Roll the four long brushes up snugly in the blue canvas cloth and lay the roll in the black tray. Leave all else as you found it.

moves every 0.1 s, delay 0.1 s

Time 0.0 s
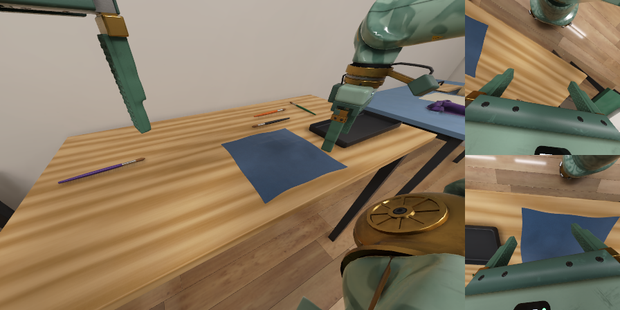C537 R562556335500600501427500431110e601493275 L462523277500600501427501431110e418496227 E456537

hold
R501497499 L501497499
R501491499e501490498 L501491498e506485491
R501483498501500501500e502480498 L502483497501500501500e510473486
R502476497e502472498 L503474497e513467484
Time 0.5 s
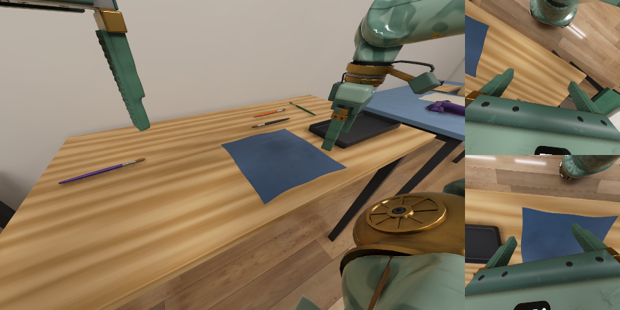C537 R561555336499600501427500431110e600492275 L462522278500600501427501431110e420493225 E456537

R502471498e500471498 L502471498e515467486
R500473500e500473500 L500473500e514470489
R499477500e502475501 L499477500e511475492
R500479499e503477502 L500479500e509477493
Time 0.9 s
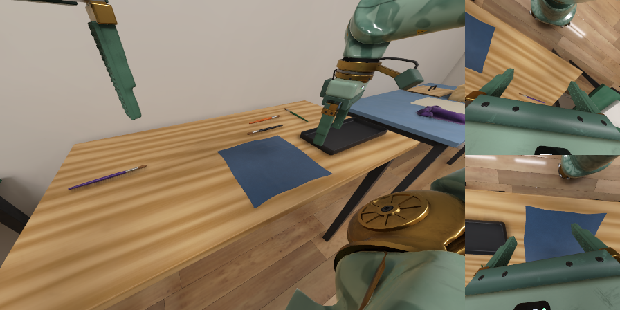C537 R557554340499600501427500431110e597491279 L458521282500600501428501431110e421490225 E456537

R500480500e503478503 L501480500e508478494
R500479500e503478503 L500480500e509478494
R500479500e503478503 L499480500e508478494
R500479500e502477503 L499480500e509478495
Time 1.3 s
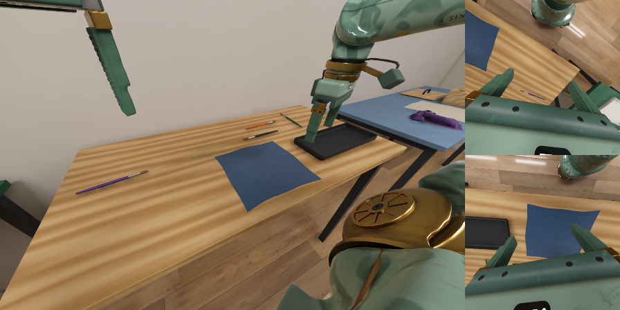C537 R554555344499600501427500431110e594491283 L455522285500600501427501431110e421490226 E456537

R500481500e502478505 L499481501e508479496
R499486501500500499500e503480507 L499486501499500500500e505481497
Re502488507 L499493501e502489499
R499499500499500500500 L499499501e500497500
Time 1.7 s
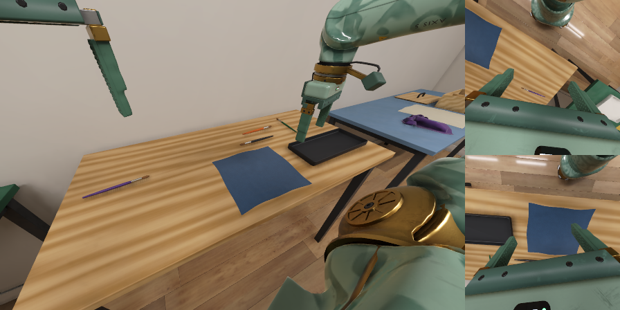C537 R550558348500600501427501431110e592491289 L451525289500600501427500431110e421491228 E456537

Le500500499
hold
hold
hold
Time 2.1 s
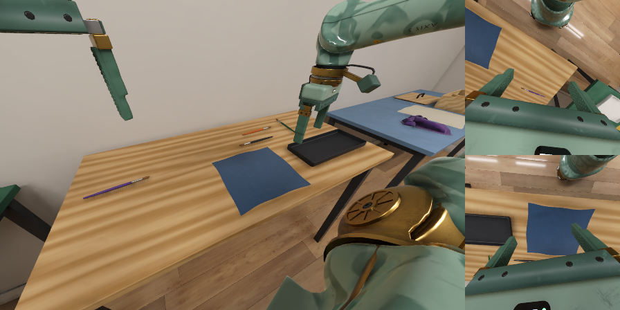C537 R550558347500600500427500431110e592491290 L451525289500600500427500431110e421491228 E456537

R500499500 B502496498
B505488493
B509477486
L502500503500500500500 B514467480
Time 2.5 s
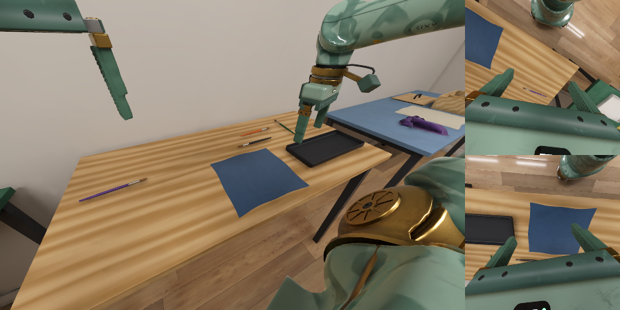C537 R550558348500600501427501431110e593491290 L451525289500600501427501431110e421491228 E456537

B518457475
B520449471
B522443467
B524439464
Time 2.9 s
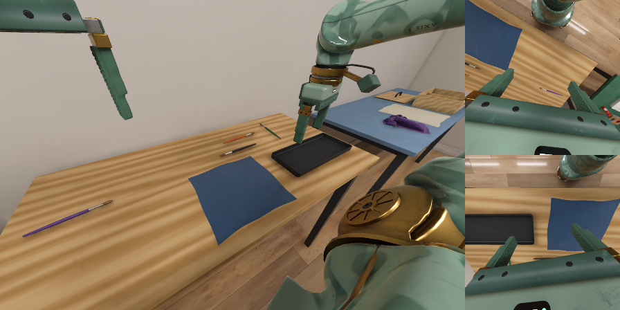C537 R550558348500600500427500431110e593491290 L451525289500600501427501431110e421491228 E456537

B525437463
B525436463
B525436463
B524439464
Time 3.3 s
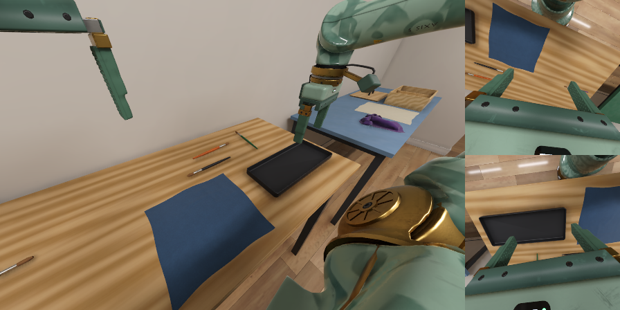C537 R550558348500600500427500431110e593491289 L451525289500600501427501431110e421491228 E456537

B522445467
B519452471
B516459476
B513468482
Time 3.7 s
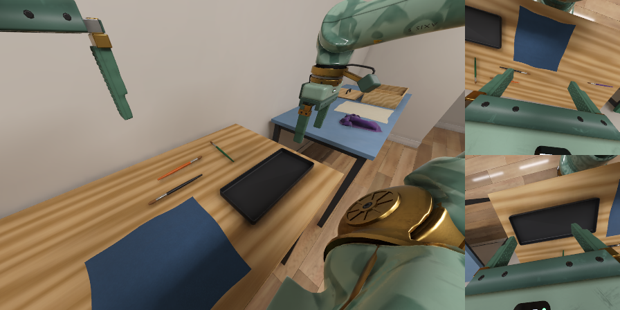C537 R550558348500600500427500431110e592491289 L451525289500600500428500431110e421491227 E456537

B509479488
B505490494
hold
hold
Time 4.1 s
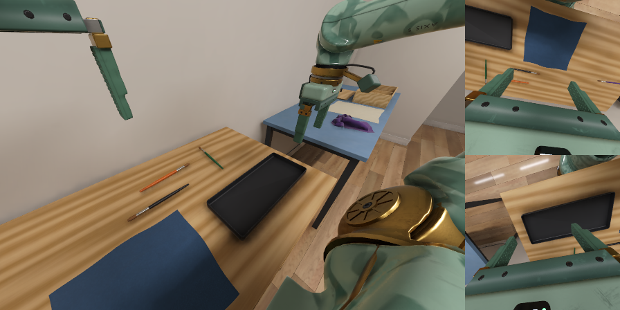C537 R550558348500600500427500431110e592491289 L451525289500600501428500431110e421491228 E456537

hold
hold
hold
hold
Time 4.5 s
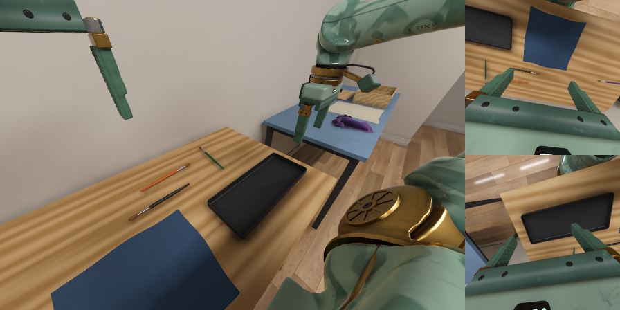C537 R550558348500600500427500431110e592491289 L451525289500600501427500431110e421491228 E456537

hold
E511504
E537511
E571522
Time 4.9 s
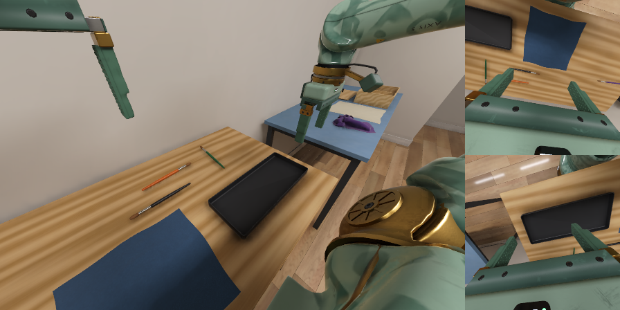C538 R555558345500600500424500435110e595491285 L453525291500600501425500434110e421491231 E459537

E604532
E625539
E631541
E620538
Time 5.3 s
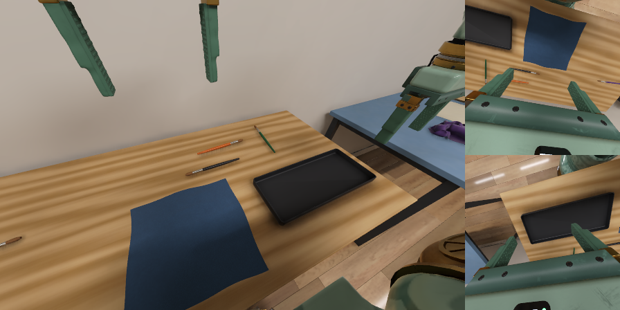C546 R600555307500600500403500475110e609488236 L485522305500600501403500475110e429488265 E485546

E594529
E557518
hold
hold
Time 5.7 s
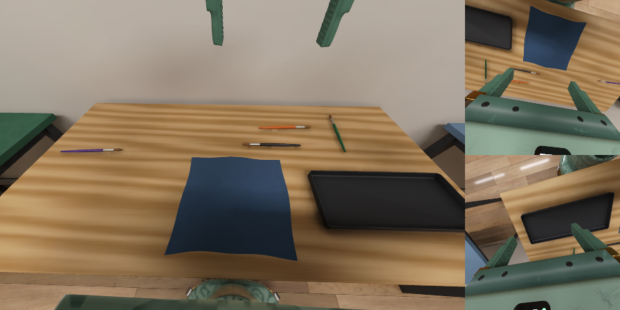C552 R619553272500600500400500507110e605486201 L509520305501600501400500506110e443486285 E504551

hold
hold
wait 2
R498502506500493500495e511509504 L490505502500496500495
R496505514500485500485e524519509 L480511505500492500485
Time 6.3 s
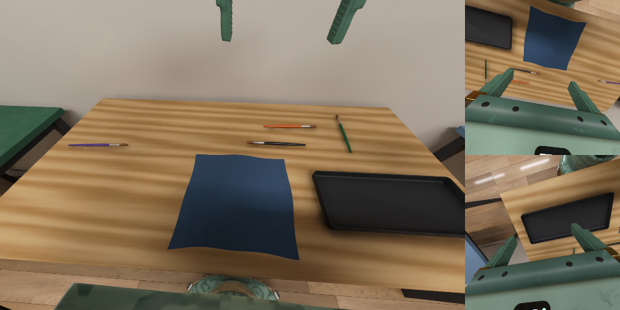C552 R619553271500600500400500507110e606487201 L509520305500600501400500507110e442487287 E504552

R494509524500476500500e536530518 L467518510500487500500
R493512531500470500490e536531527 L458523512500484500490
R492513535501466500500e529528534 L453525513500482500500
R491513536501465500490e522524536 L452526513500481500490
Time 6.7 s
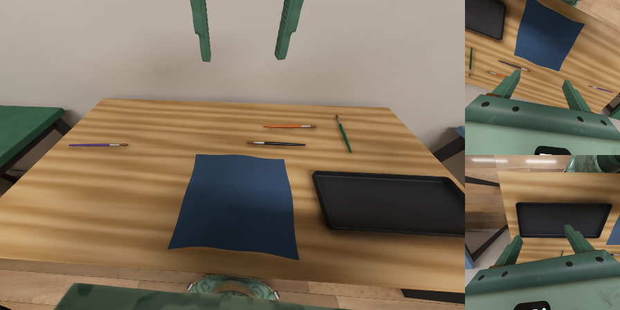C552 R617557282500600500404500471085e619499211 L495529309501600501401501487085e425492291 E504552

R491513535501465500500 L452526513500481500500
R491513535500465500490 L452526513500481501490
R491513535500465500500 L452526513500481501500
R491514536501465500490 L452526514500481500490
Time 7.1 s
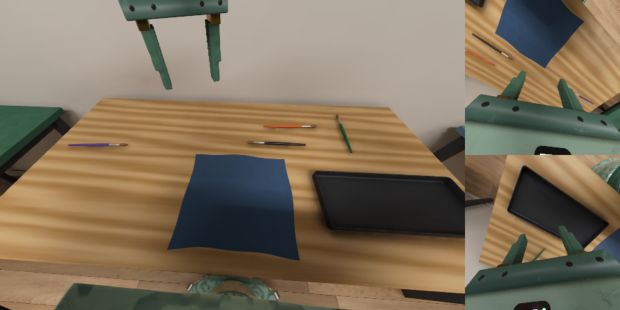C552 R613563296500600499431499428065e625506227 L475540315500600501408501460065e406499291 E504552

R491514536501464500500 L451526514500481500500
R491513536501464500495 L452526513500481501495
R491513536501464501500 L452526513500481501500
R491514536501465501500 L452526513500481500500
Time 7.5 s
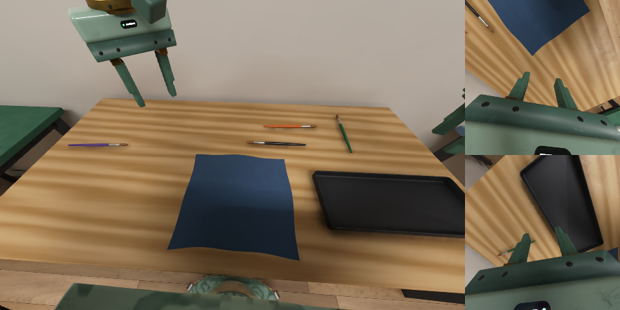C552 R610569311500600499475499403050e624508243 L455551321500600501423501437050e391508286 E504552

R490514536501465500500 L452526513500481500500
R490513536501464500500 L452526513500481501500
R490513536501464500500 L452526513500481501500
R490514537502464501500 L453526514500481500500
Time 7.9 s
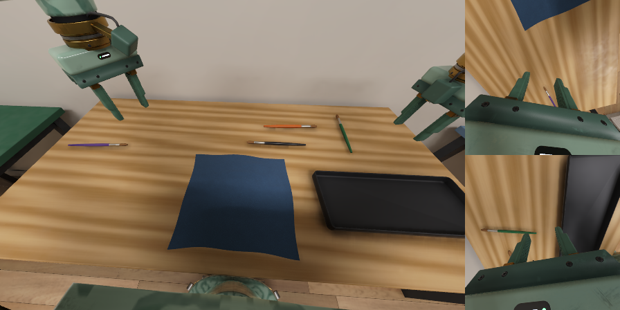C552 R607575326500600499525499403050e619511258 L435562326500600500443500418050e379517280 E504552

R490514537502464501500 L453526514500481500500
R491514537501464500500 L452526514500481501500
R490513537501464500500 L452526513500481501500
R490513537501464500500 L453526513501481500500
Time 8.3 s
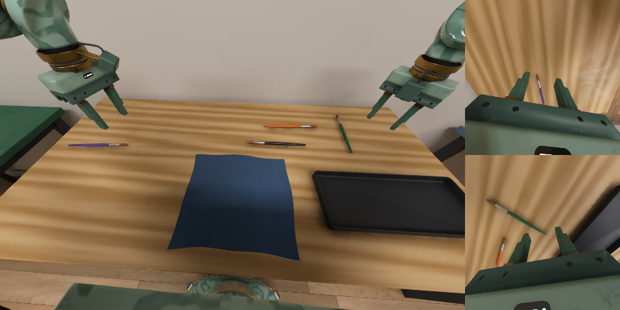C552 R604581341500600499569499428050e612517272 L415574332500600500468500405050e372525274 E504552

R490513536502465500500 L453526513501481500500
R490513534502466500500 L455524513501482501500
R491511529501472500500 L464520510500486501500
R493508521501480500500 L474514507500490500500
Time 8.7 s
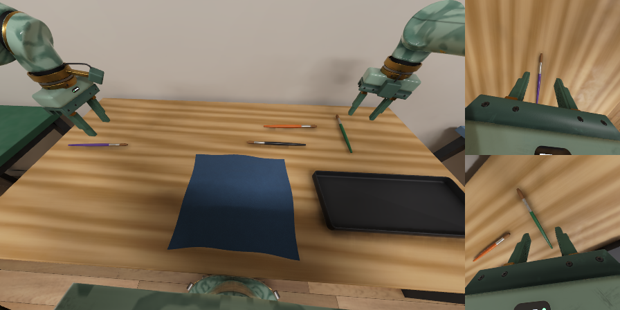C552 R601586355499600499595500469050e602526285 L396585338500600500494500400050e369531271 E504552

R496504511501489500500 L486507504500494500500
R498500504
L501498500501500501500
R500499500
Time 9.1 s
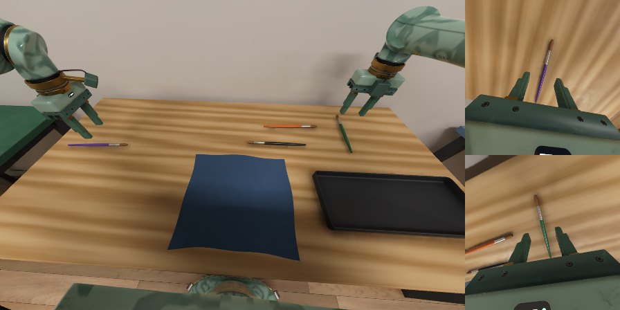C552 R599588360499600499598500482050e598528288 L390588339500600500502500400050e368532271 E504552

L500499499
hold
hold
R500499499 L501499499
hold
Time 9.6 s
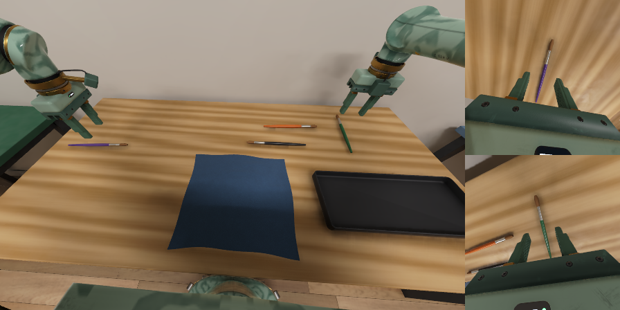C552 R599588360500600500598500482050e598528287 L390587339500600500501500400050e368532271 E504552

R500499499
hold
hold
R499507493500500500493 L494508498500500500493
R497517486500500500480 L489518497500500500480
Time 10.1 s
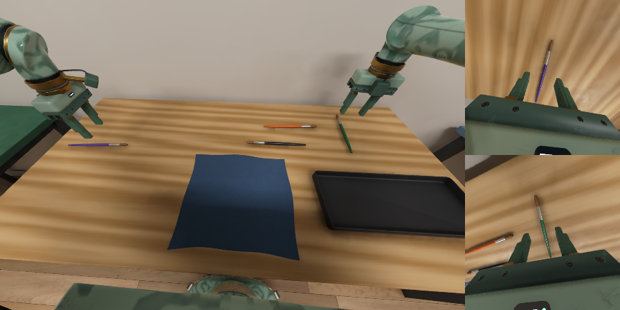C552 R599589359500600500598500482043e600527287 L390588339500600500501500400045e368532271 E504552

R496528481 L485529496
R496533481501500500496 L484534497500500500496
R498531487 L489531498e498506497
R499523494500500500500 L496522499
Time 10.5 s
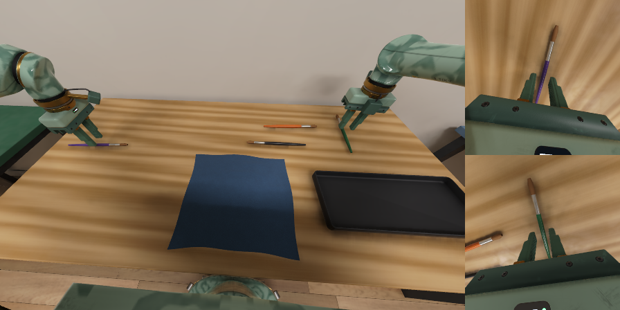C552 R598601352500600501598500482026e607530282 L384601338500600500501500400026e367537269 E504552

R500512498 L500511499
Re501506501
R500503500499500500474 L500504499500500500474
hold
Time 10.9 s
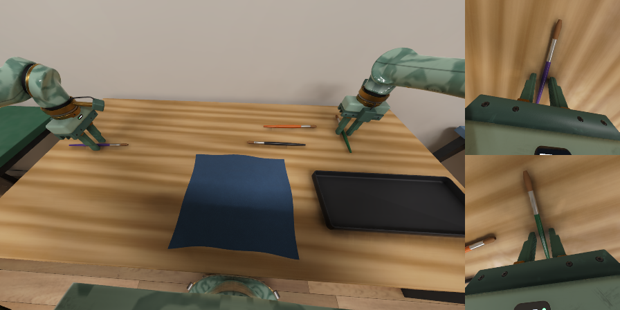C552 R598604352501600500598499482009e607532282 L384604338500600500501500400009e367537270 E504552

R498503500500500501500
hold
hold
hold
R497495500500501501500 L501493500
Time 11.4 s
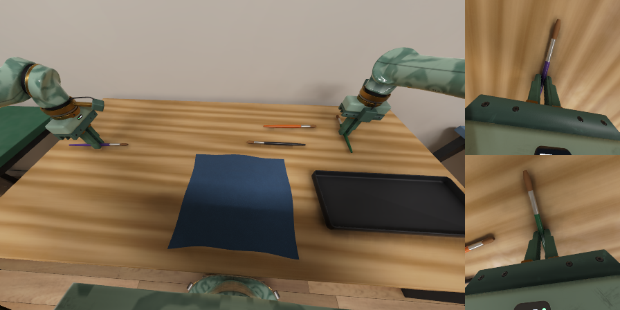C552 R598604352501600500598499482009e607532282 L384603338500600500501500400009e367537270 E504552

R497485499500504501500 L505482499500501500500
R499471494500508500500 L519472496
R499463487500511500500 L535472491500502500500
R497467478499514500500 L548481489
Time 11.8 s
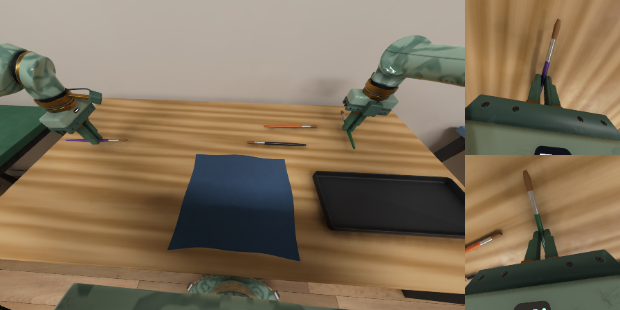C552 R597594350500600501596500472009e609526279 L392595336500600501499501400009e367534269 E504552

R494477471499516500500 L553493489
R493484466499516500500 L556498489499501499500
R493487463499516500500 L557499488
R493488462499517500500 L557499488500502499500
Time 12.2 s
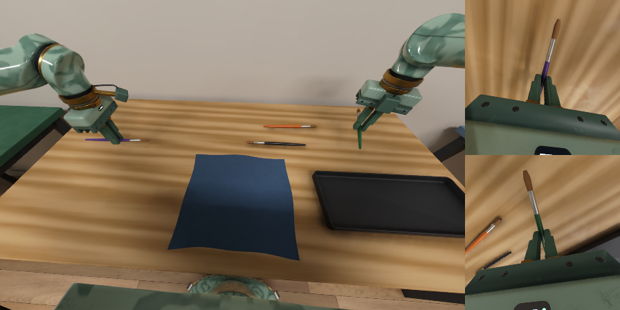C552 R594586337500600501587500451009e616518268 L414593332500600500498500400009e371532276 E504552

R493489463499517500500 L556499488
R492489463499517500500 L556499488e522493526
R493489463499517500500 L557498488500501499500
R493489462499517500500e512497474 L557499488
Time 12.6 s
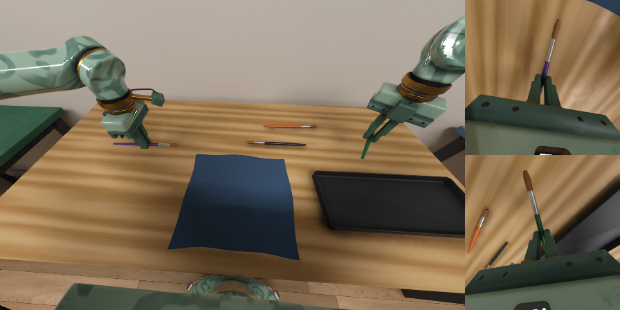C552 R591581322500600501572501431009e621514256 L438592327500600500496500400009e380530286 E504552

R493489462499517500500 L557499488500502500500
R493489463499516500500 L556499488
R493489463499516500500 L556498488500501499500
R492489463499517500500 L556499488500501499500
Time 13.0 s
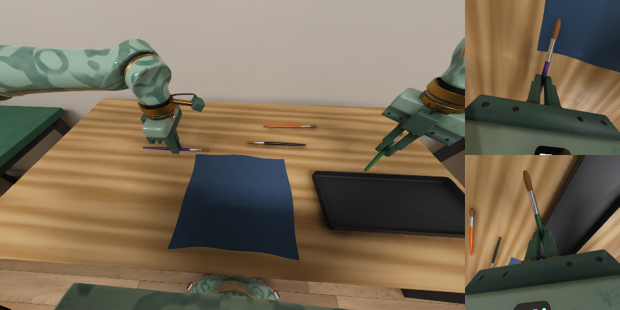C552 R588577307500600501554501416009e625514245 L461592323499600500495500400009e395529298 E504552

R492489463499517500500 L556498489500501499500
R493489464499516500500 L556499488500501499500
R494490467499515500500e506505478 L556499488500501499500
R495492473499512500500e505506483 L556498488500502499500
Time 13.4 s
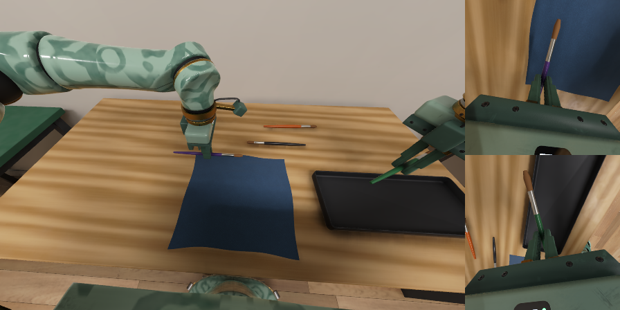C552 R584573292500600501534501406009e628515234 L485591318500600500493500400009e415529307 E504552

R497495481499509500500e503505489 L554501489
R499497490499505500500 L541512492
R499498496 L526524495501501499500
R499499499 L512527499
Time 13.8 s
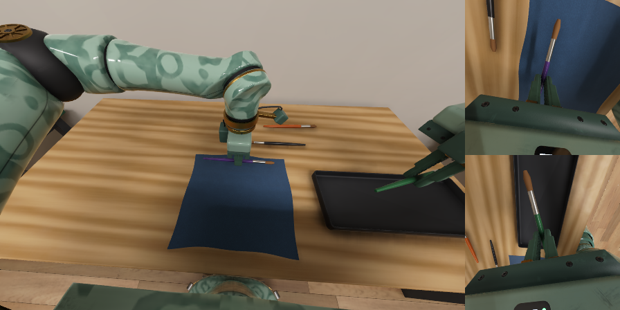C552 R583571287500600500526500403009e629516231 L502596314500600500491500400009e431532310 E504552

L504522501500501500510
L500513502500500500508
L499503501
L498489500
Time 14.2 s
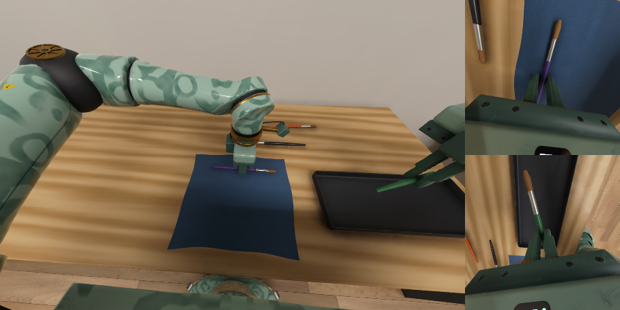C552 R583571287500600500526500403009e629516231 L503602315500600500491500400017e433536311 E504552

L494478501500500500505
L481472504
L467472508500500500510
L454480511
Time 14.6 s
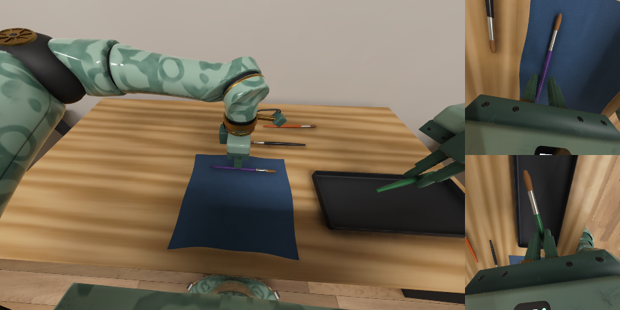C552 R583571287499600500526500403009e629516231 L496592317500600500491500400027e425529309 E504552

L448489512500500500506
L446495512
L445496513
L444496513
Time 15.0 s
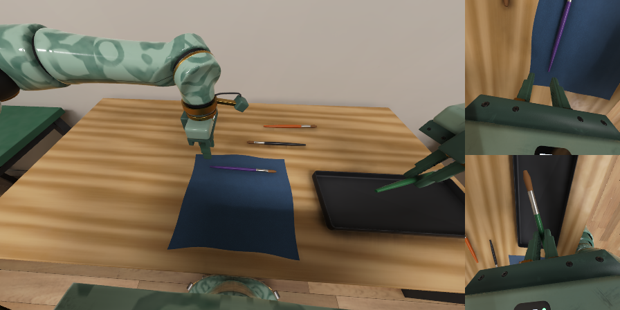C552 R583571287500600500526500403009e629516231 L474589322501600500491500400033e405527303 E504552

L444495513
L445495513
L445495513
L445496513
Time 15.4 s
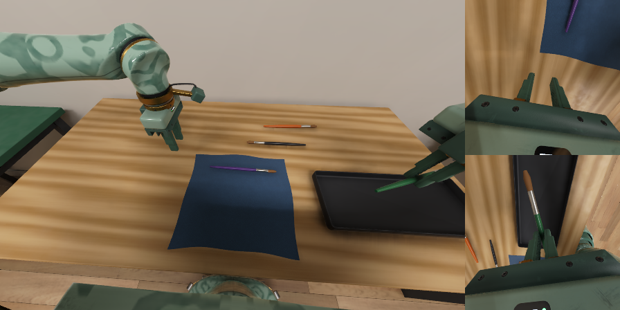C552 R583571287500600500526500403009e629516231 L451587327501600500491500400033e388527293 E504552

L448496512
L458496510
L469497507
L484498504
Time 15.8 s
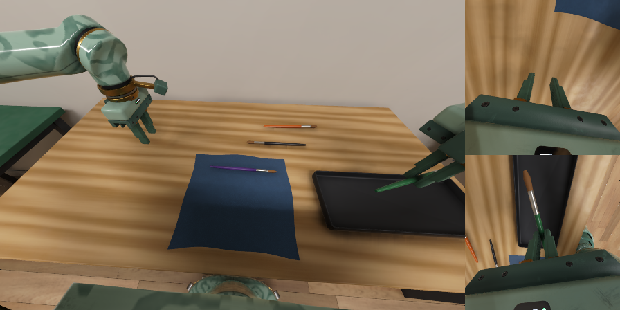C552 R583571287500600500526500403009e629516231 L433586331501600500491500400033e379527284 E504552

L494500501
L499500500500500501500
hold
R501500499
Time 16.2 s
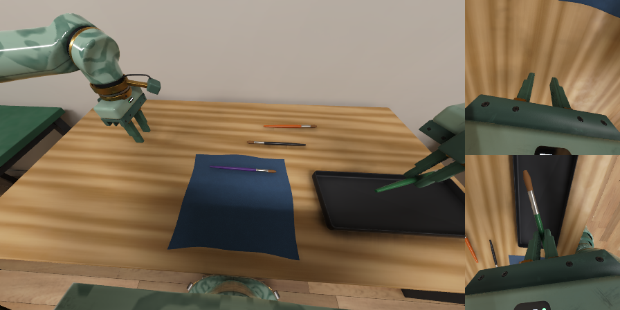C552 R583571287500600500526500403009e629516231 L432586332500600500491500400033e378527284 E504552

R510504495500502500500
R519508491500503500500
R528512488500505499500 L501499499
R532514486500505499500
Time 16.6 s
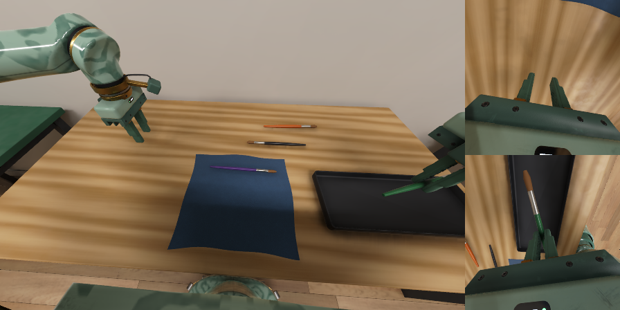C552 R590574284499600500521500402009e633527226 L432586332500600500491500400033e378527284 E504552

R534516485500505499500e506589489
R536518486500505499500e498580486
R534521485500507498500
R524521486500508498500
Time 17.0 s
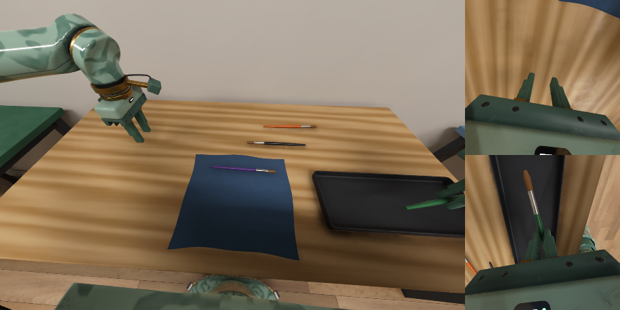C552 R604582278499600500514501401009e633559220 L432586332500600500491500400033e378527284 E504552

R501517494500508499500
R472510505
R459503511500502499500e505482527
R465500510500502500500e505480524
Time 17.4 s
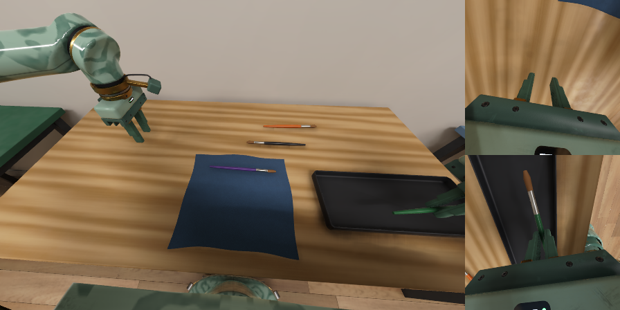C552 R597587279501600500506500400009e633559223 L432586332500600500491500400033e378527284 E504552

R475500507
R479501506
R479500506500501501500
R473500507500502501500
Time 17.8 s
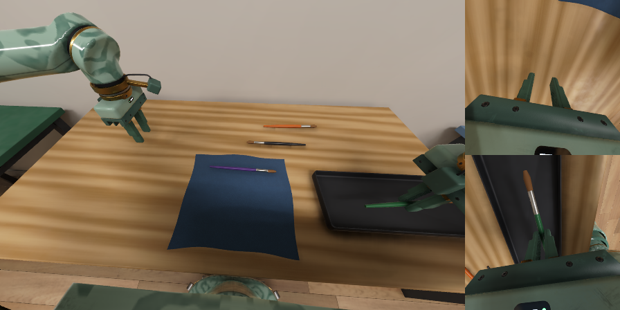C552 R587588282500600500504500400009e633554231 L432585332500600500491500400033e378527284 E504552

R461501511500502501500
R450502515501502500500
R444501517501502500500
R444501516500502500500e468508564
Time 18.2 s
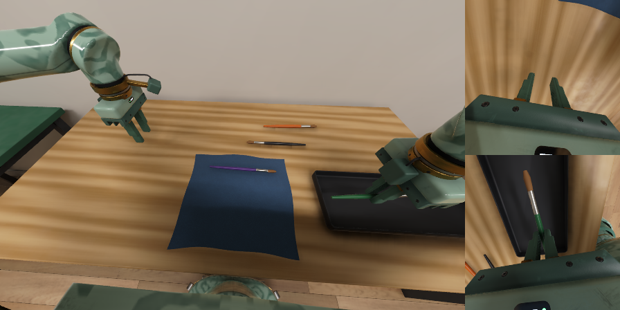C552 R568588288501600500501500400009e626560254 L432585332500600500491500400033e378527284 E504552

R444501516500503501500e463506559
R444502516e459504554
R444502516500503501500e456503549
R444502516500503501500
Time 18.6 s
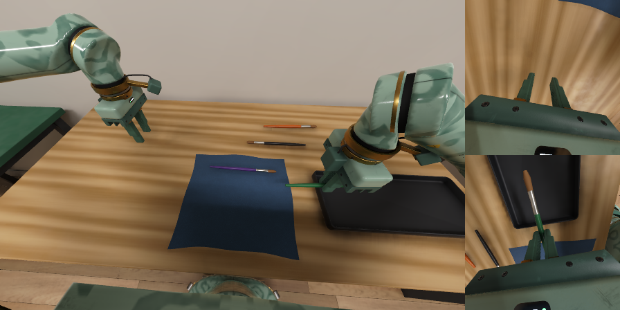C552 R545589295501600500498500400009e610561278 L432586332500600500491500400033e379527284 E504552

R444502516500503502500
R444502516
R444502516500502502500e452494528
R443502516500503501500e452487525
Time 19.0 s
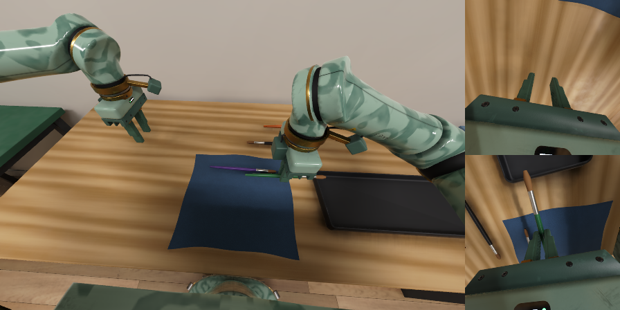C552 R522591302501600499495499400009e589559293 L432586332500600500491500400033e378527284 E504552

R443501516501503501500
R449506514501502502500
R464520510500502502500
R481529507
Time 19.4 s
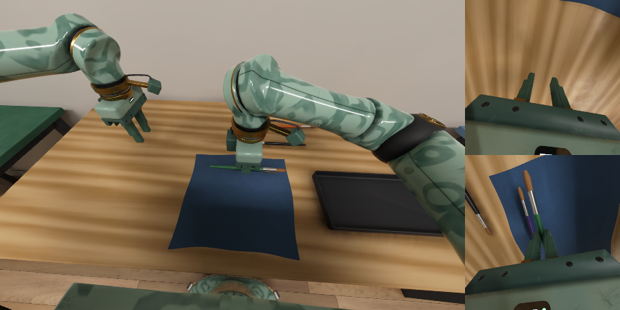C552 R502594308502600500491500400009e571559299 L432586332500600500491500400033e379527284 E504552

R493527506
R498519505500500501510e498523494
R500509503500500501508
hold
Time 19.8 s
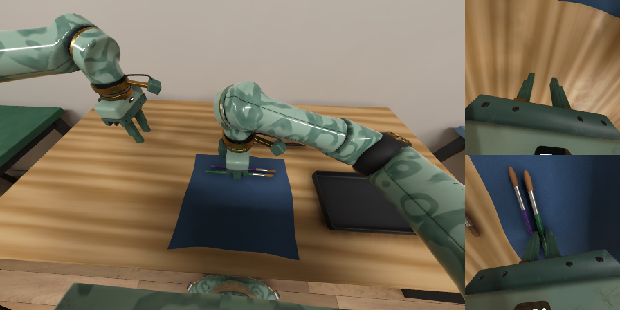C552 R500603309500600500491500400017e569567297 L432586332500600500491500400033e379527284 E504552

hold
R501496500
R502486501
R507476506500500500508
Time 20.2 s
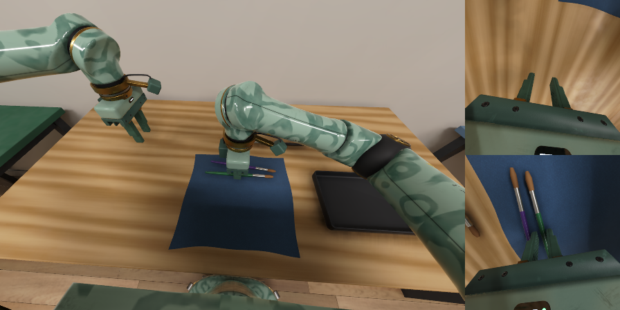C552 R501600310500600500491500400017e569565297 L432586332500600500491500400033e379527284 E504552

R518471515500499500500
R529475526500499500511
R538484534500499500500
R541493537500499500510e527491494
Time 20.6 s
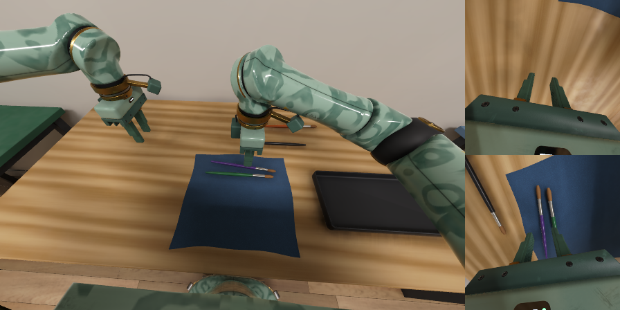C552 R511591320500600500492500400036e577557298 L432586332500600500491500400033e378527284 E504552

R542496538500498500500
R542496538501498500504
R543496538
R542496539e511496496
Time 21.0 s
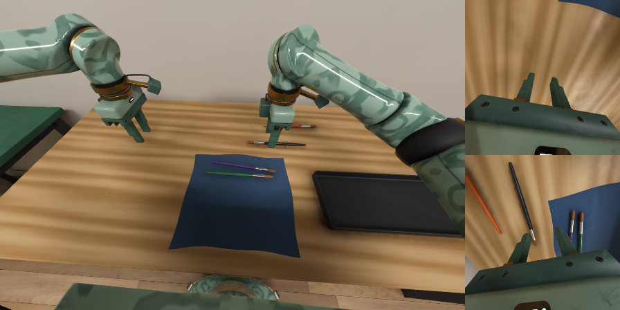C552 R529589336499600500494500400050e585556295 L432586332500600500491500400033e378527284 E504552

R542496539501499499500
R542496539
R541497538501499500500
R538497535501499500500
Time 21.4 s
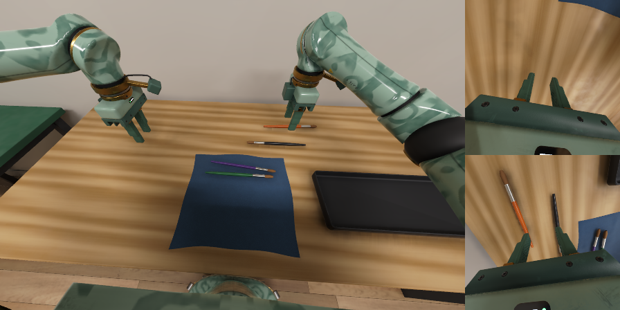C552 R547588352499600500496500400050e586555295 L432586332500600500491500400033e378527284 E504552

R530497528
R520498519501499499500
R509499509
hold
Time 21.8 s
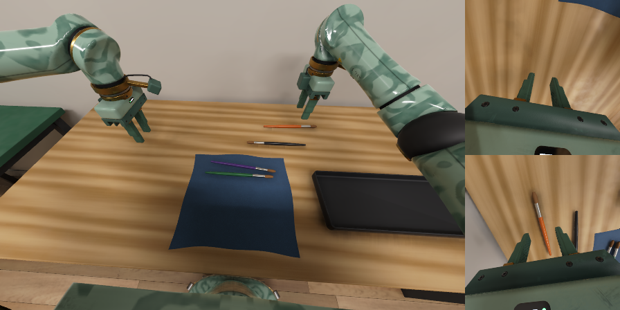C552 R557587360500600500497499400050e583554296 L432586332500600500491500400033e379527284 E504552

hold
hold
hold
R494508499500500500492 L511500498
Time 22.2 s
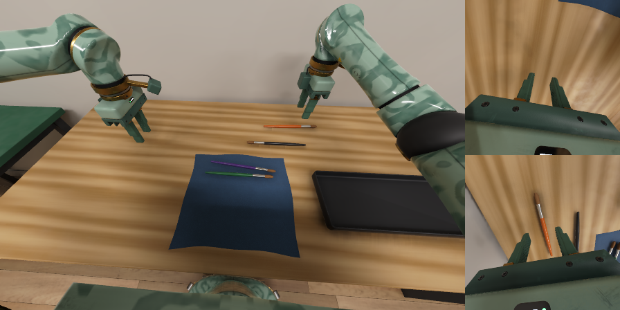C552 R557587360500600500497500400050e583554296 L432586332500600500491500400033e378527284 E504552

R489518499500500500480 L523501496500500500493
R485529500 L538503495
R485533500500500500495 L548504494500500500495
R490530500 L554504493
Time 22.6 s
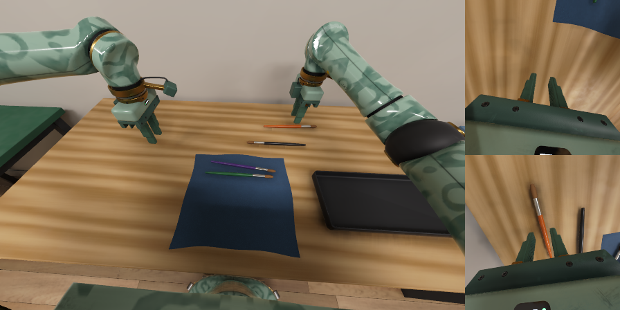C552 R551598360500600500497500400025e580560296 L446587330500600500491500400020e386527291 E504552

R496522499500500500474 L555504492500500499494
R500512499 L555504492
L556505494500500499495
L557506496
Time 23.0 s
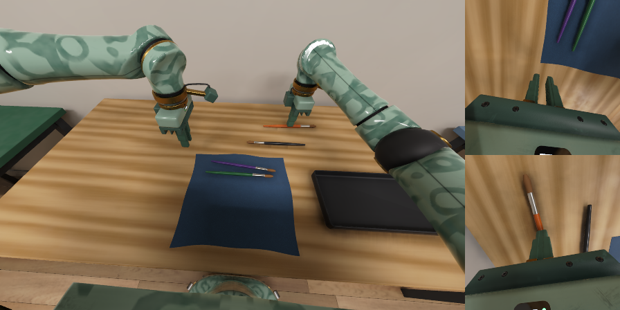C552 R550602361500600501497501400000e579563297 L469589328500600500491500400009e403528303 E504552

L556505495
L555505495500500500500
L552504496500500500491
L543503496
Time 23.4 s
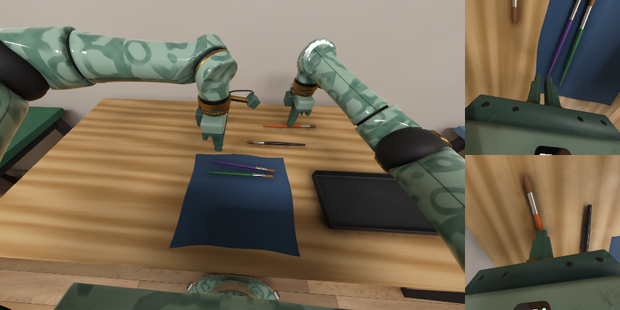C552 R550601361500600500497500400000e579562297 L491591325499600500491500400000e423529310 E504552

L531502498
L516501500
hold
hold
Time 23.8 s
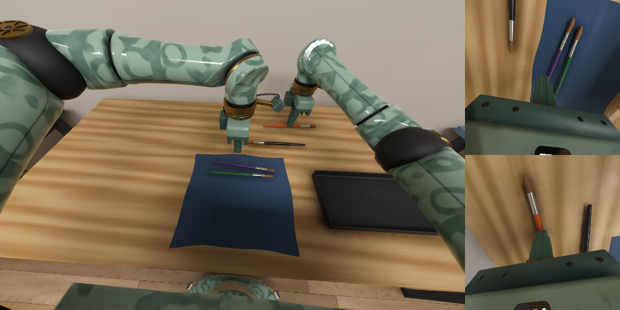C552 R550601361500600500497500400000e579562297 L500591324500600500491500400000e430530311 E504552

L500501502
hold
hold
L500501503
L500501504
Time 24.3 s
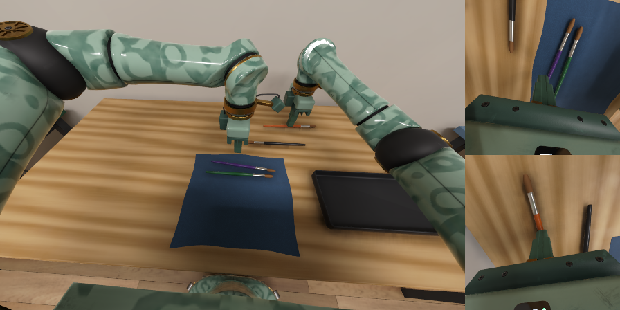C552 R550601361500600500497500400000e579562297 L500591324500600500491500400000e430530311 E504552

L500501504
hold
hold
hold
R501502501 L501510502
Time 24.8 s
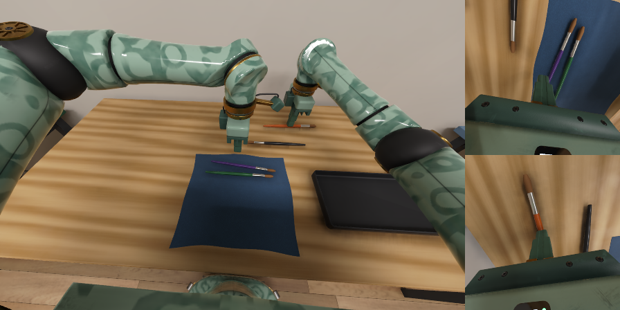C552 R550601361500600500497500400000e579562297 L500592325500600500491500400000e430530311 E504552

R501493501500500500530 L501518502
R501490501 L500522502
L500518499
R499499498 L500515497
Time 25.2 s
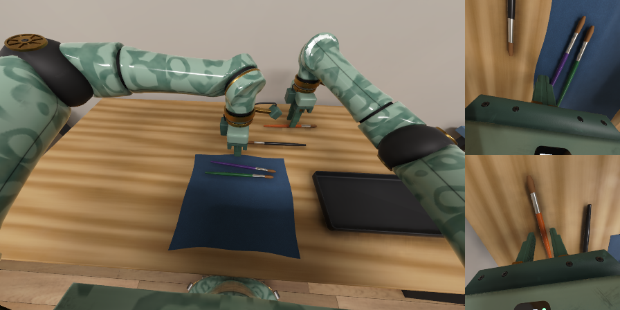C552 R550599360501600500497500400030e580561296 L500599324500600500491500400000e431534311 E504552

R500505499 L500511497
R500509500 L499506494
R500511499500500500497 L499501490
R499510499 L499499488
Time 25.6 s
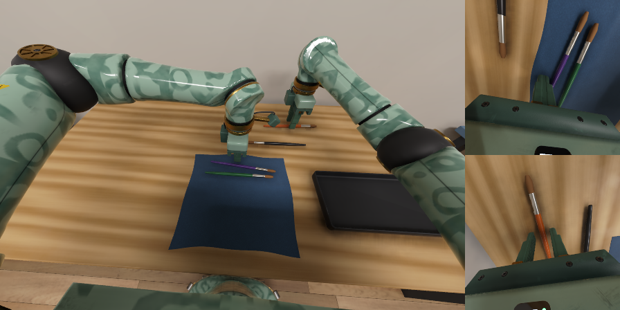C552 R550602360500600500497500400027e579563296 L499602322500600500491500400000e430536311 E504552

R500509499 L499500490
L499500493
hold
R500501500
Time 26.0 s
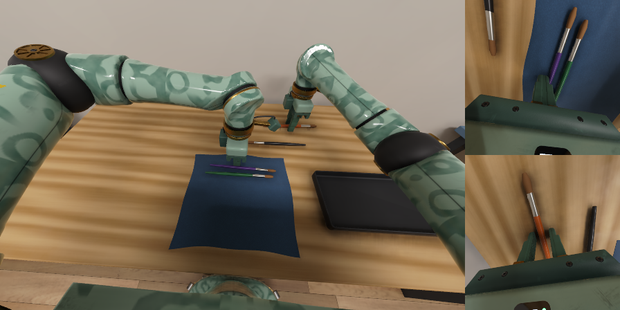C552 R550604360500600500497500400027e579564295 L499602319500600500491500400000e429536311 E504552

R500501500500500500473
hold
hold
hold
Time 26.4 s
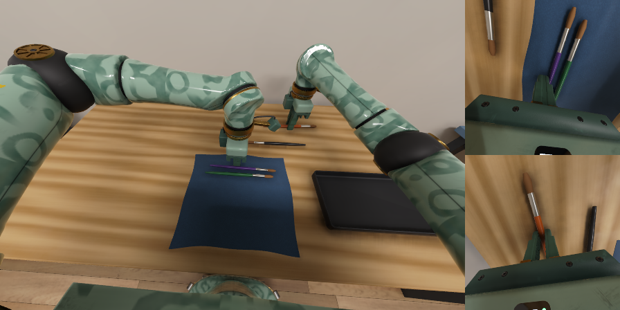C552 R550604360500600500497500400011e579564296 L499602319500600500491500400000e429536311 E504552

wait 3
L500500499
L500499498
L499499498
hold
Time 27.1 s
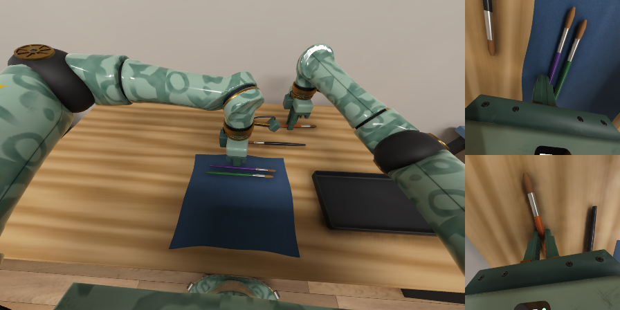C552 R550604360500600500497500400011e579564296 L499602319500600500491500400000e429536311 E504552

L500500499
hold
hold
R499491499 L499490501
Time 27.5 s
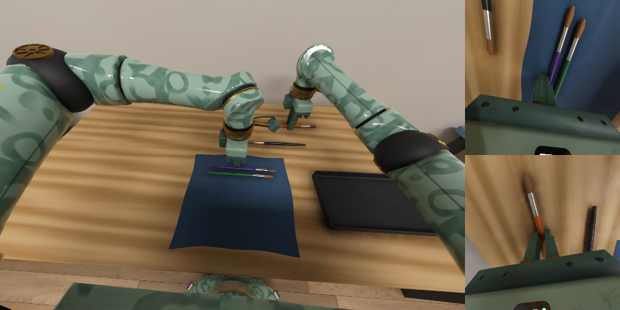C552 R550604360500600500497500400011e579564296 L499602319500600500491500400000e429536311 E504552

R497481496e501493502 L497479504500500500510
R490472486500501500500 L487471510500500500506
R481472476 L476471517
R472481467499501500500 L464481523500500500504
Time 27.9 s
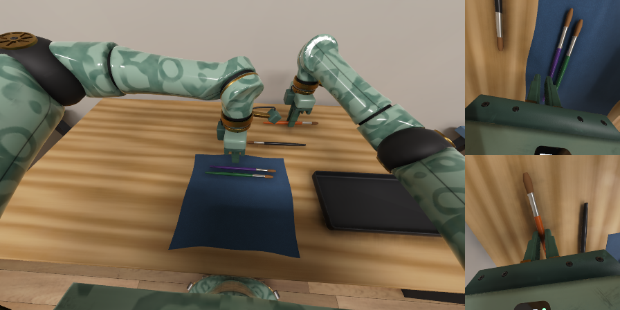C552 R547596357500600501497501400011e582560295 L496593322500600500491500400002e424529309 E504552

R467492460 L456493527500500500510
R465498457499501500500 L453499528
R465499457 L453499528500500500504
R465499457499501501500e499497501 L453498528
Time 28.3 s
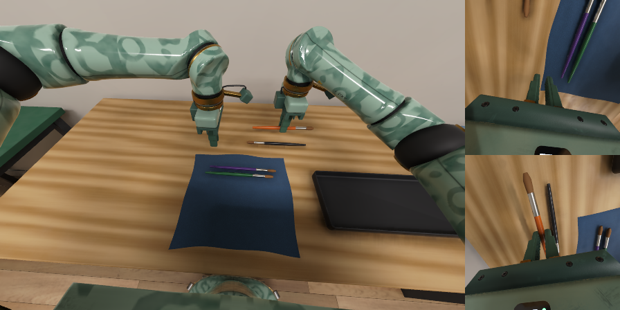C552 R534593341501600501495501400011e586558294 L478590333500600500491500400016e410528305 E504552

R465499458498502501500e495497503 L453498528501500501505
R465500458e491495505 L453499528
R465499458499501500500e488493506 L453499528500500500505
R465499457e484493506 L453498528500500500500
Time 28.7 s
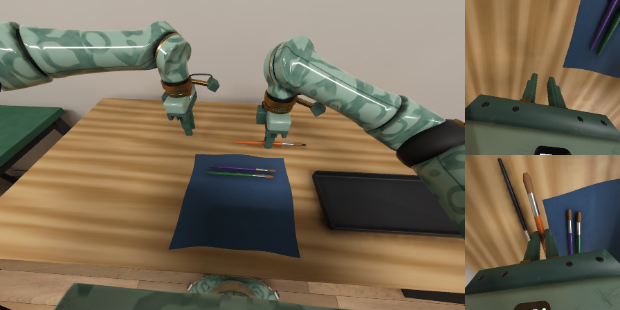C552 R519592325500600500493500400011e583555296 L458590344500600500491500400026e400528301 E504552

R465499457499501500500e481493507 L454498527500500501504
R465500458e477493508 L455499527
R468503461499501500500e476496507 L457499526
R477515473500501500500 L464499521501500500500
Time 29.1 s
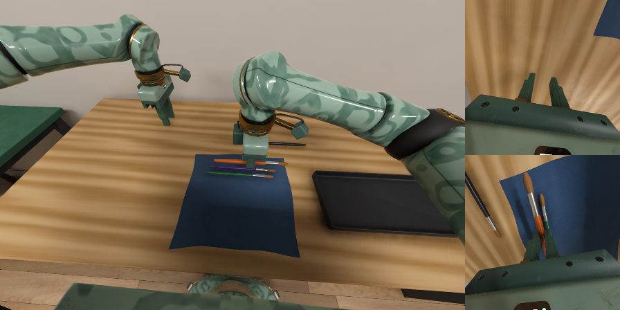C552 R505592308500600500492500400011e574553299 L439589356500600499490499400030e396528299 E504552

R488526486500501501500 L475499515
R496527497 L488500508
R500519503500500501510 L497500503500500501503
R500510503500500500506 L500499500
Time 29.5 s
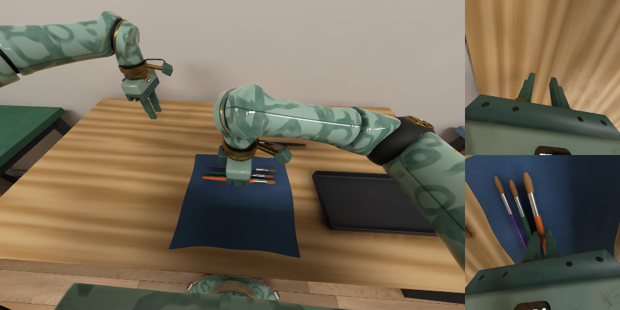C552 R500602303500600500491500400011e571561298 L430589362500600500490500400030e396529299 E504552

hold
R500500500
R501498500
R501493499
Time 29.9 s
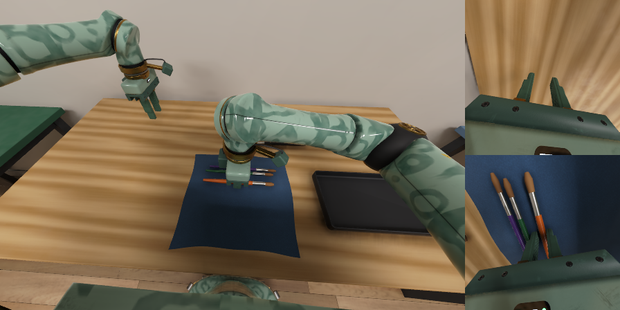C552 R500604304500600500491500400017e572561298 L430589362500600500490500400033e396528299 E504552

R501485499500500500503
R503475503e502482503
R509470508500500500514e507478502
R521475519e517484499
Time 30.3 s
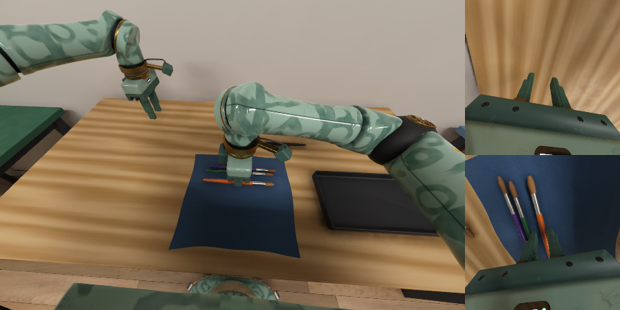C552 R501596305500600500491500400033e573554299 L430589362500600500490500400033e396528299 E504552

R533485529500500500514e527493494
R539492536e528500492
R541495537e526502491
R540496536e522504491
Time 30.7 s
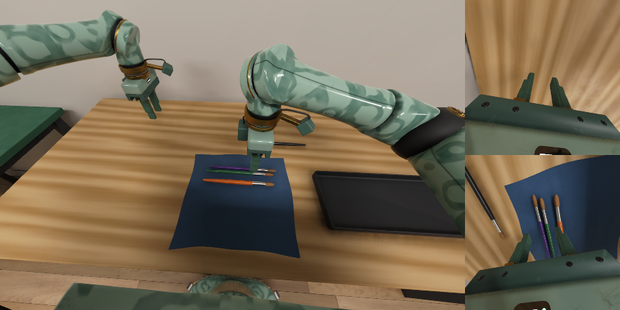C552 R515590317500600499491499400048e584553296 L430589362500600500490500400033e396528299 E504552

R540495537
R540496536
R538497534501500499503
R531497528
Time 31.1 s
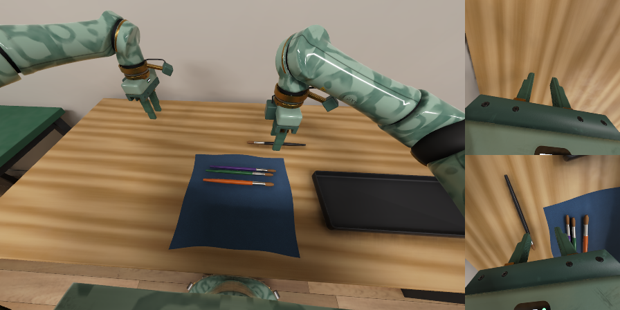C552 R532589332500600499491499400048e590554293 L430589362500600500490500400033e396529299 E504552

R522497521
R511498511
hold
hold
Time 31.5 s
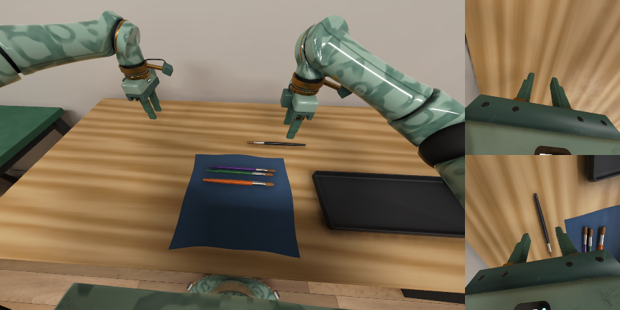C552 R540588339500600500491500400051e591554293 L430589362500600500490500400033e396529299 E504552

hold
hold
hold
R495508500500499501492
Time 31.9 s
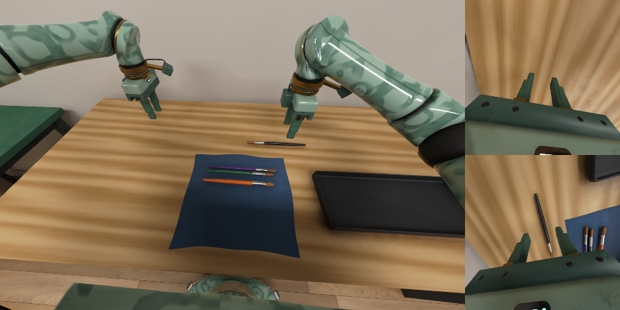C552 R540588339500600500491500400051e591554293 L430589362500600500490500400033e396528299 E504552

R490517500500499501479e492518501
R486525500e488524501
R486528500501500500496
R490525499
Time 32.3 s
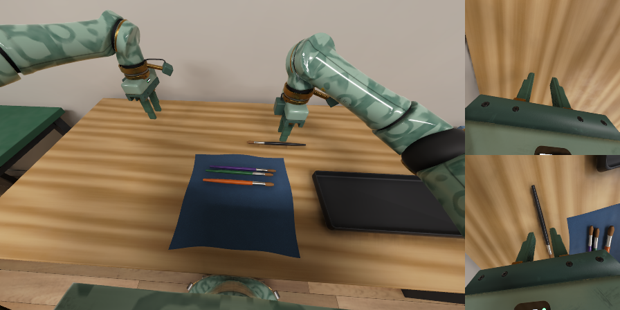C552 R535597339500600500492500400026e587562293 L430589362500600500490500400033e396528299 E504552

R495520499
R498514499500500500500
R499510500
R500505499
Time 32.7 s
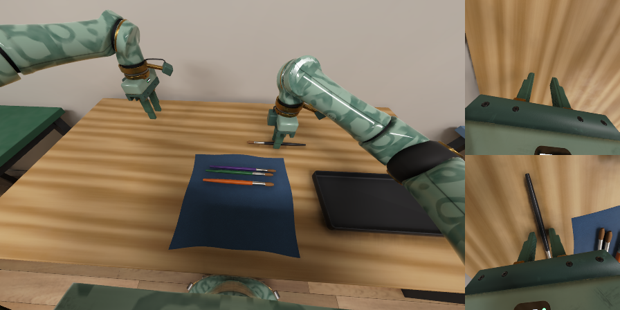C552 R534604339500600500492500400026e586567292 L430589362500600500490500400033e396528299 E504552

hold
hold
R500503500500500500474
hold
hold
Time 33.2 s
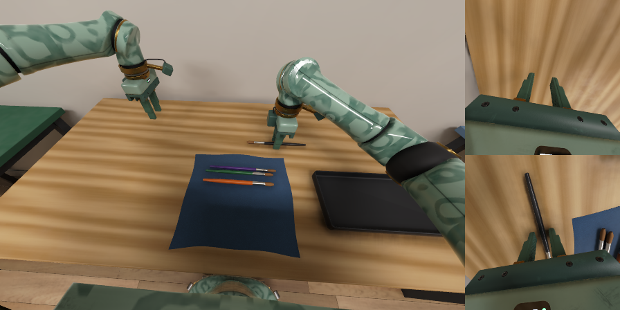C552 R534604340500600500492500400010e585567292 L430589362500600500490500400033e396529299 E504552

R500502500
hold
hold
R500493499
R497482497
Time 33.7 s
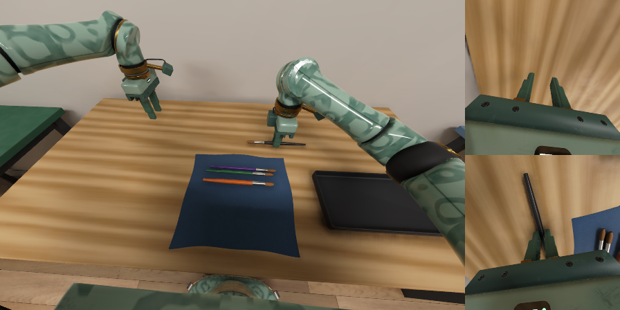C552 R533603339500600500492500400010e586566292 L430589362500600500490500400033e396528299 E504552

R490473487
R482471475
R474480465e498483505
R469491460e493490505
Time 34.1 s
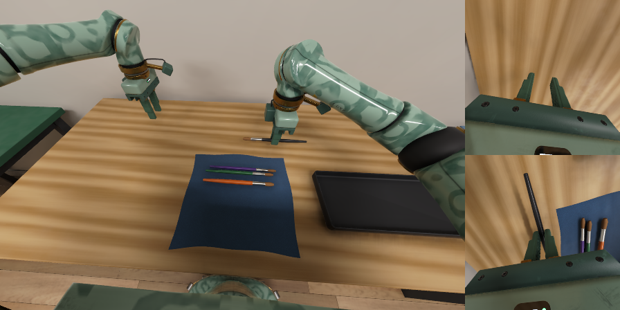C552 R527593331500600501492501400010e587558294 L430589362500600500490500400033e396528299 E504552

R467498457e489493505
R467498456499501500500e486492506
R467498456e483492508
R467499456e480492508
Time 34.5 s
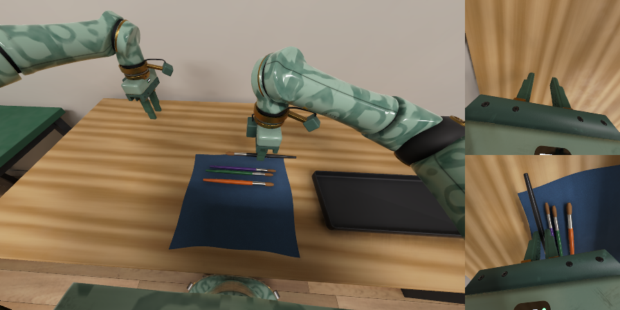C552 R513593314500600501491501400010e581555297 L430589362500600500490500400033e396529299 E504552

R467499457e475492508
R469501460e473495507
R478514471e480509504
R488526486e490522499
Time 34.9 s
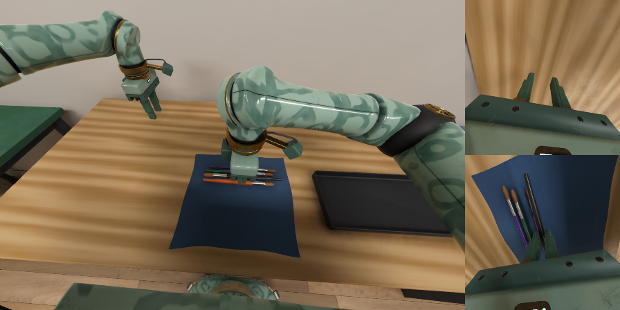C552 R501595298500600501491501400010e572554300 L430589362500600500490500400033e396528299 E504552

R496527498e497525496
R500519503500501500510
R501510503500500500507
R500504501500500500500
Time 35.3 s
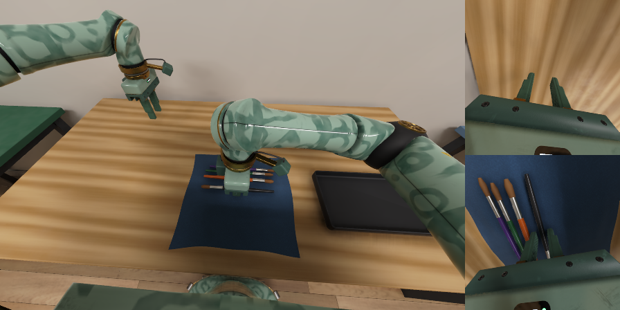C552 R500603298500600500491500400017e571561298 L430589362500600500490500400033e396528299 E504552

hold
R500498500
R500492499
R500485499
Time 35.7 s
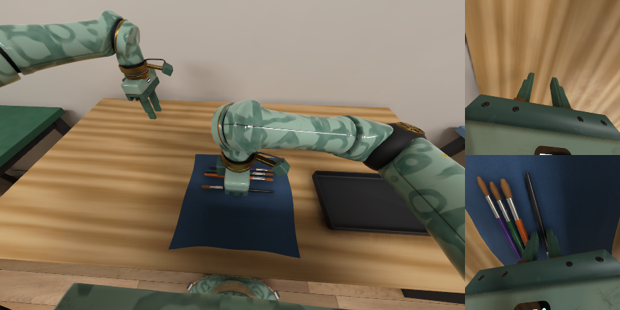C552 R500603298500600500491500400017e571560298 L430589362500600500490500400033e396528299 E504552

R499477502
R498472509500500500506
R496477524e494486503
R494485539500500500512e490496502
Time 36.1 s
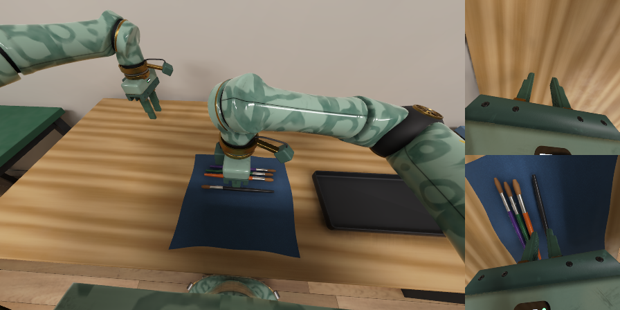C552 R499593303500600500491500400023e570552300 L430589362500600500490500400033e396528299 E504552

R492493547e485502502
R491496549500500500503e482504502
R491499549
R491499550501500501500
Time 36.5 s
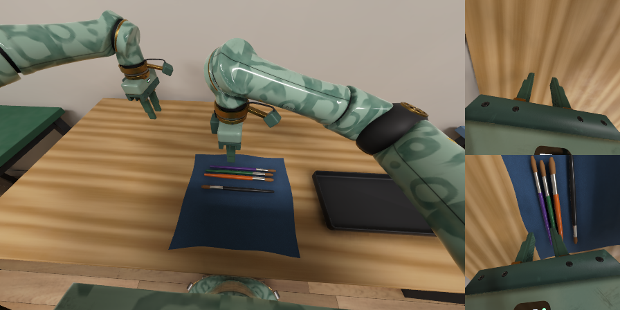C552 R496591323500600499491499400032e562553301 L430589362500600500490500400033e396528299 E504552

R491498551
R491498551
R491498549502500500500
R491498546
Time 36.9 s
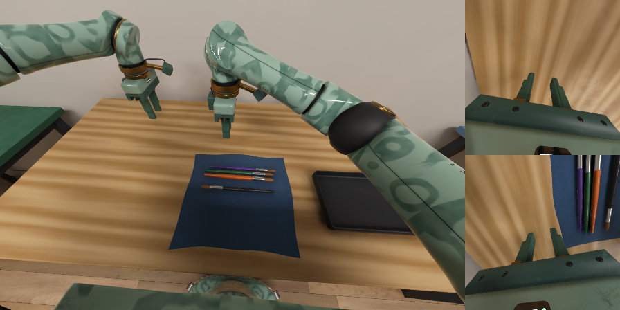C552 R492590344500600499491499400032e548552301 L430589362500600500490500400033e396528299 E504552

R493499537
R495500526
R498500514
hold
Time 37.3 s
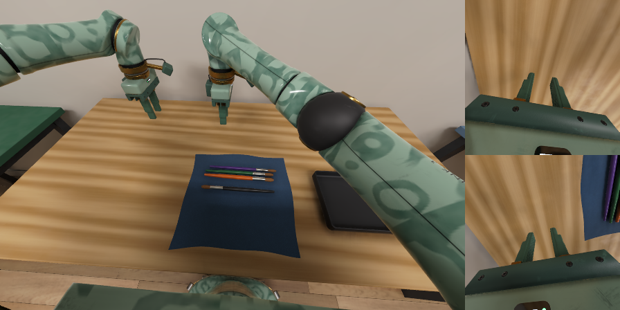C552 R491590355500600499491499400032e534546298 L430589362500600500490500400033e396528299 E504552

hold
hold
hold
B496495500
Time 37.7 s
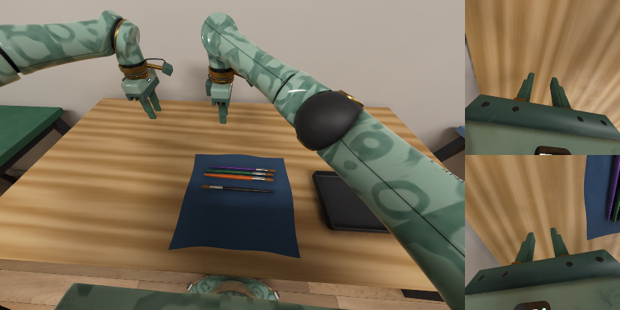C552 R490590356500600500491500400032e534546298 L430589362500600500490500400033e396528299 E504552

B490485500
B483475500
B477466499
B472458499
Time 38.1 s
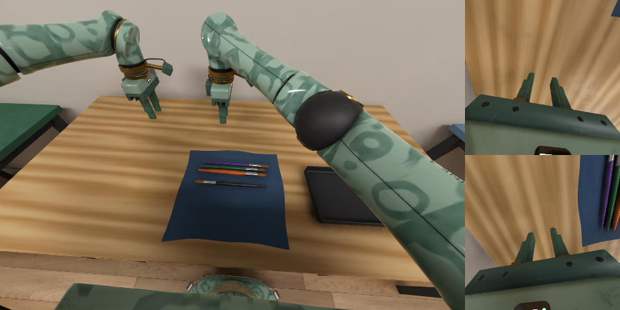C552 R491590356500600500491500400032e534546298 L430589362500600500490500400033e396528299 E504552

R500499499 B468453500
B467451500
B467452499
B469455499
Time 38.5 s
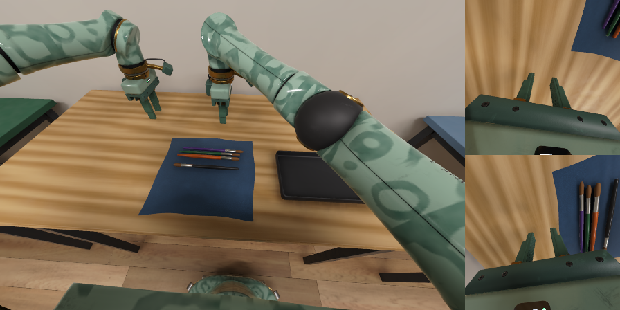C552 R490590356500600500491500400032e533546299 L430589362500600500490500400033e396528299 E504552

B473460500
B478467500
B484476500
B491487500
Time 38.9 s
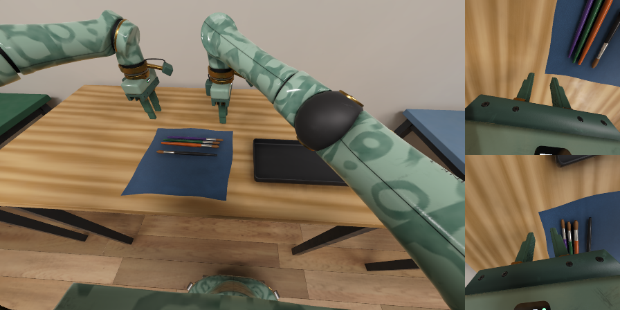C552 R490590356500600500491500400032e533546299 L430589362499600500490500400033e396528299 E504552

hold
hold
hold
hold
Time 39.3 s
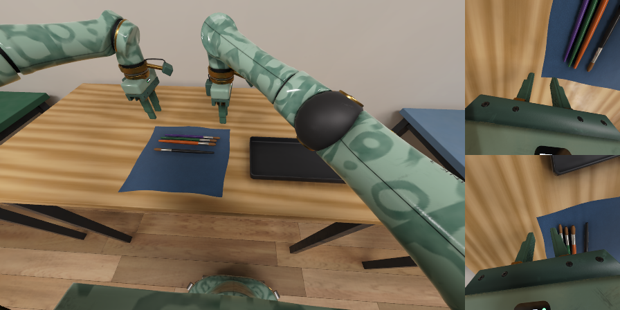C552 R490590356500600500491500400032e534546298 L430589362500600500490500400033e396528298 E504552

hold
hold
hold
R501507497 L499506496
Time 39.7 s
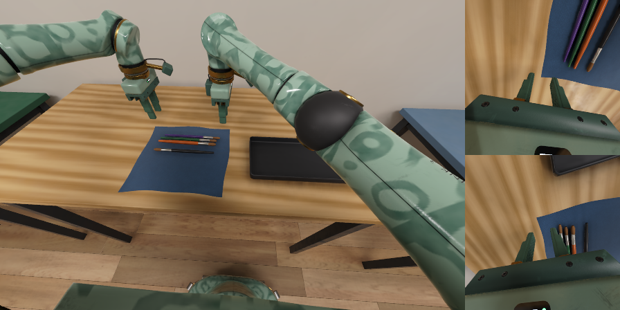C552 R490590356500600500491500400032e534546298 L430589362500600500490500400033e396528299 E504552

R501515495 L498515492
R502525494 L497525488
R502530493 L496530487
R501528494 L497528490
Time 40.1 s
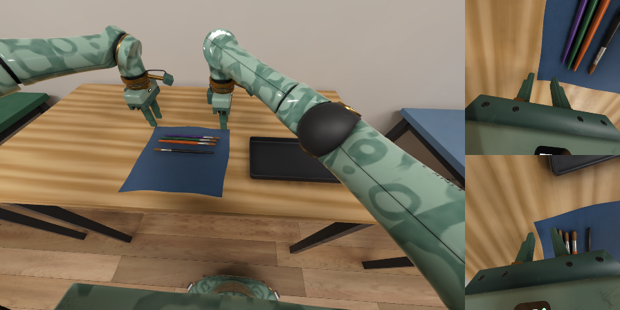C552 R491599353500600500491500400032e538554299 L429598358500600500490500400033e392533297 E504552

R501520497500500500494 L499521495500499500493
R500510498 L500511497
R500505498500500500489 L500505497500500500490
L499505498
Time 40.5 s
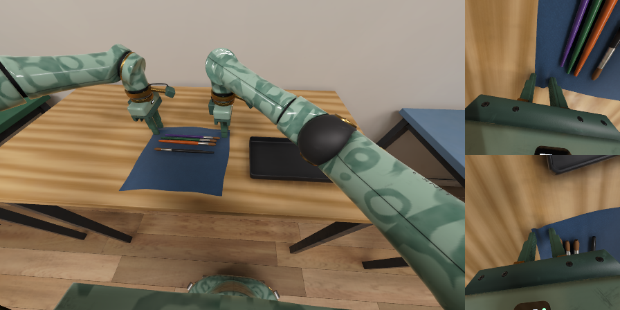C552 R491604353500600501491501400019e539557299 L428603357500600501491501400018e391535297 E504552

R500504499499500500493 L499505498499500500494
hold
R500504499500500500496 L499505498499500500496
R500504498 L499505497
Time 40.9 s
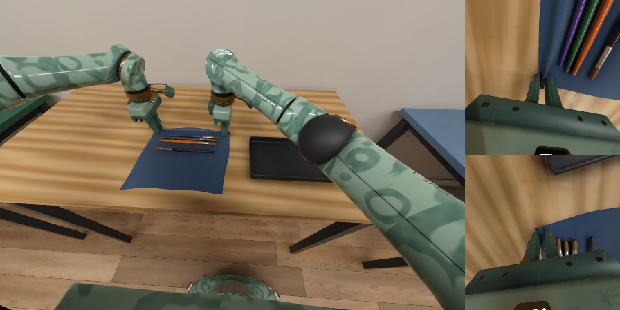C552 R491604352500600500491500400007e539557299 L428603356500600500491500400007e391535297 E504552

R500504498 L499505497
R500504498 L499505497
R500504498 L499505497
hold
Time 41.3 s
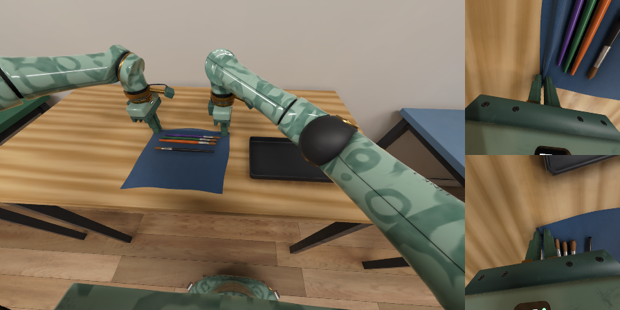C552 R491604352500600501491501400007e540558299 L428603356500600501491501400007e390535296 E504552

hold
hold
R500495495 L499496495
R499486490 L499487490
R499478484 L499478484
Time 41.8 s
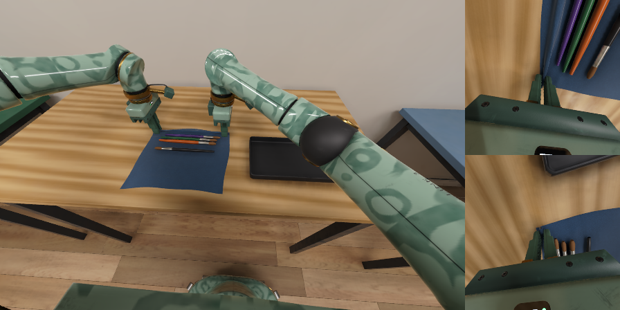C552 R491602350500600500491500400007e542557299 L428602354500600500491500400007e389534295 E504552

R498475477 L498474477
R498481471 L497481471
R498489467 L497489467500500500500
R498497465 L497497465
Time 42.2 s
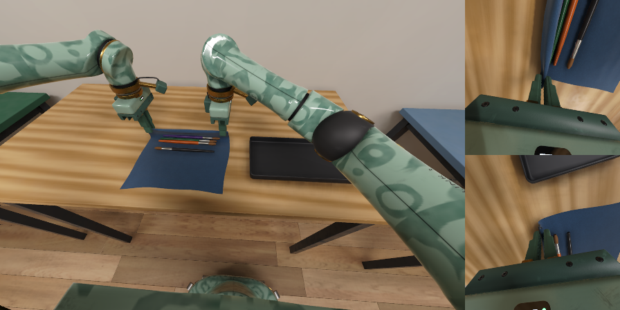C552 R489594341500600501491501400007e549556300 L427594344500600500491500400007e381530288 E504552

R498502465 L497502466
R498509468 L497509469
R498515473 L497514474
R499518484 L498518484
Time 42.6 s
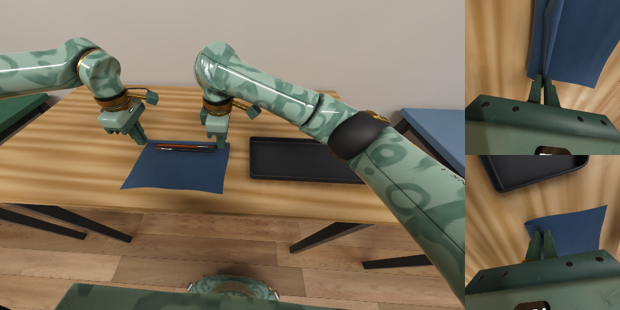C552 R488596327500600501491501400007e555558300 L426596331500600501491501400007e375533281 E504552

R499517494499500500507 L499518494499500500508
R500511498 L500511498
R500504497499500500505 L500504497500500500504
R500498494 L500497494
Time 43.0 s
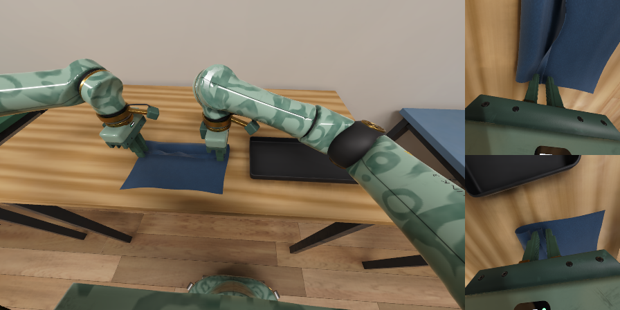C552 R488602324500600500491500400020e555561299 L426601328500600500491500400020e374535280 E504552

R499494492500500500503 L500494492500500500503
R499485492 L499485493
R500476491500500500504e501483503 L499477492500500500504
R499474480e503481503 L499474482
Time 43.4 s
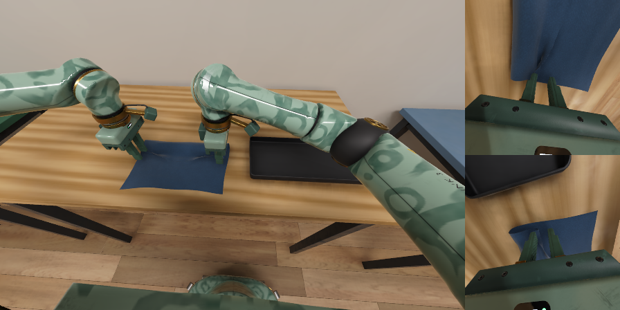C552 R488598322500600500491500400027e556557300 L426597325500600500491500400027e372533277 E504552

R497479466500500500504e504481503 L498478469500500500504
R496489456e503485502 L497487460
R496497453e501491501 L496496457
R497501460e498495501 L497500463
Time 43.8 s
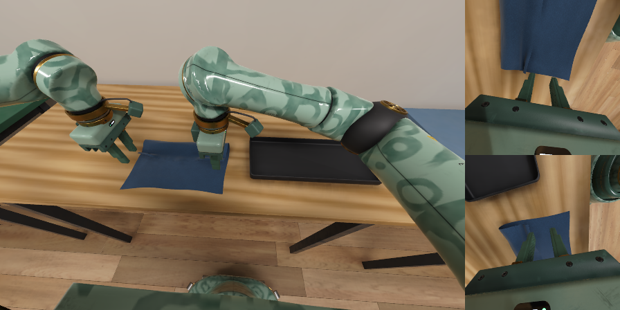C552 R486591308500600501491501400030e557551301 L425590313500600501491501400031e367533268 E504552

R498501471e497496501 L498501473
R499500485e497498500 L499501486
R500500494 L500500494
hold
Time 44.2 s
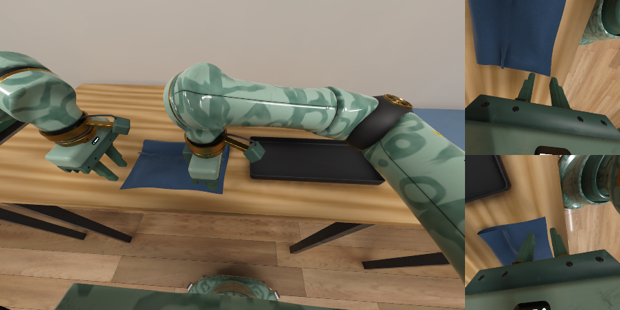C552 R485591298500600500491500400030e557550301 L424590303500600500491501400031e364535263 E504552

hold
L500500500
hold
R500503501 L500504500
R500510503 L501510500
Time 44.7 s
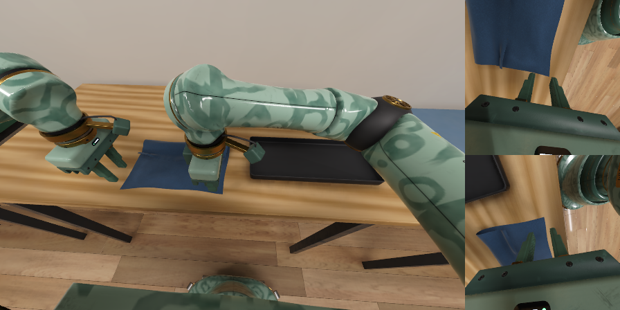C552 R485591298500600500491500400030e557551301 L424590303500600500491500400031e364535264 E504552

R501518506 L502518501
R501525508 L503525502
R501526507 L503526501
R501522503e500521496 L502522500
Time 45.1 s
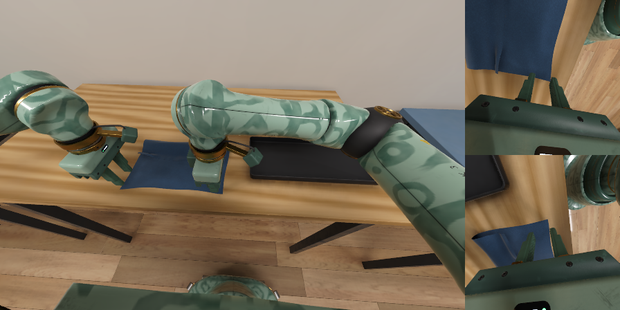C552 R486600300500600500491500400030e557558300 L425599304500600500491500400031e365537266 E504552

R500514501500500500495e499515497 L501514500500500500495
Re499507498
R500504501500500500493 L500504501500500500490
R500504502 L500504502
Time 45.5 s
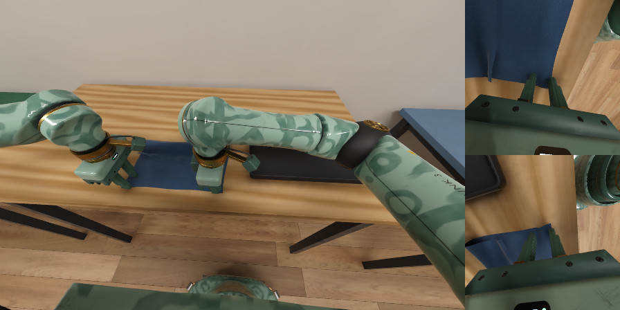C552 R486604301500600500491500400019e557562300 L425603304500600500491500400019e365538267 E504552

R500504502500500500493 L500504502500500500493
L500504503
R500504502500500500496 L499504503500500500496
R500504503
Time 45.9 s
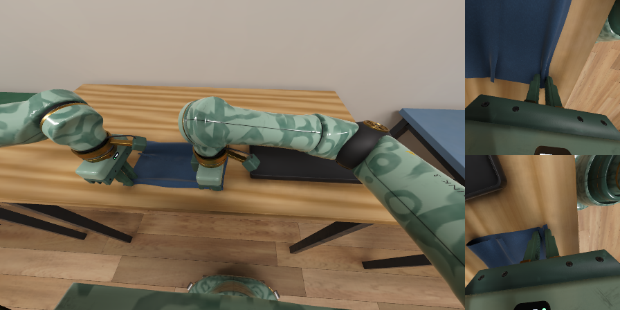C552 R486604302500600500491500400007e557562300 L425603305500600500491500400007e365538268 E504552

R500504503 L499504502
R500504503 L500504503
R501504503
hold
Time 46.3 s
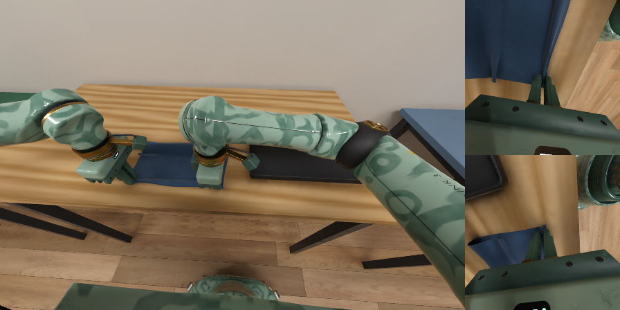C552 R486604302500600500491500400007e557562300 L425603306500600500491500400007e366538268 E504552

hold
hold
R500495506 L500494506
R501484512 L501483512
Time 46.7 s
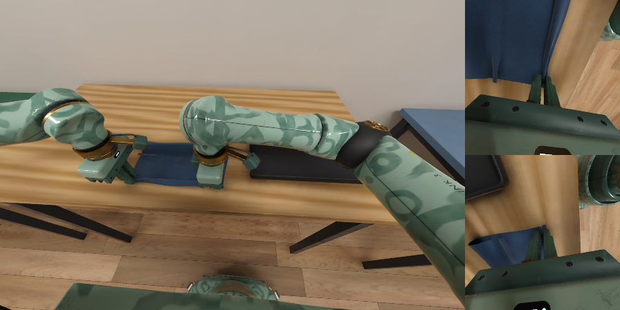C552 R486603303500600500491500400007e557561300 L426602306500600500491500400007e366538268 E504552

R501474521 L502474521
R502472528e497482503 L503472527e511483516
R502478536e494488502 L504478536e515483521
R502485542e492493501 L504485542
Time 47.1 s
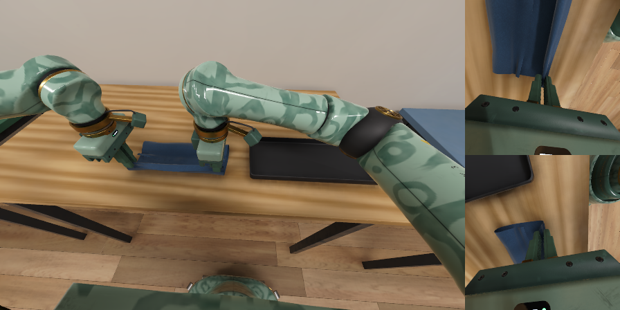C552 R487593314500600500491500400007e556554301 L427592317500600500491500400007e370532274 E504552

R503491544e490497500 L504491544
R503495543e486500500 L504496543
R503501543 L504501542
R503505542 L504505541
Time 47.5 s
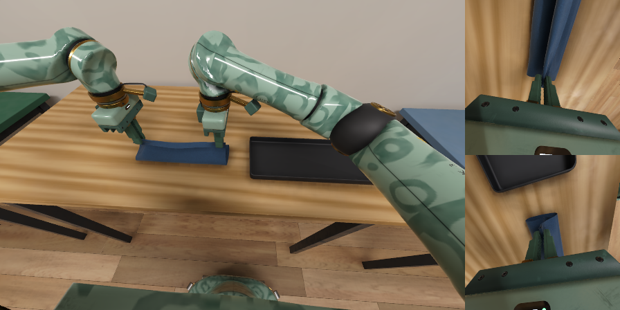C552 R488591332500600499491499400007e551553301 L428590335500600499491499400007e379529284 E504552

R503509540 L504509539
R502512535 L503512534
R501516527 L502516527
R501519520 L502520519
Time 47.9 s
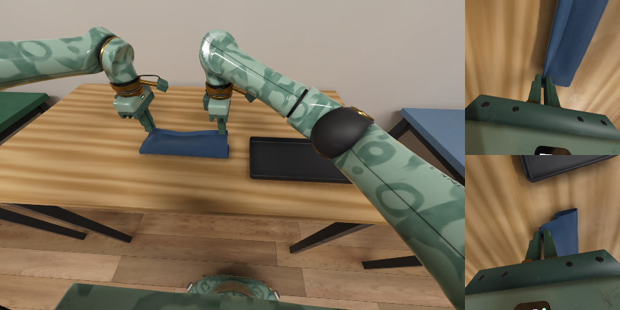C552 R489596346500600499491499400007e542555300 L429595350500600500491500400007e387531293 E504552

R501519514 L501520513
R501517510501500500508 L501517510500500500508
R500510507 L501510507
R500503505501500500504 L501504504501500500505
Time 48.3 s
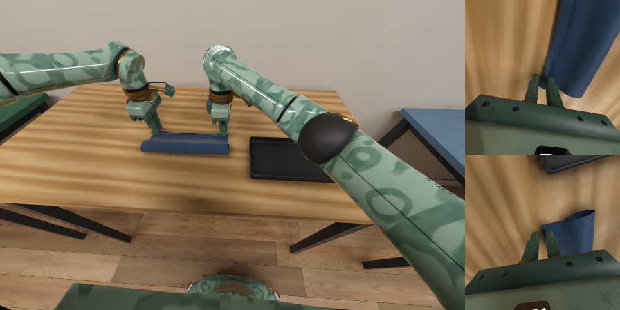C552 R490603351500600499491499400015e538556298 L430602354500600499491499400015e391534296 E504552

R500497505 L500498504
R500494506501500500503 L500494506
R500485506 L501486506
R500477503500500500516 L501478503500500500517
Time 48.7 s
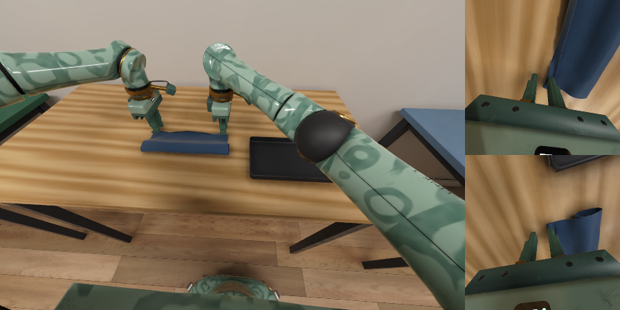C552 R490600354500600500491500400023e536553298 L430599357500600500491500400020e392533297 E504552

R500474489 L498474491
R501477474500500500519 L496476478500500500520
R501486462 L494485467
R500495456500500500508 L494494462500500500509
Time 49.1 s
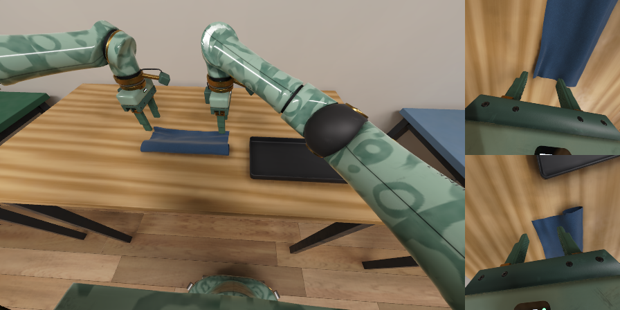C552 R490591346500600501491501400058e544553300 L429590350500600501491501400057e386529292 E504552

R500501460 L494499465
R501501470 L495500474
R501501484 L498500486
hold
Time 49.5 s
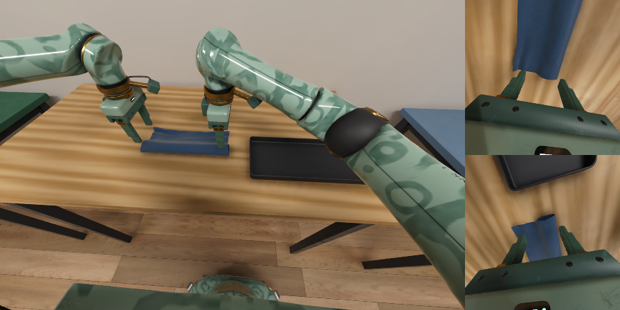C552 R490591334500600501491501400065e552555301 L427590339500600501491501400066e379529285 E504552

R500500498
hold
R500501499500500500503 L501501499500500500503
R498507498 L503506496
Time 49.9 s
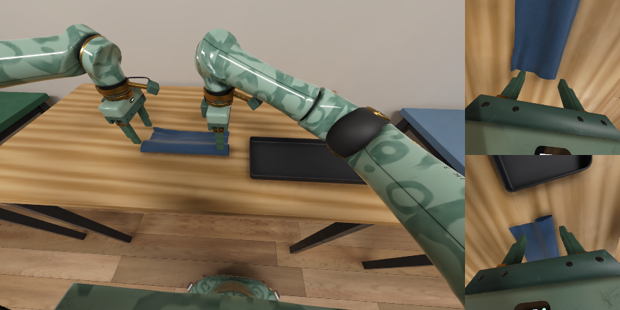C552 R490591333500600500491500400068e552555301 L427591339500600500491500400068e379529285 E504552

R496514497 L505513493
R496519497 L505519493
R497521498 L504521494
R499520499 L502520497
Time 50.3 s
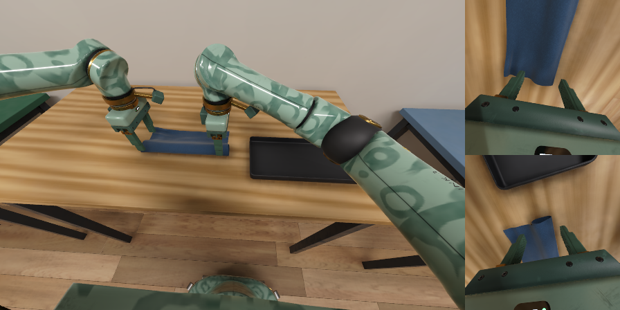C552 R488599332500600500491500400068e551560300 L429598336500600500491500400069e379532286 E504552

R500516499500500500478 L501517499499500500477
R500510499e498510497 L500510499
R500504499500500500472e498506498 L500504499500500500460
R500501499 L500501499501500500490
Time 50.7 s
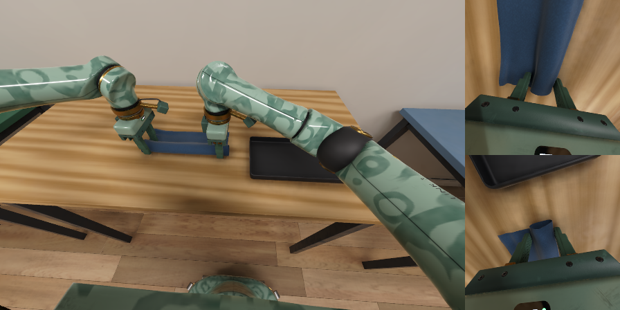C552 R488604332500600500491500400023e550564299 L429603336500600499491499400029e379535286 E504552

R500501499500500500490 L500501500500500500490
R500501500500500500490 L500501500500500500490
R500502500500500500493 L500502500500500500490
R500502500500500500493 L500502499500500500490
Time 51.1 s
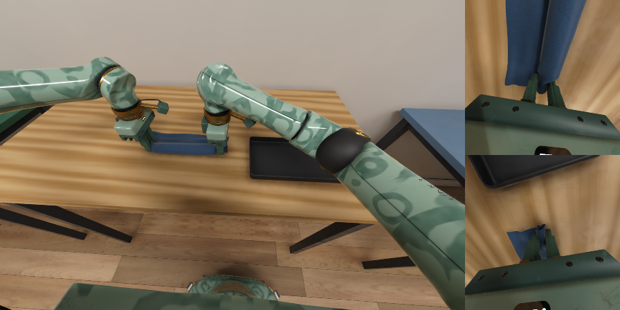C552 R488604332500600500491500400009e550565299 L429603337500600500491500400020e379535287 E504552

L500502499500500500490
L499502499500500500490
L499502499499500500495
L499502500499500500495
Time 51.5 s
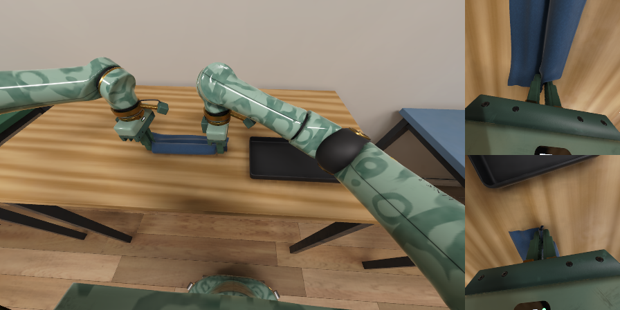C552 R488604332500600500491500400005e550565299 L429603336500600500491500400005e379535287 E504552

hold
hold
hold
L499502500500500501490
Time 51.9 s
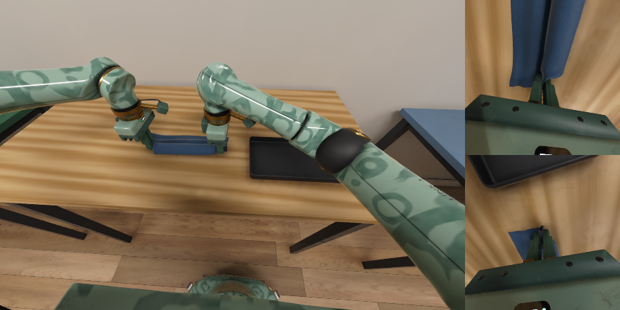C552 R488604332500600500491500400005e550565299 L429603337500600500491500400005e379535287 E504552

hold
hold
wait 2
R500490499 L500491500
R500478499 L501478500
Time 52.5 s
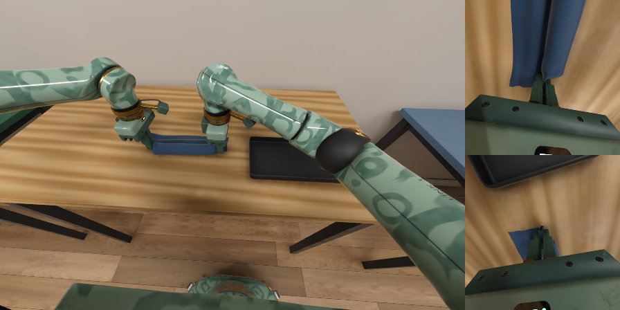C552 R488604332500600500491500400005e550564299 L429603336500600500491500400004e379534287 E504552

R500463499 L502463500
R502454498 L505455499
R512452496 L514454497
R525459493e524470504 L525459494
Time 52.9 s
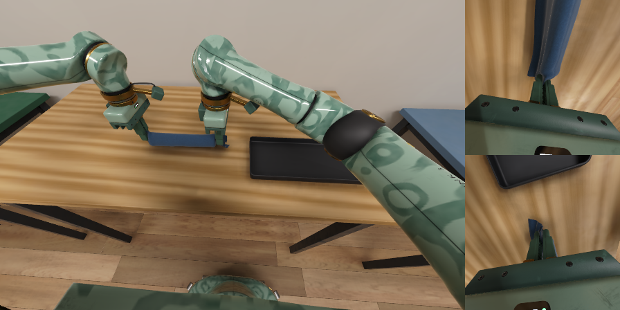C552 R489588332500600501491501400004e553550301 L430588336500600500491500400003e381527286 E504552

R539473490e538483501 L539473491
R547487489e547492497 L548487489e525488518
R552496488e553493493 L553497488e529492521
R553499487e554493489 L554500488500499499500
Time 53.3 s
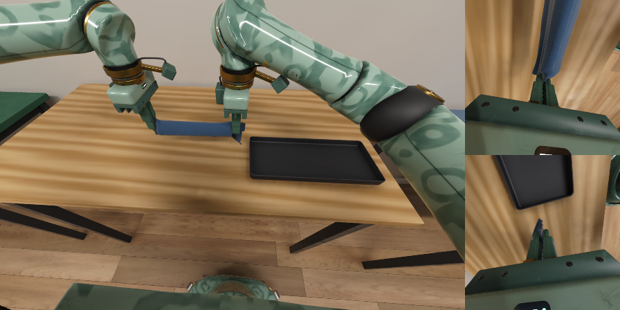C552 R505578328500600501491501400004e571545300 L447578333499600500491500400003e390522293 E504552

R553501487499499499500 L553501487
R552501488 L552501487
R553501488 L553501487
R553501488 L553501487
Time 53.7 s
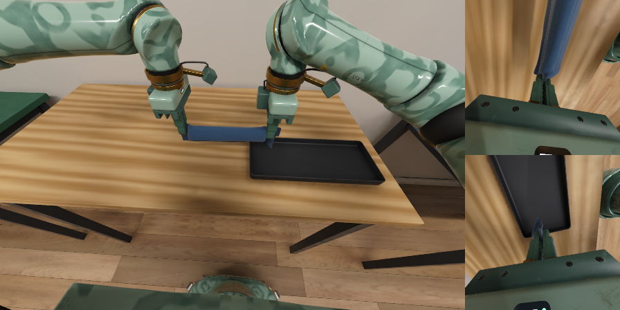C552 R526578323500600501492501400004e592544293 L468579328499600500492500400003e405521301 E504552

R553502487 L553501487
R552502487 L552501487
R552501488 L552500487500499499500
R552501488500499500500 L552500487
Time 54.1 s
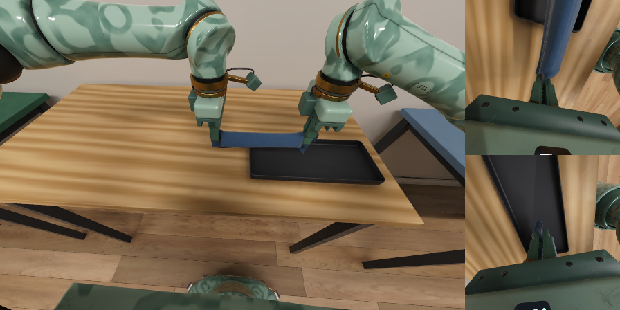C552 R548579318500600500492500400004e610545280 L490579323499600500492500400003e424521307 E504552

R552501488 L552501487
R552501488 L552501487
R552501488 L552500487
R550501488 L550500487
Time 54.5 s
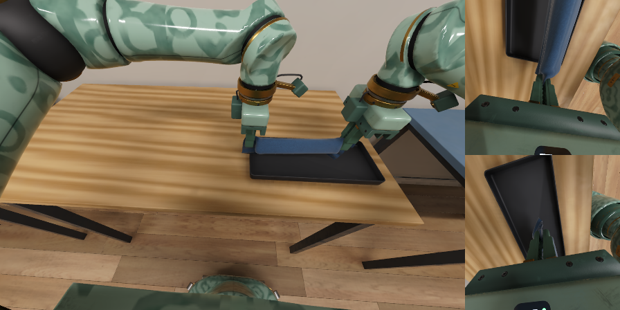C552 R570579314500600501492501400004e623546265 L512580318499600500493499400003e444522308 E504552

R541501490 L542501489
R530501493 L531501492
R516500496 L516500497
L505499499
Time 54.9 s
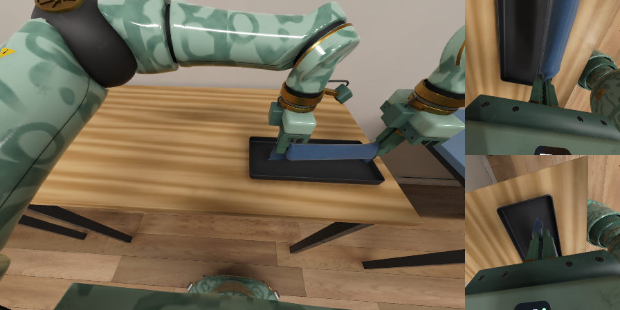C552 R586580310500600500492500400005e628546255 L528580314499600500493500400003e457522305 E504552

R499500499
hold
hold
hold
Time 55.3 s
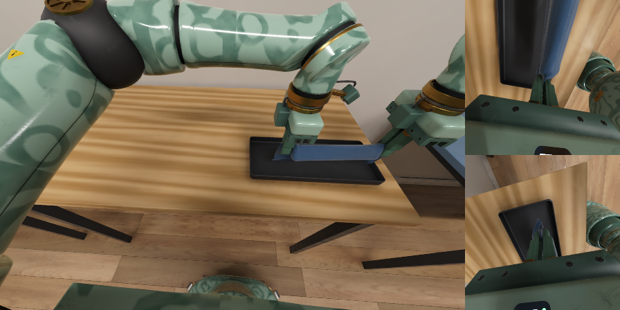C552 R587579310500600500492500400005e628546254 L528580314500600500493500400003e457522305 E504552

hold
R498500499500499500500
hold
R498502500 L498502500
R495512500 L496511501
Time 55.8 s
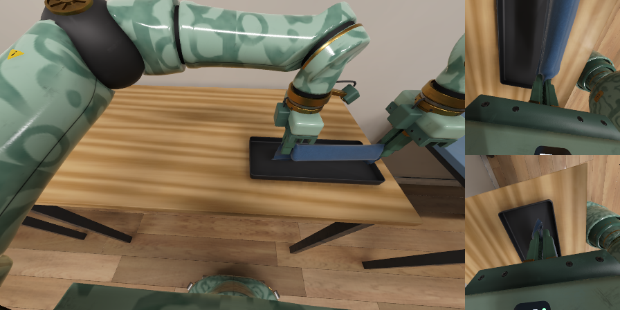C552 R587580310500600500493500400005e628546255 L528580314500600500493500400003e457523305 E504552

R492523501 L492522502
R489532503 L490531503501499499500
R489534507502499500500 L489533506502499499500
R492526515506499500500 L493526515506499499500
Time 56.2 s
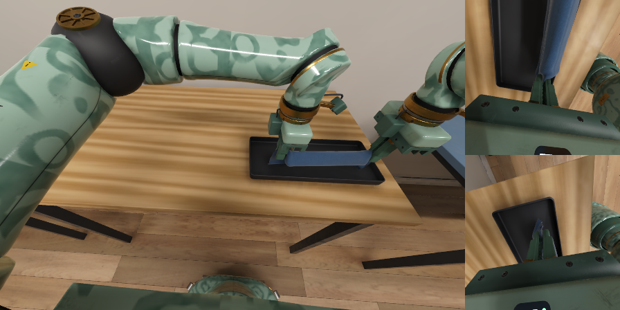C552 R584590311501600500493500400005e627552256 L526590315500600501494501400003e454529308 E504552

R496516522509499500500e495519504 L498516523509500499500
R499510526511500500500 L500509526511500500500
R500508525511500500500 L501507526511500499500
R500507522511500500500 L501506523511500499500
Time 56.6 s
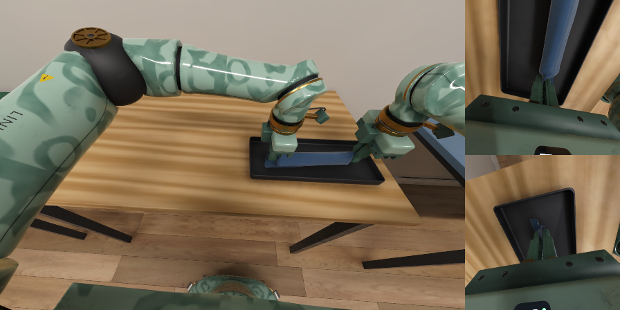C552 R583596320501599513494513401004e625559257 L525597324500599513494513401003e454531308 E504552

R499506517510500500500 L500505518510500499500
R499506510510500500500 L500505511510500499500
R498505505509500500500 L500505505509500499500
R498505502508500500500 L500504503508500499500
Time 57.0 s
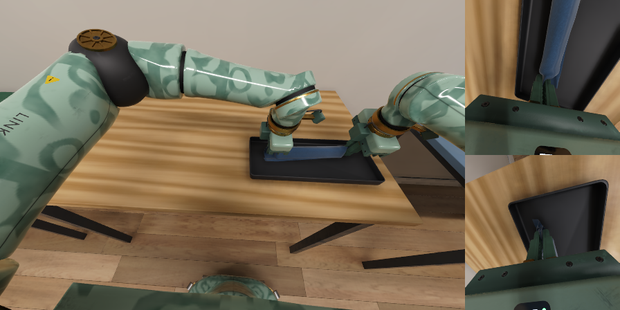C552 R583599326502597526494526404004e625562255 L525599330502597526495526404003e455531308 E504552

R499504502507499500500 L500503502507501499500
R498503501505499500500 L499502501
L499501501502500500500
hold
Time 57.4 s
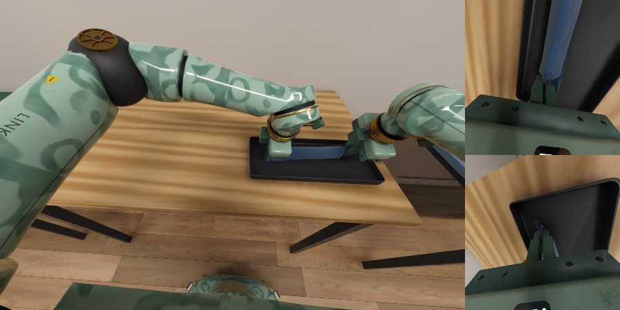C552 R583600327503594534494534406004e626563253 L525600331503594533494533406003e455531308 E504552

hold
hold
R498499499500500500512 L499499499500500500514
R499497499500500500521 L499498499500500500523
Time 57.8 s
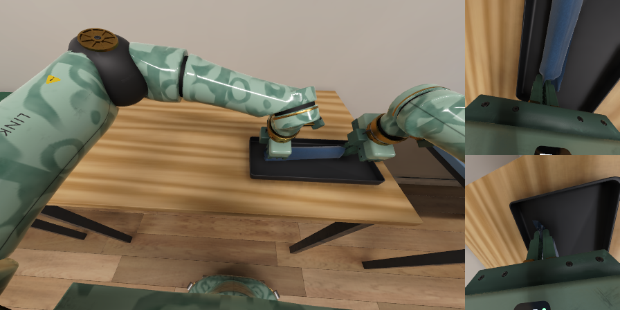C552 R583600327503594534494534406007e626563253 L525600331502594534495534406003e455531308 E504552

R500495498 L498495499
R500492496500500500503 L498493498
R499485494 L499484495
R500477493500500500504 L498476493500500501506
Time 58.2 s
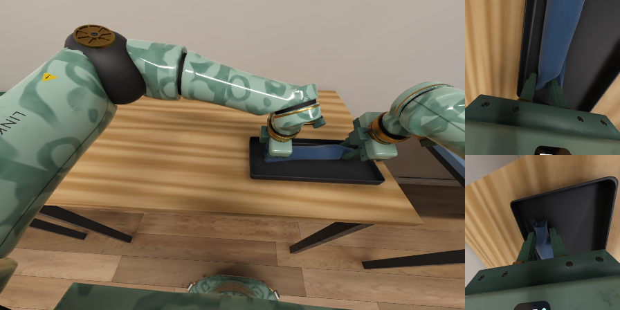C552 R583598326502594534494534406029e626561253 L525598330502594534495534406026e454528307 E504552

R501468490497499500500 L497468490497500501500
R503464488492500500500 L495464489493500501500
R505468489488500501500 L493468491488500501500
R506476492485500501503 L492476492485500501503
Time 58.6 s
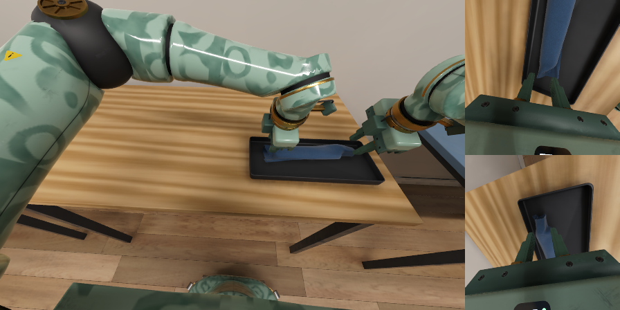C552 R584585322502596527494527404033e627554255 L524585326501596527494527404032e452521306 E504552

R507481493484500501500 L492482494484500501500
R506483493484500501500 L493483494485500501500
R505486494487500500500 L494485495488500501500
R503489496491500500500 L496489496491500500500
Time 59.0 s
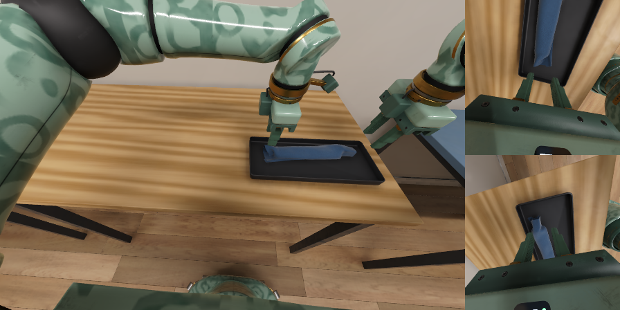C552 R586577319500600505494505400036e625546261 L521577324500600506494506400035e451519306 E504552

R502494497 L498495497
hold
L500499499
hold
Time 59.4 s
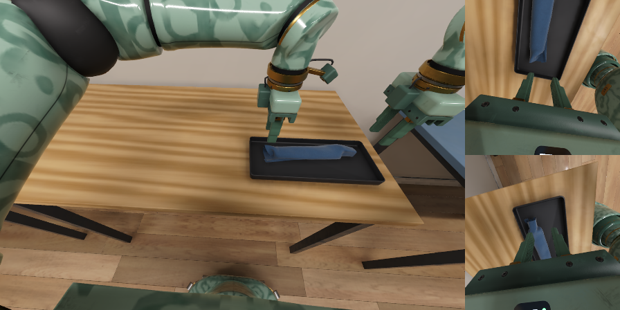C552 R587575319500600500494500400036e625544261 L520575323500600500494500400035e450519306 E504552

hold
hold
hold
hold
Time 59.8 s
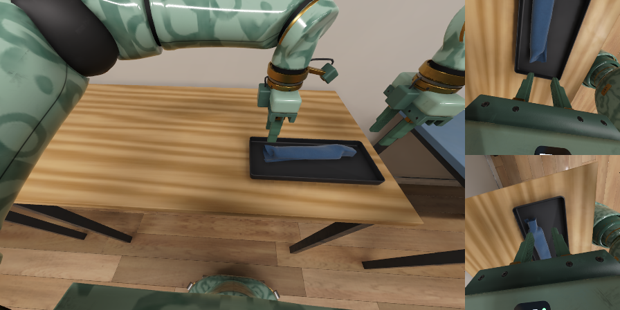C552 R587575319500600500494500400036e625544261 L520575323500600500494500400035e450519306 E504552

hold
hold
hold
hold
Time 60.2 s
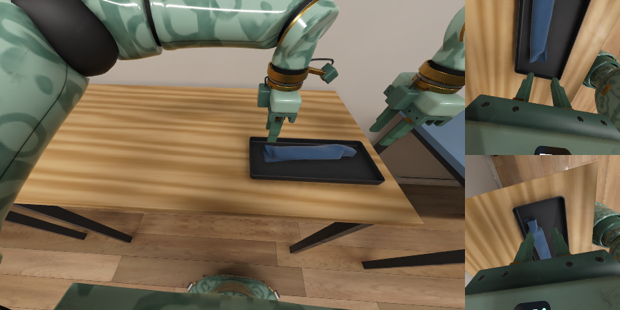C552 R587575319500600500494500400036e625544261 L520575323500600500494500400035e450519306 E504552

done
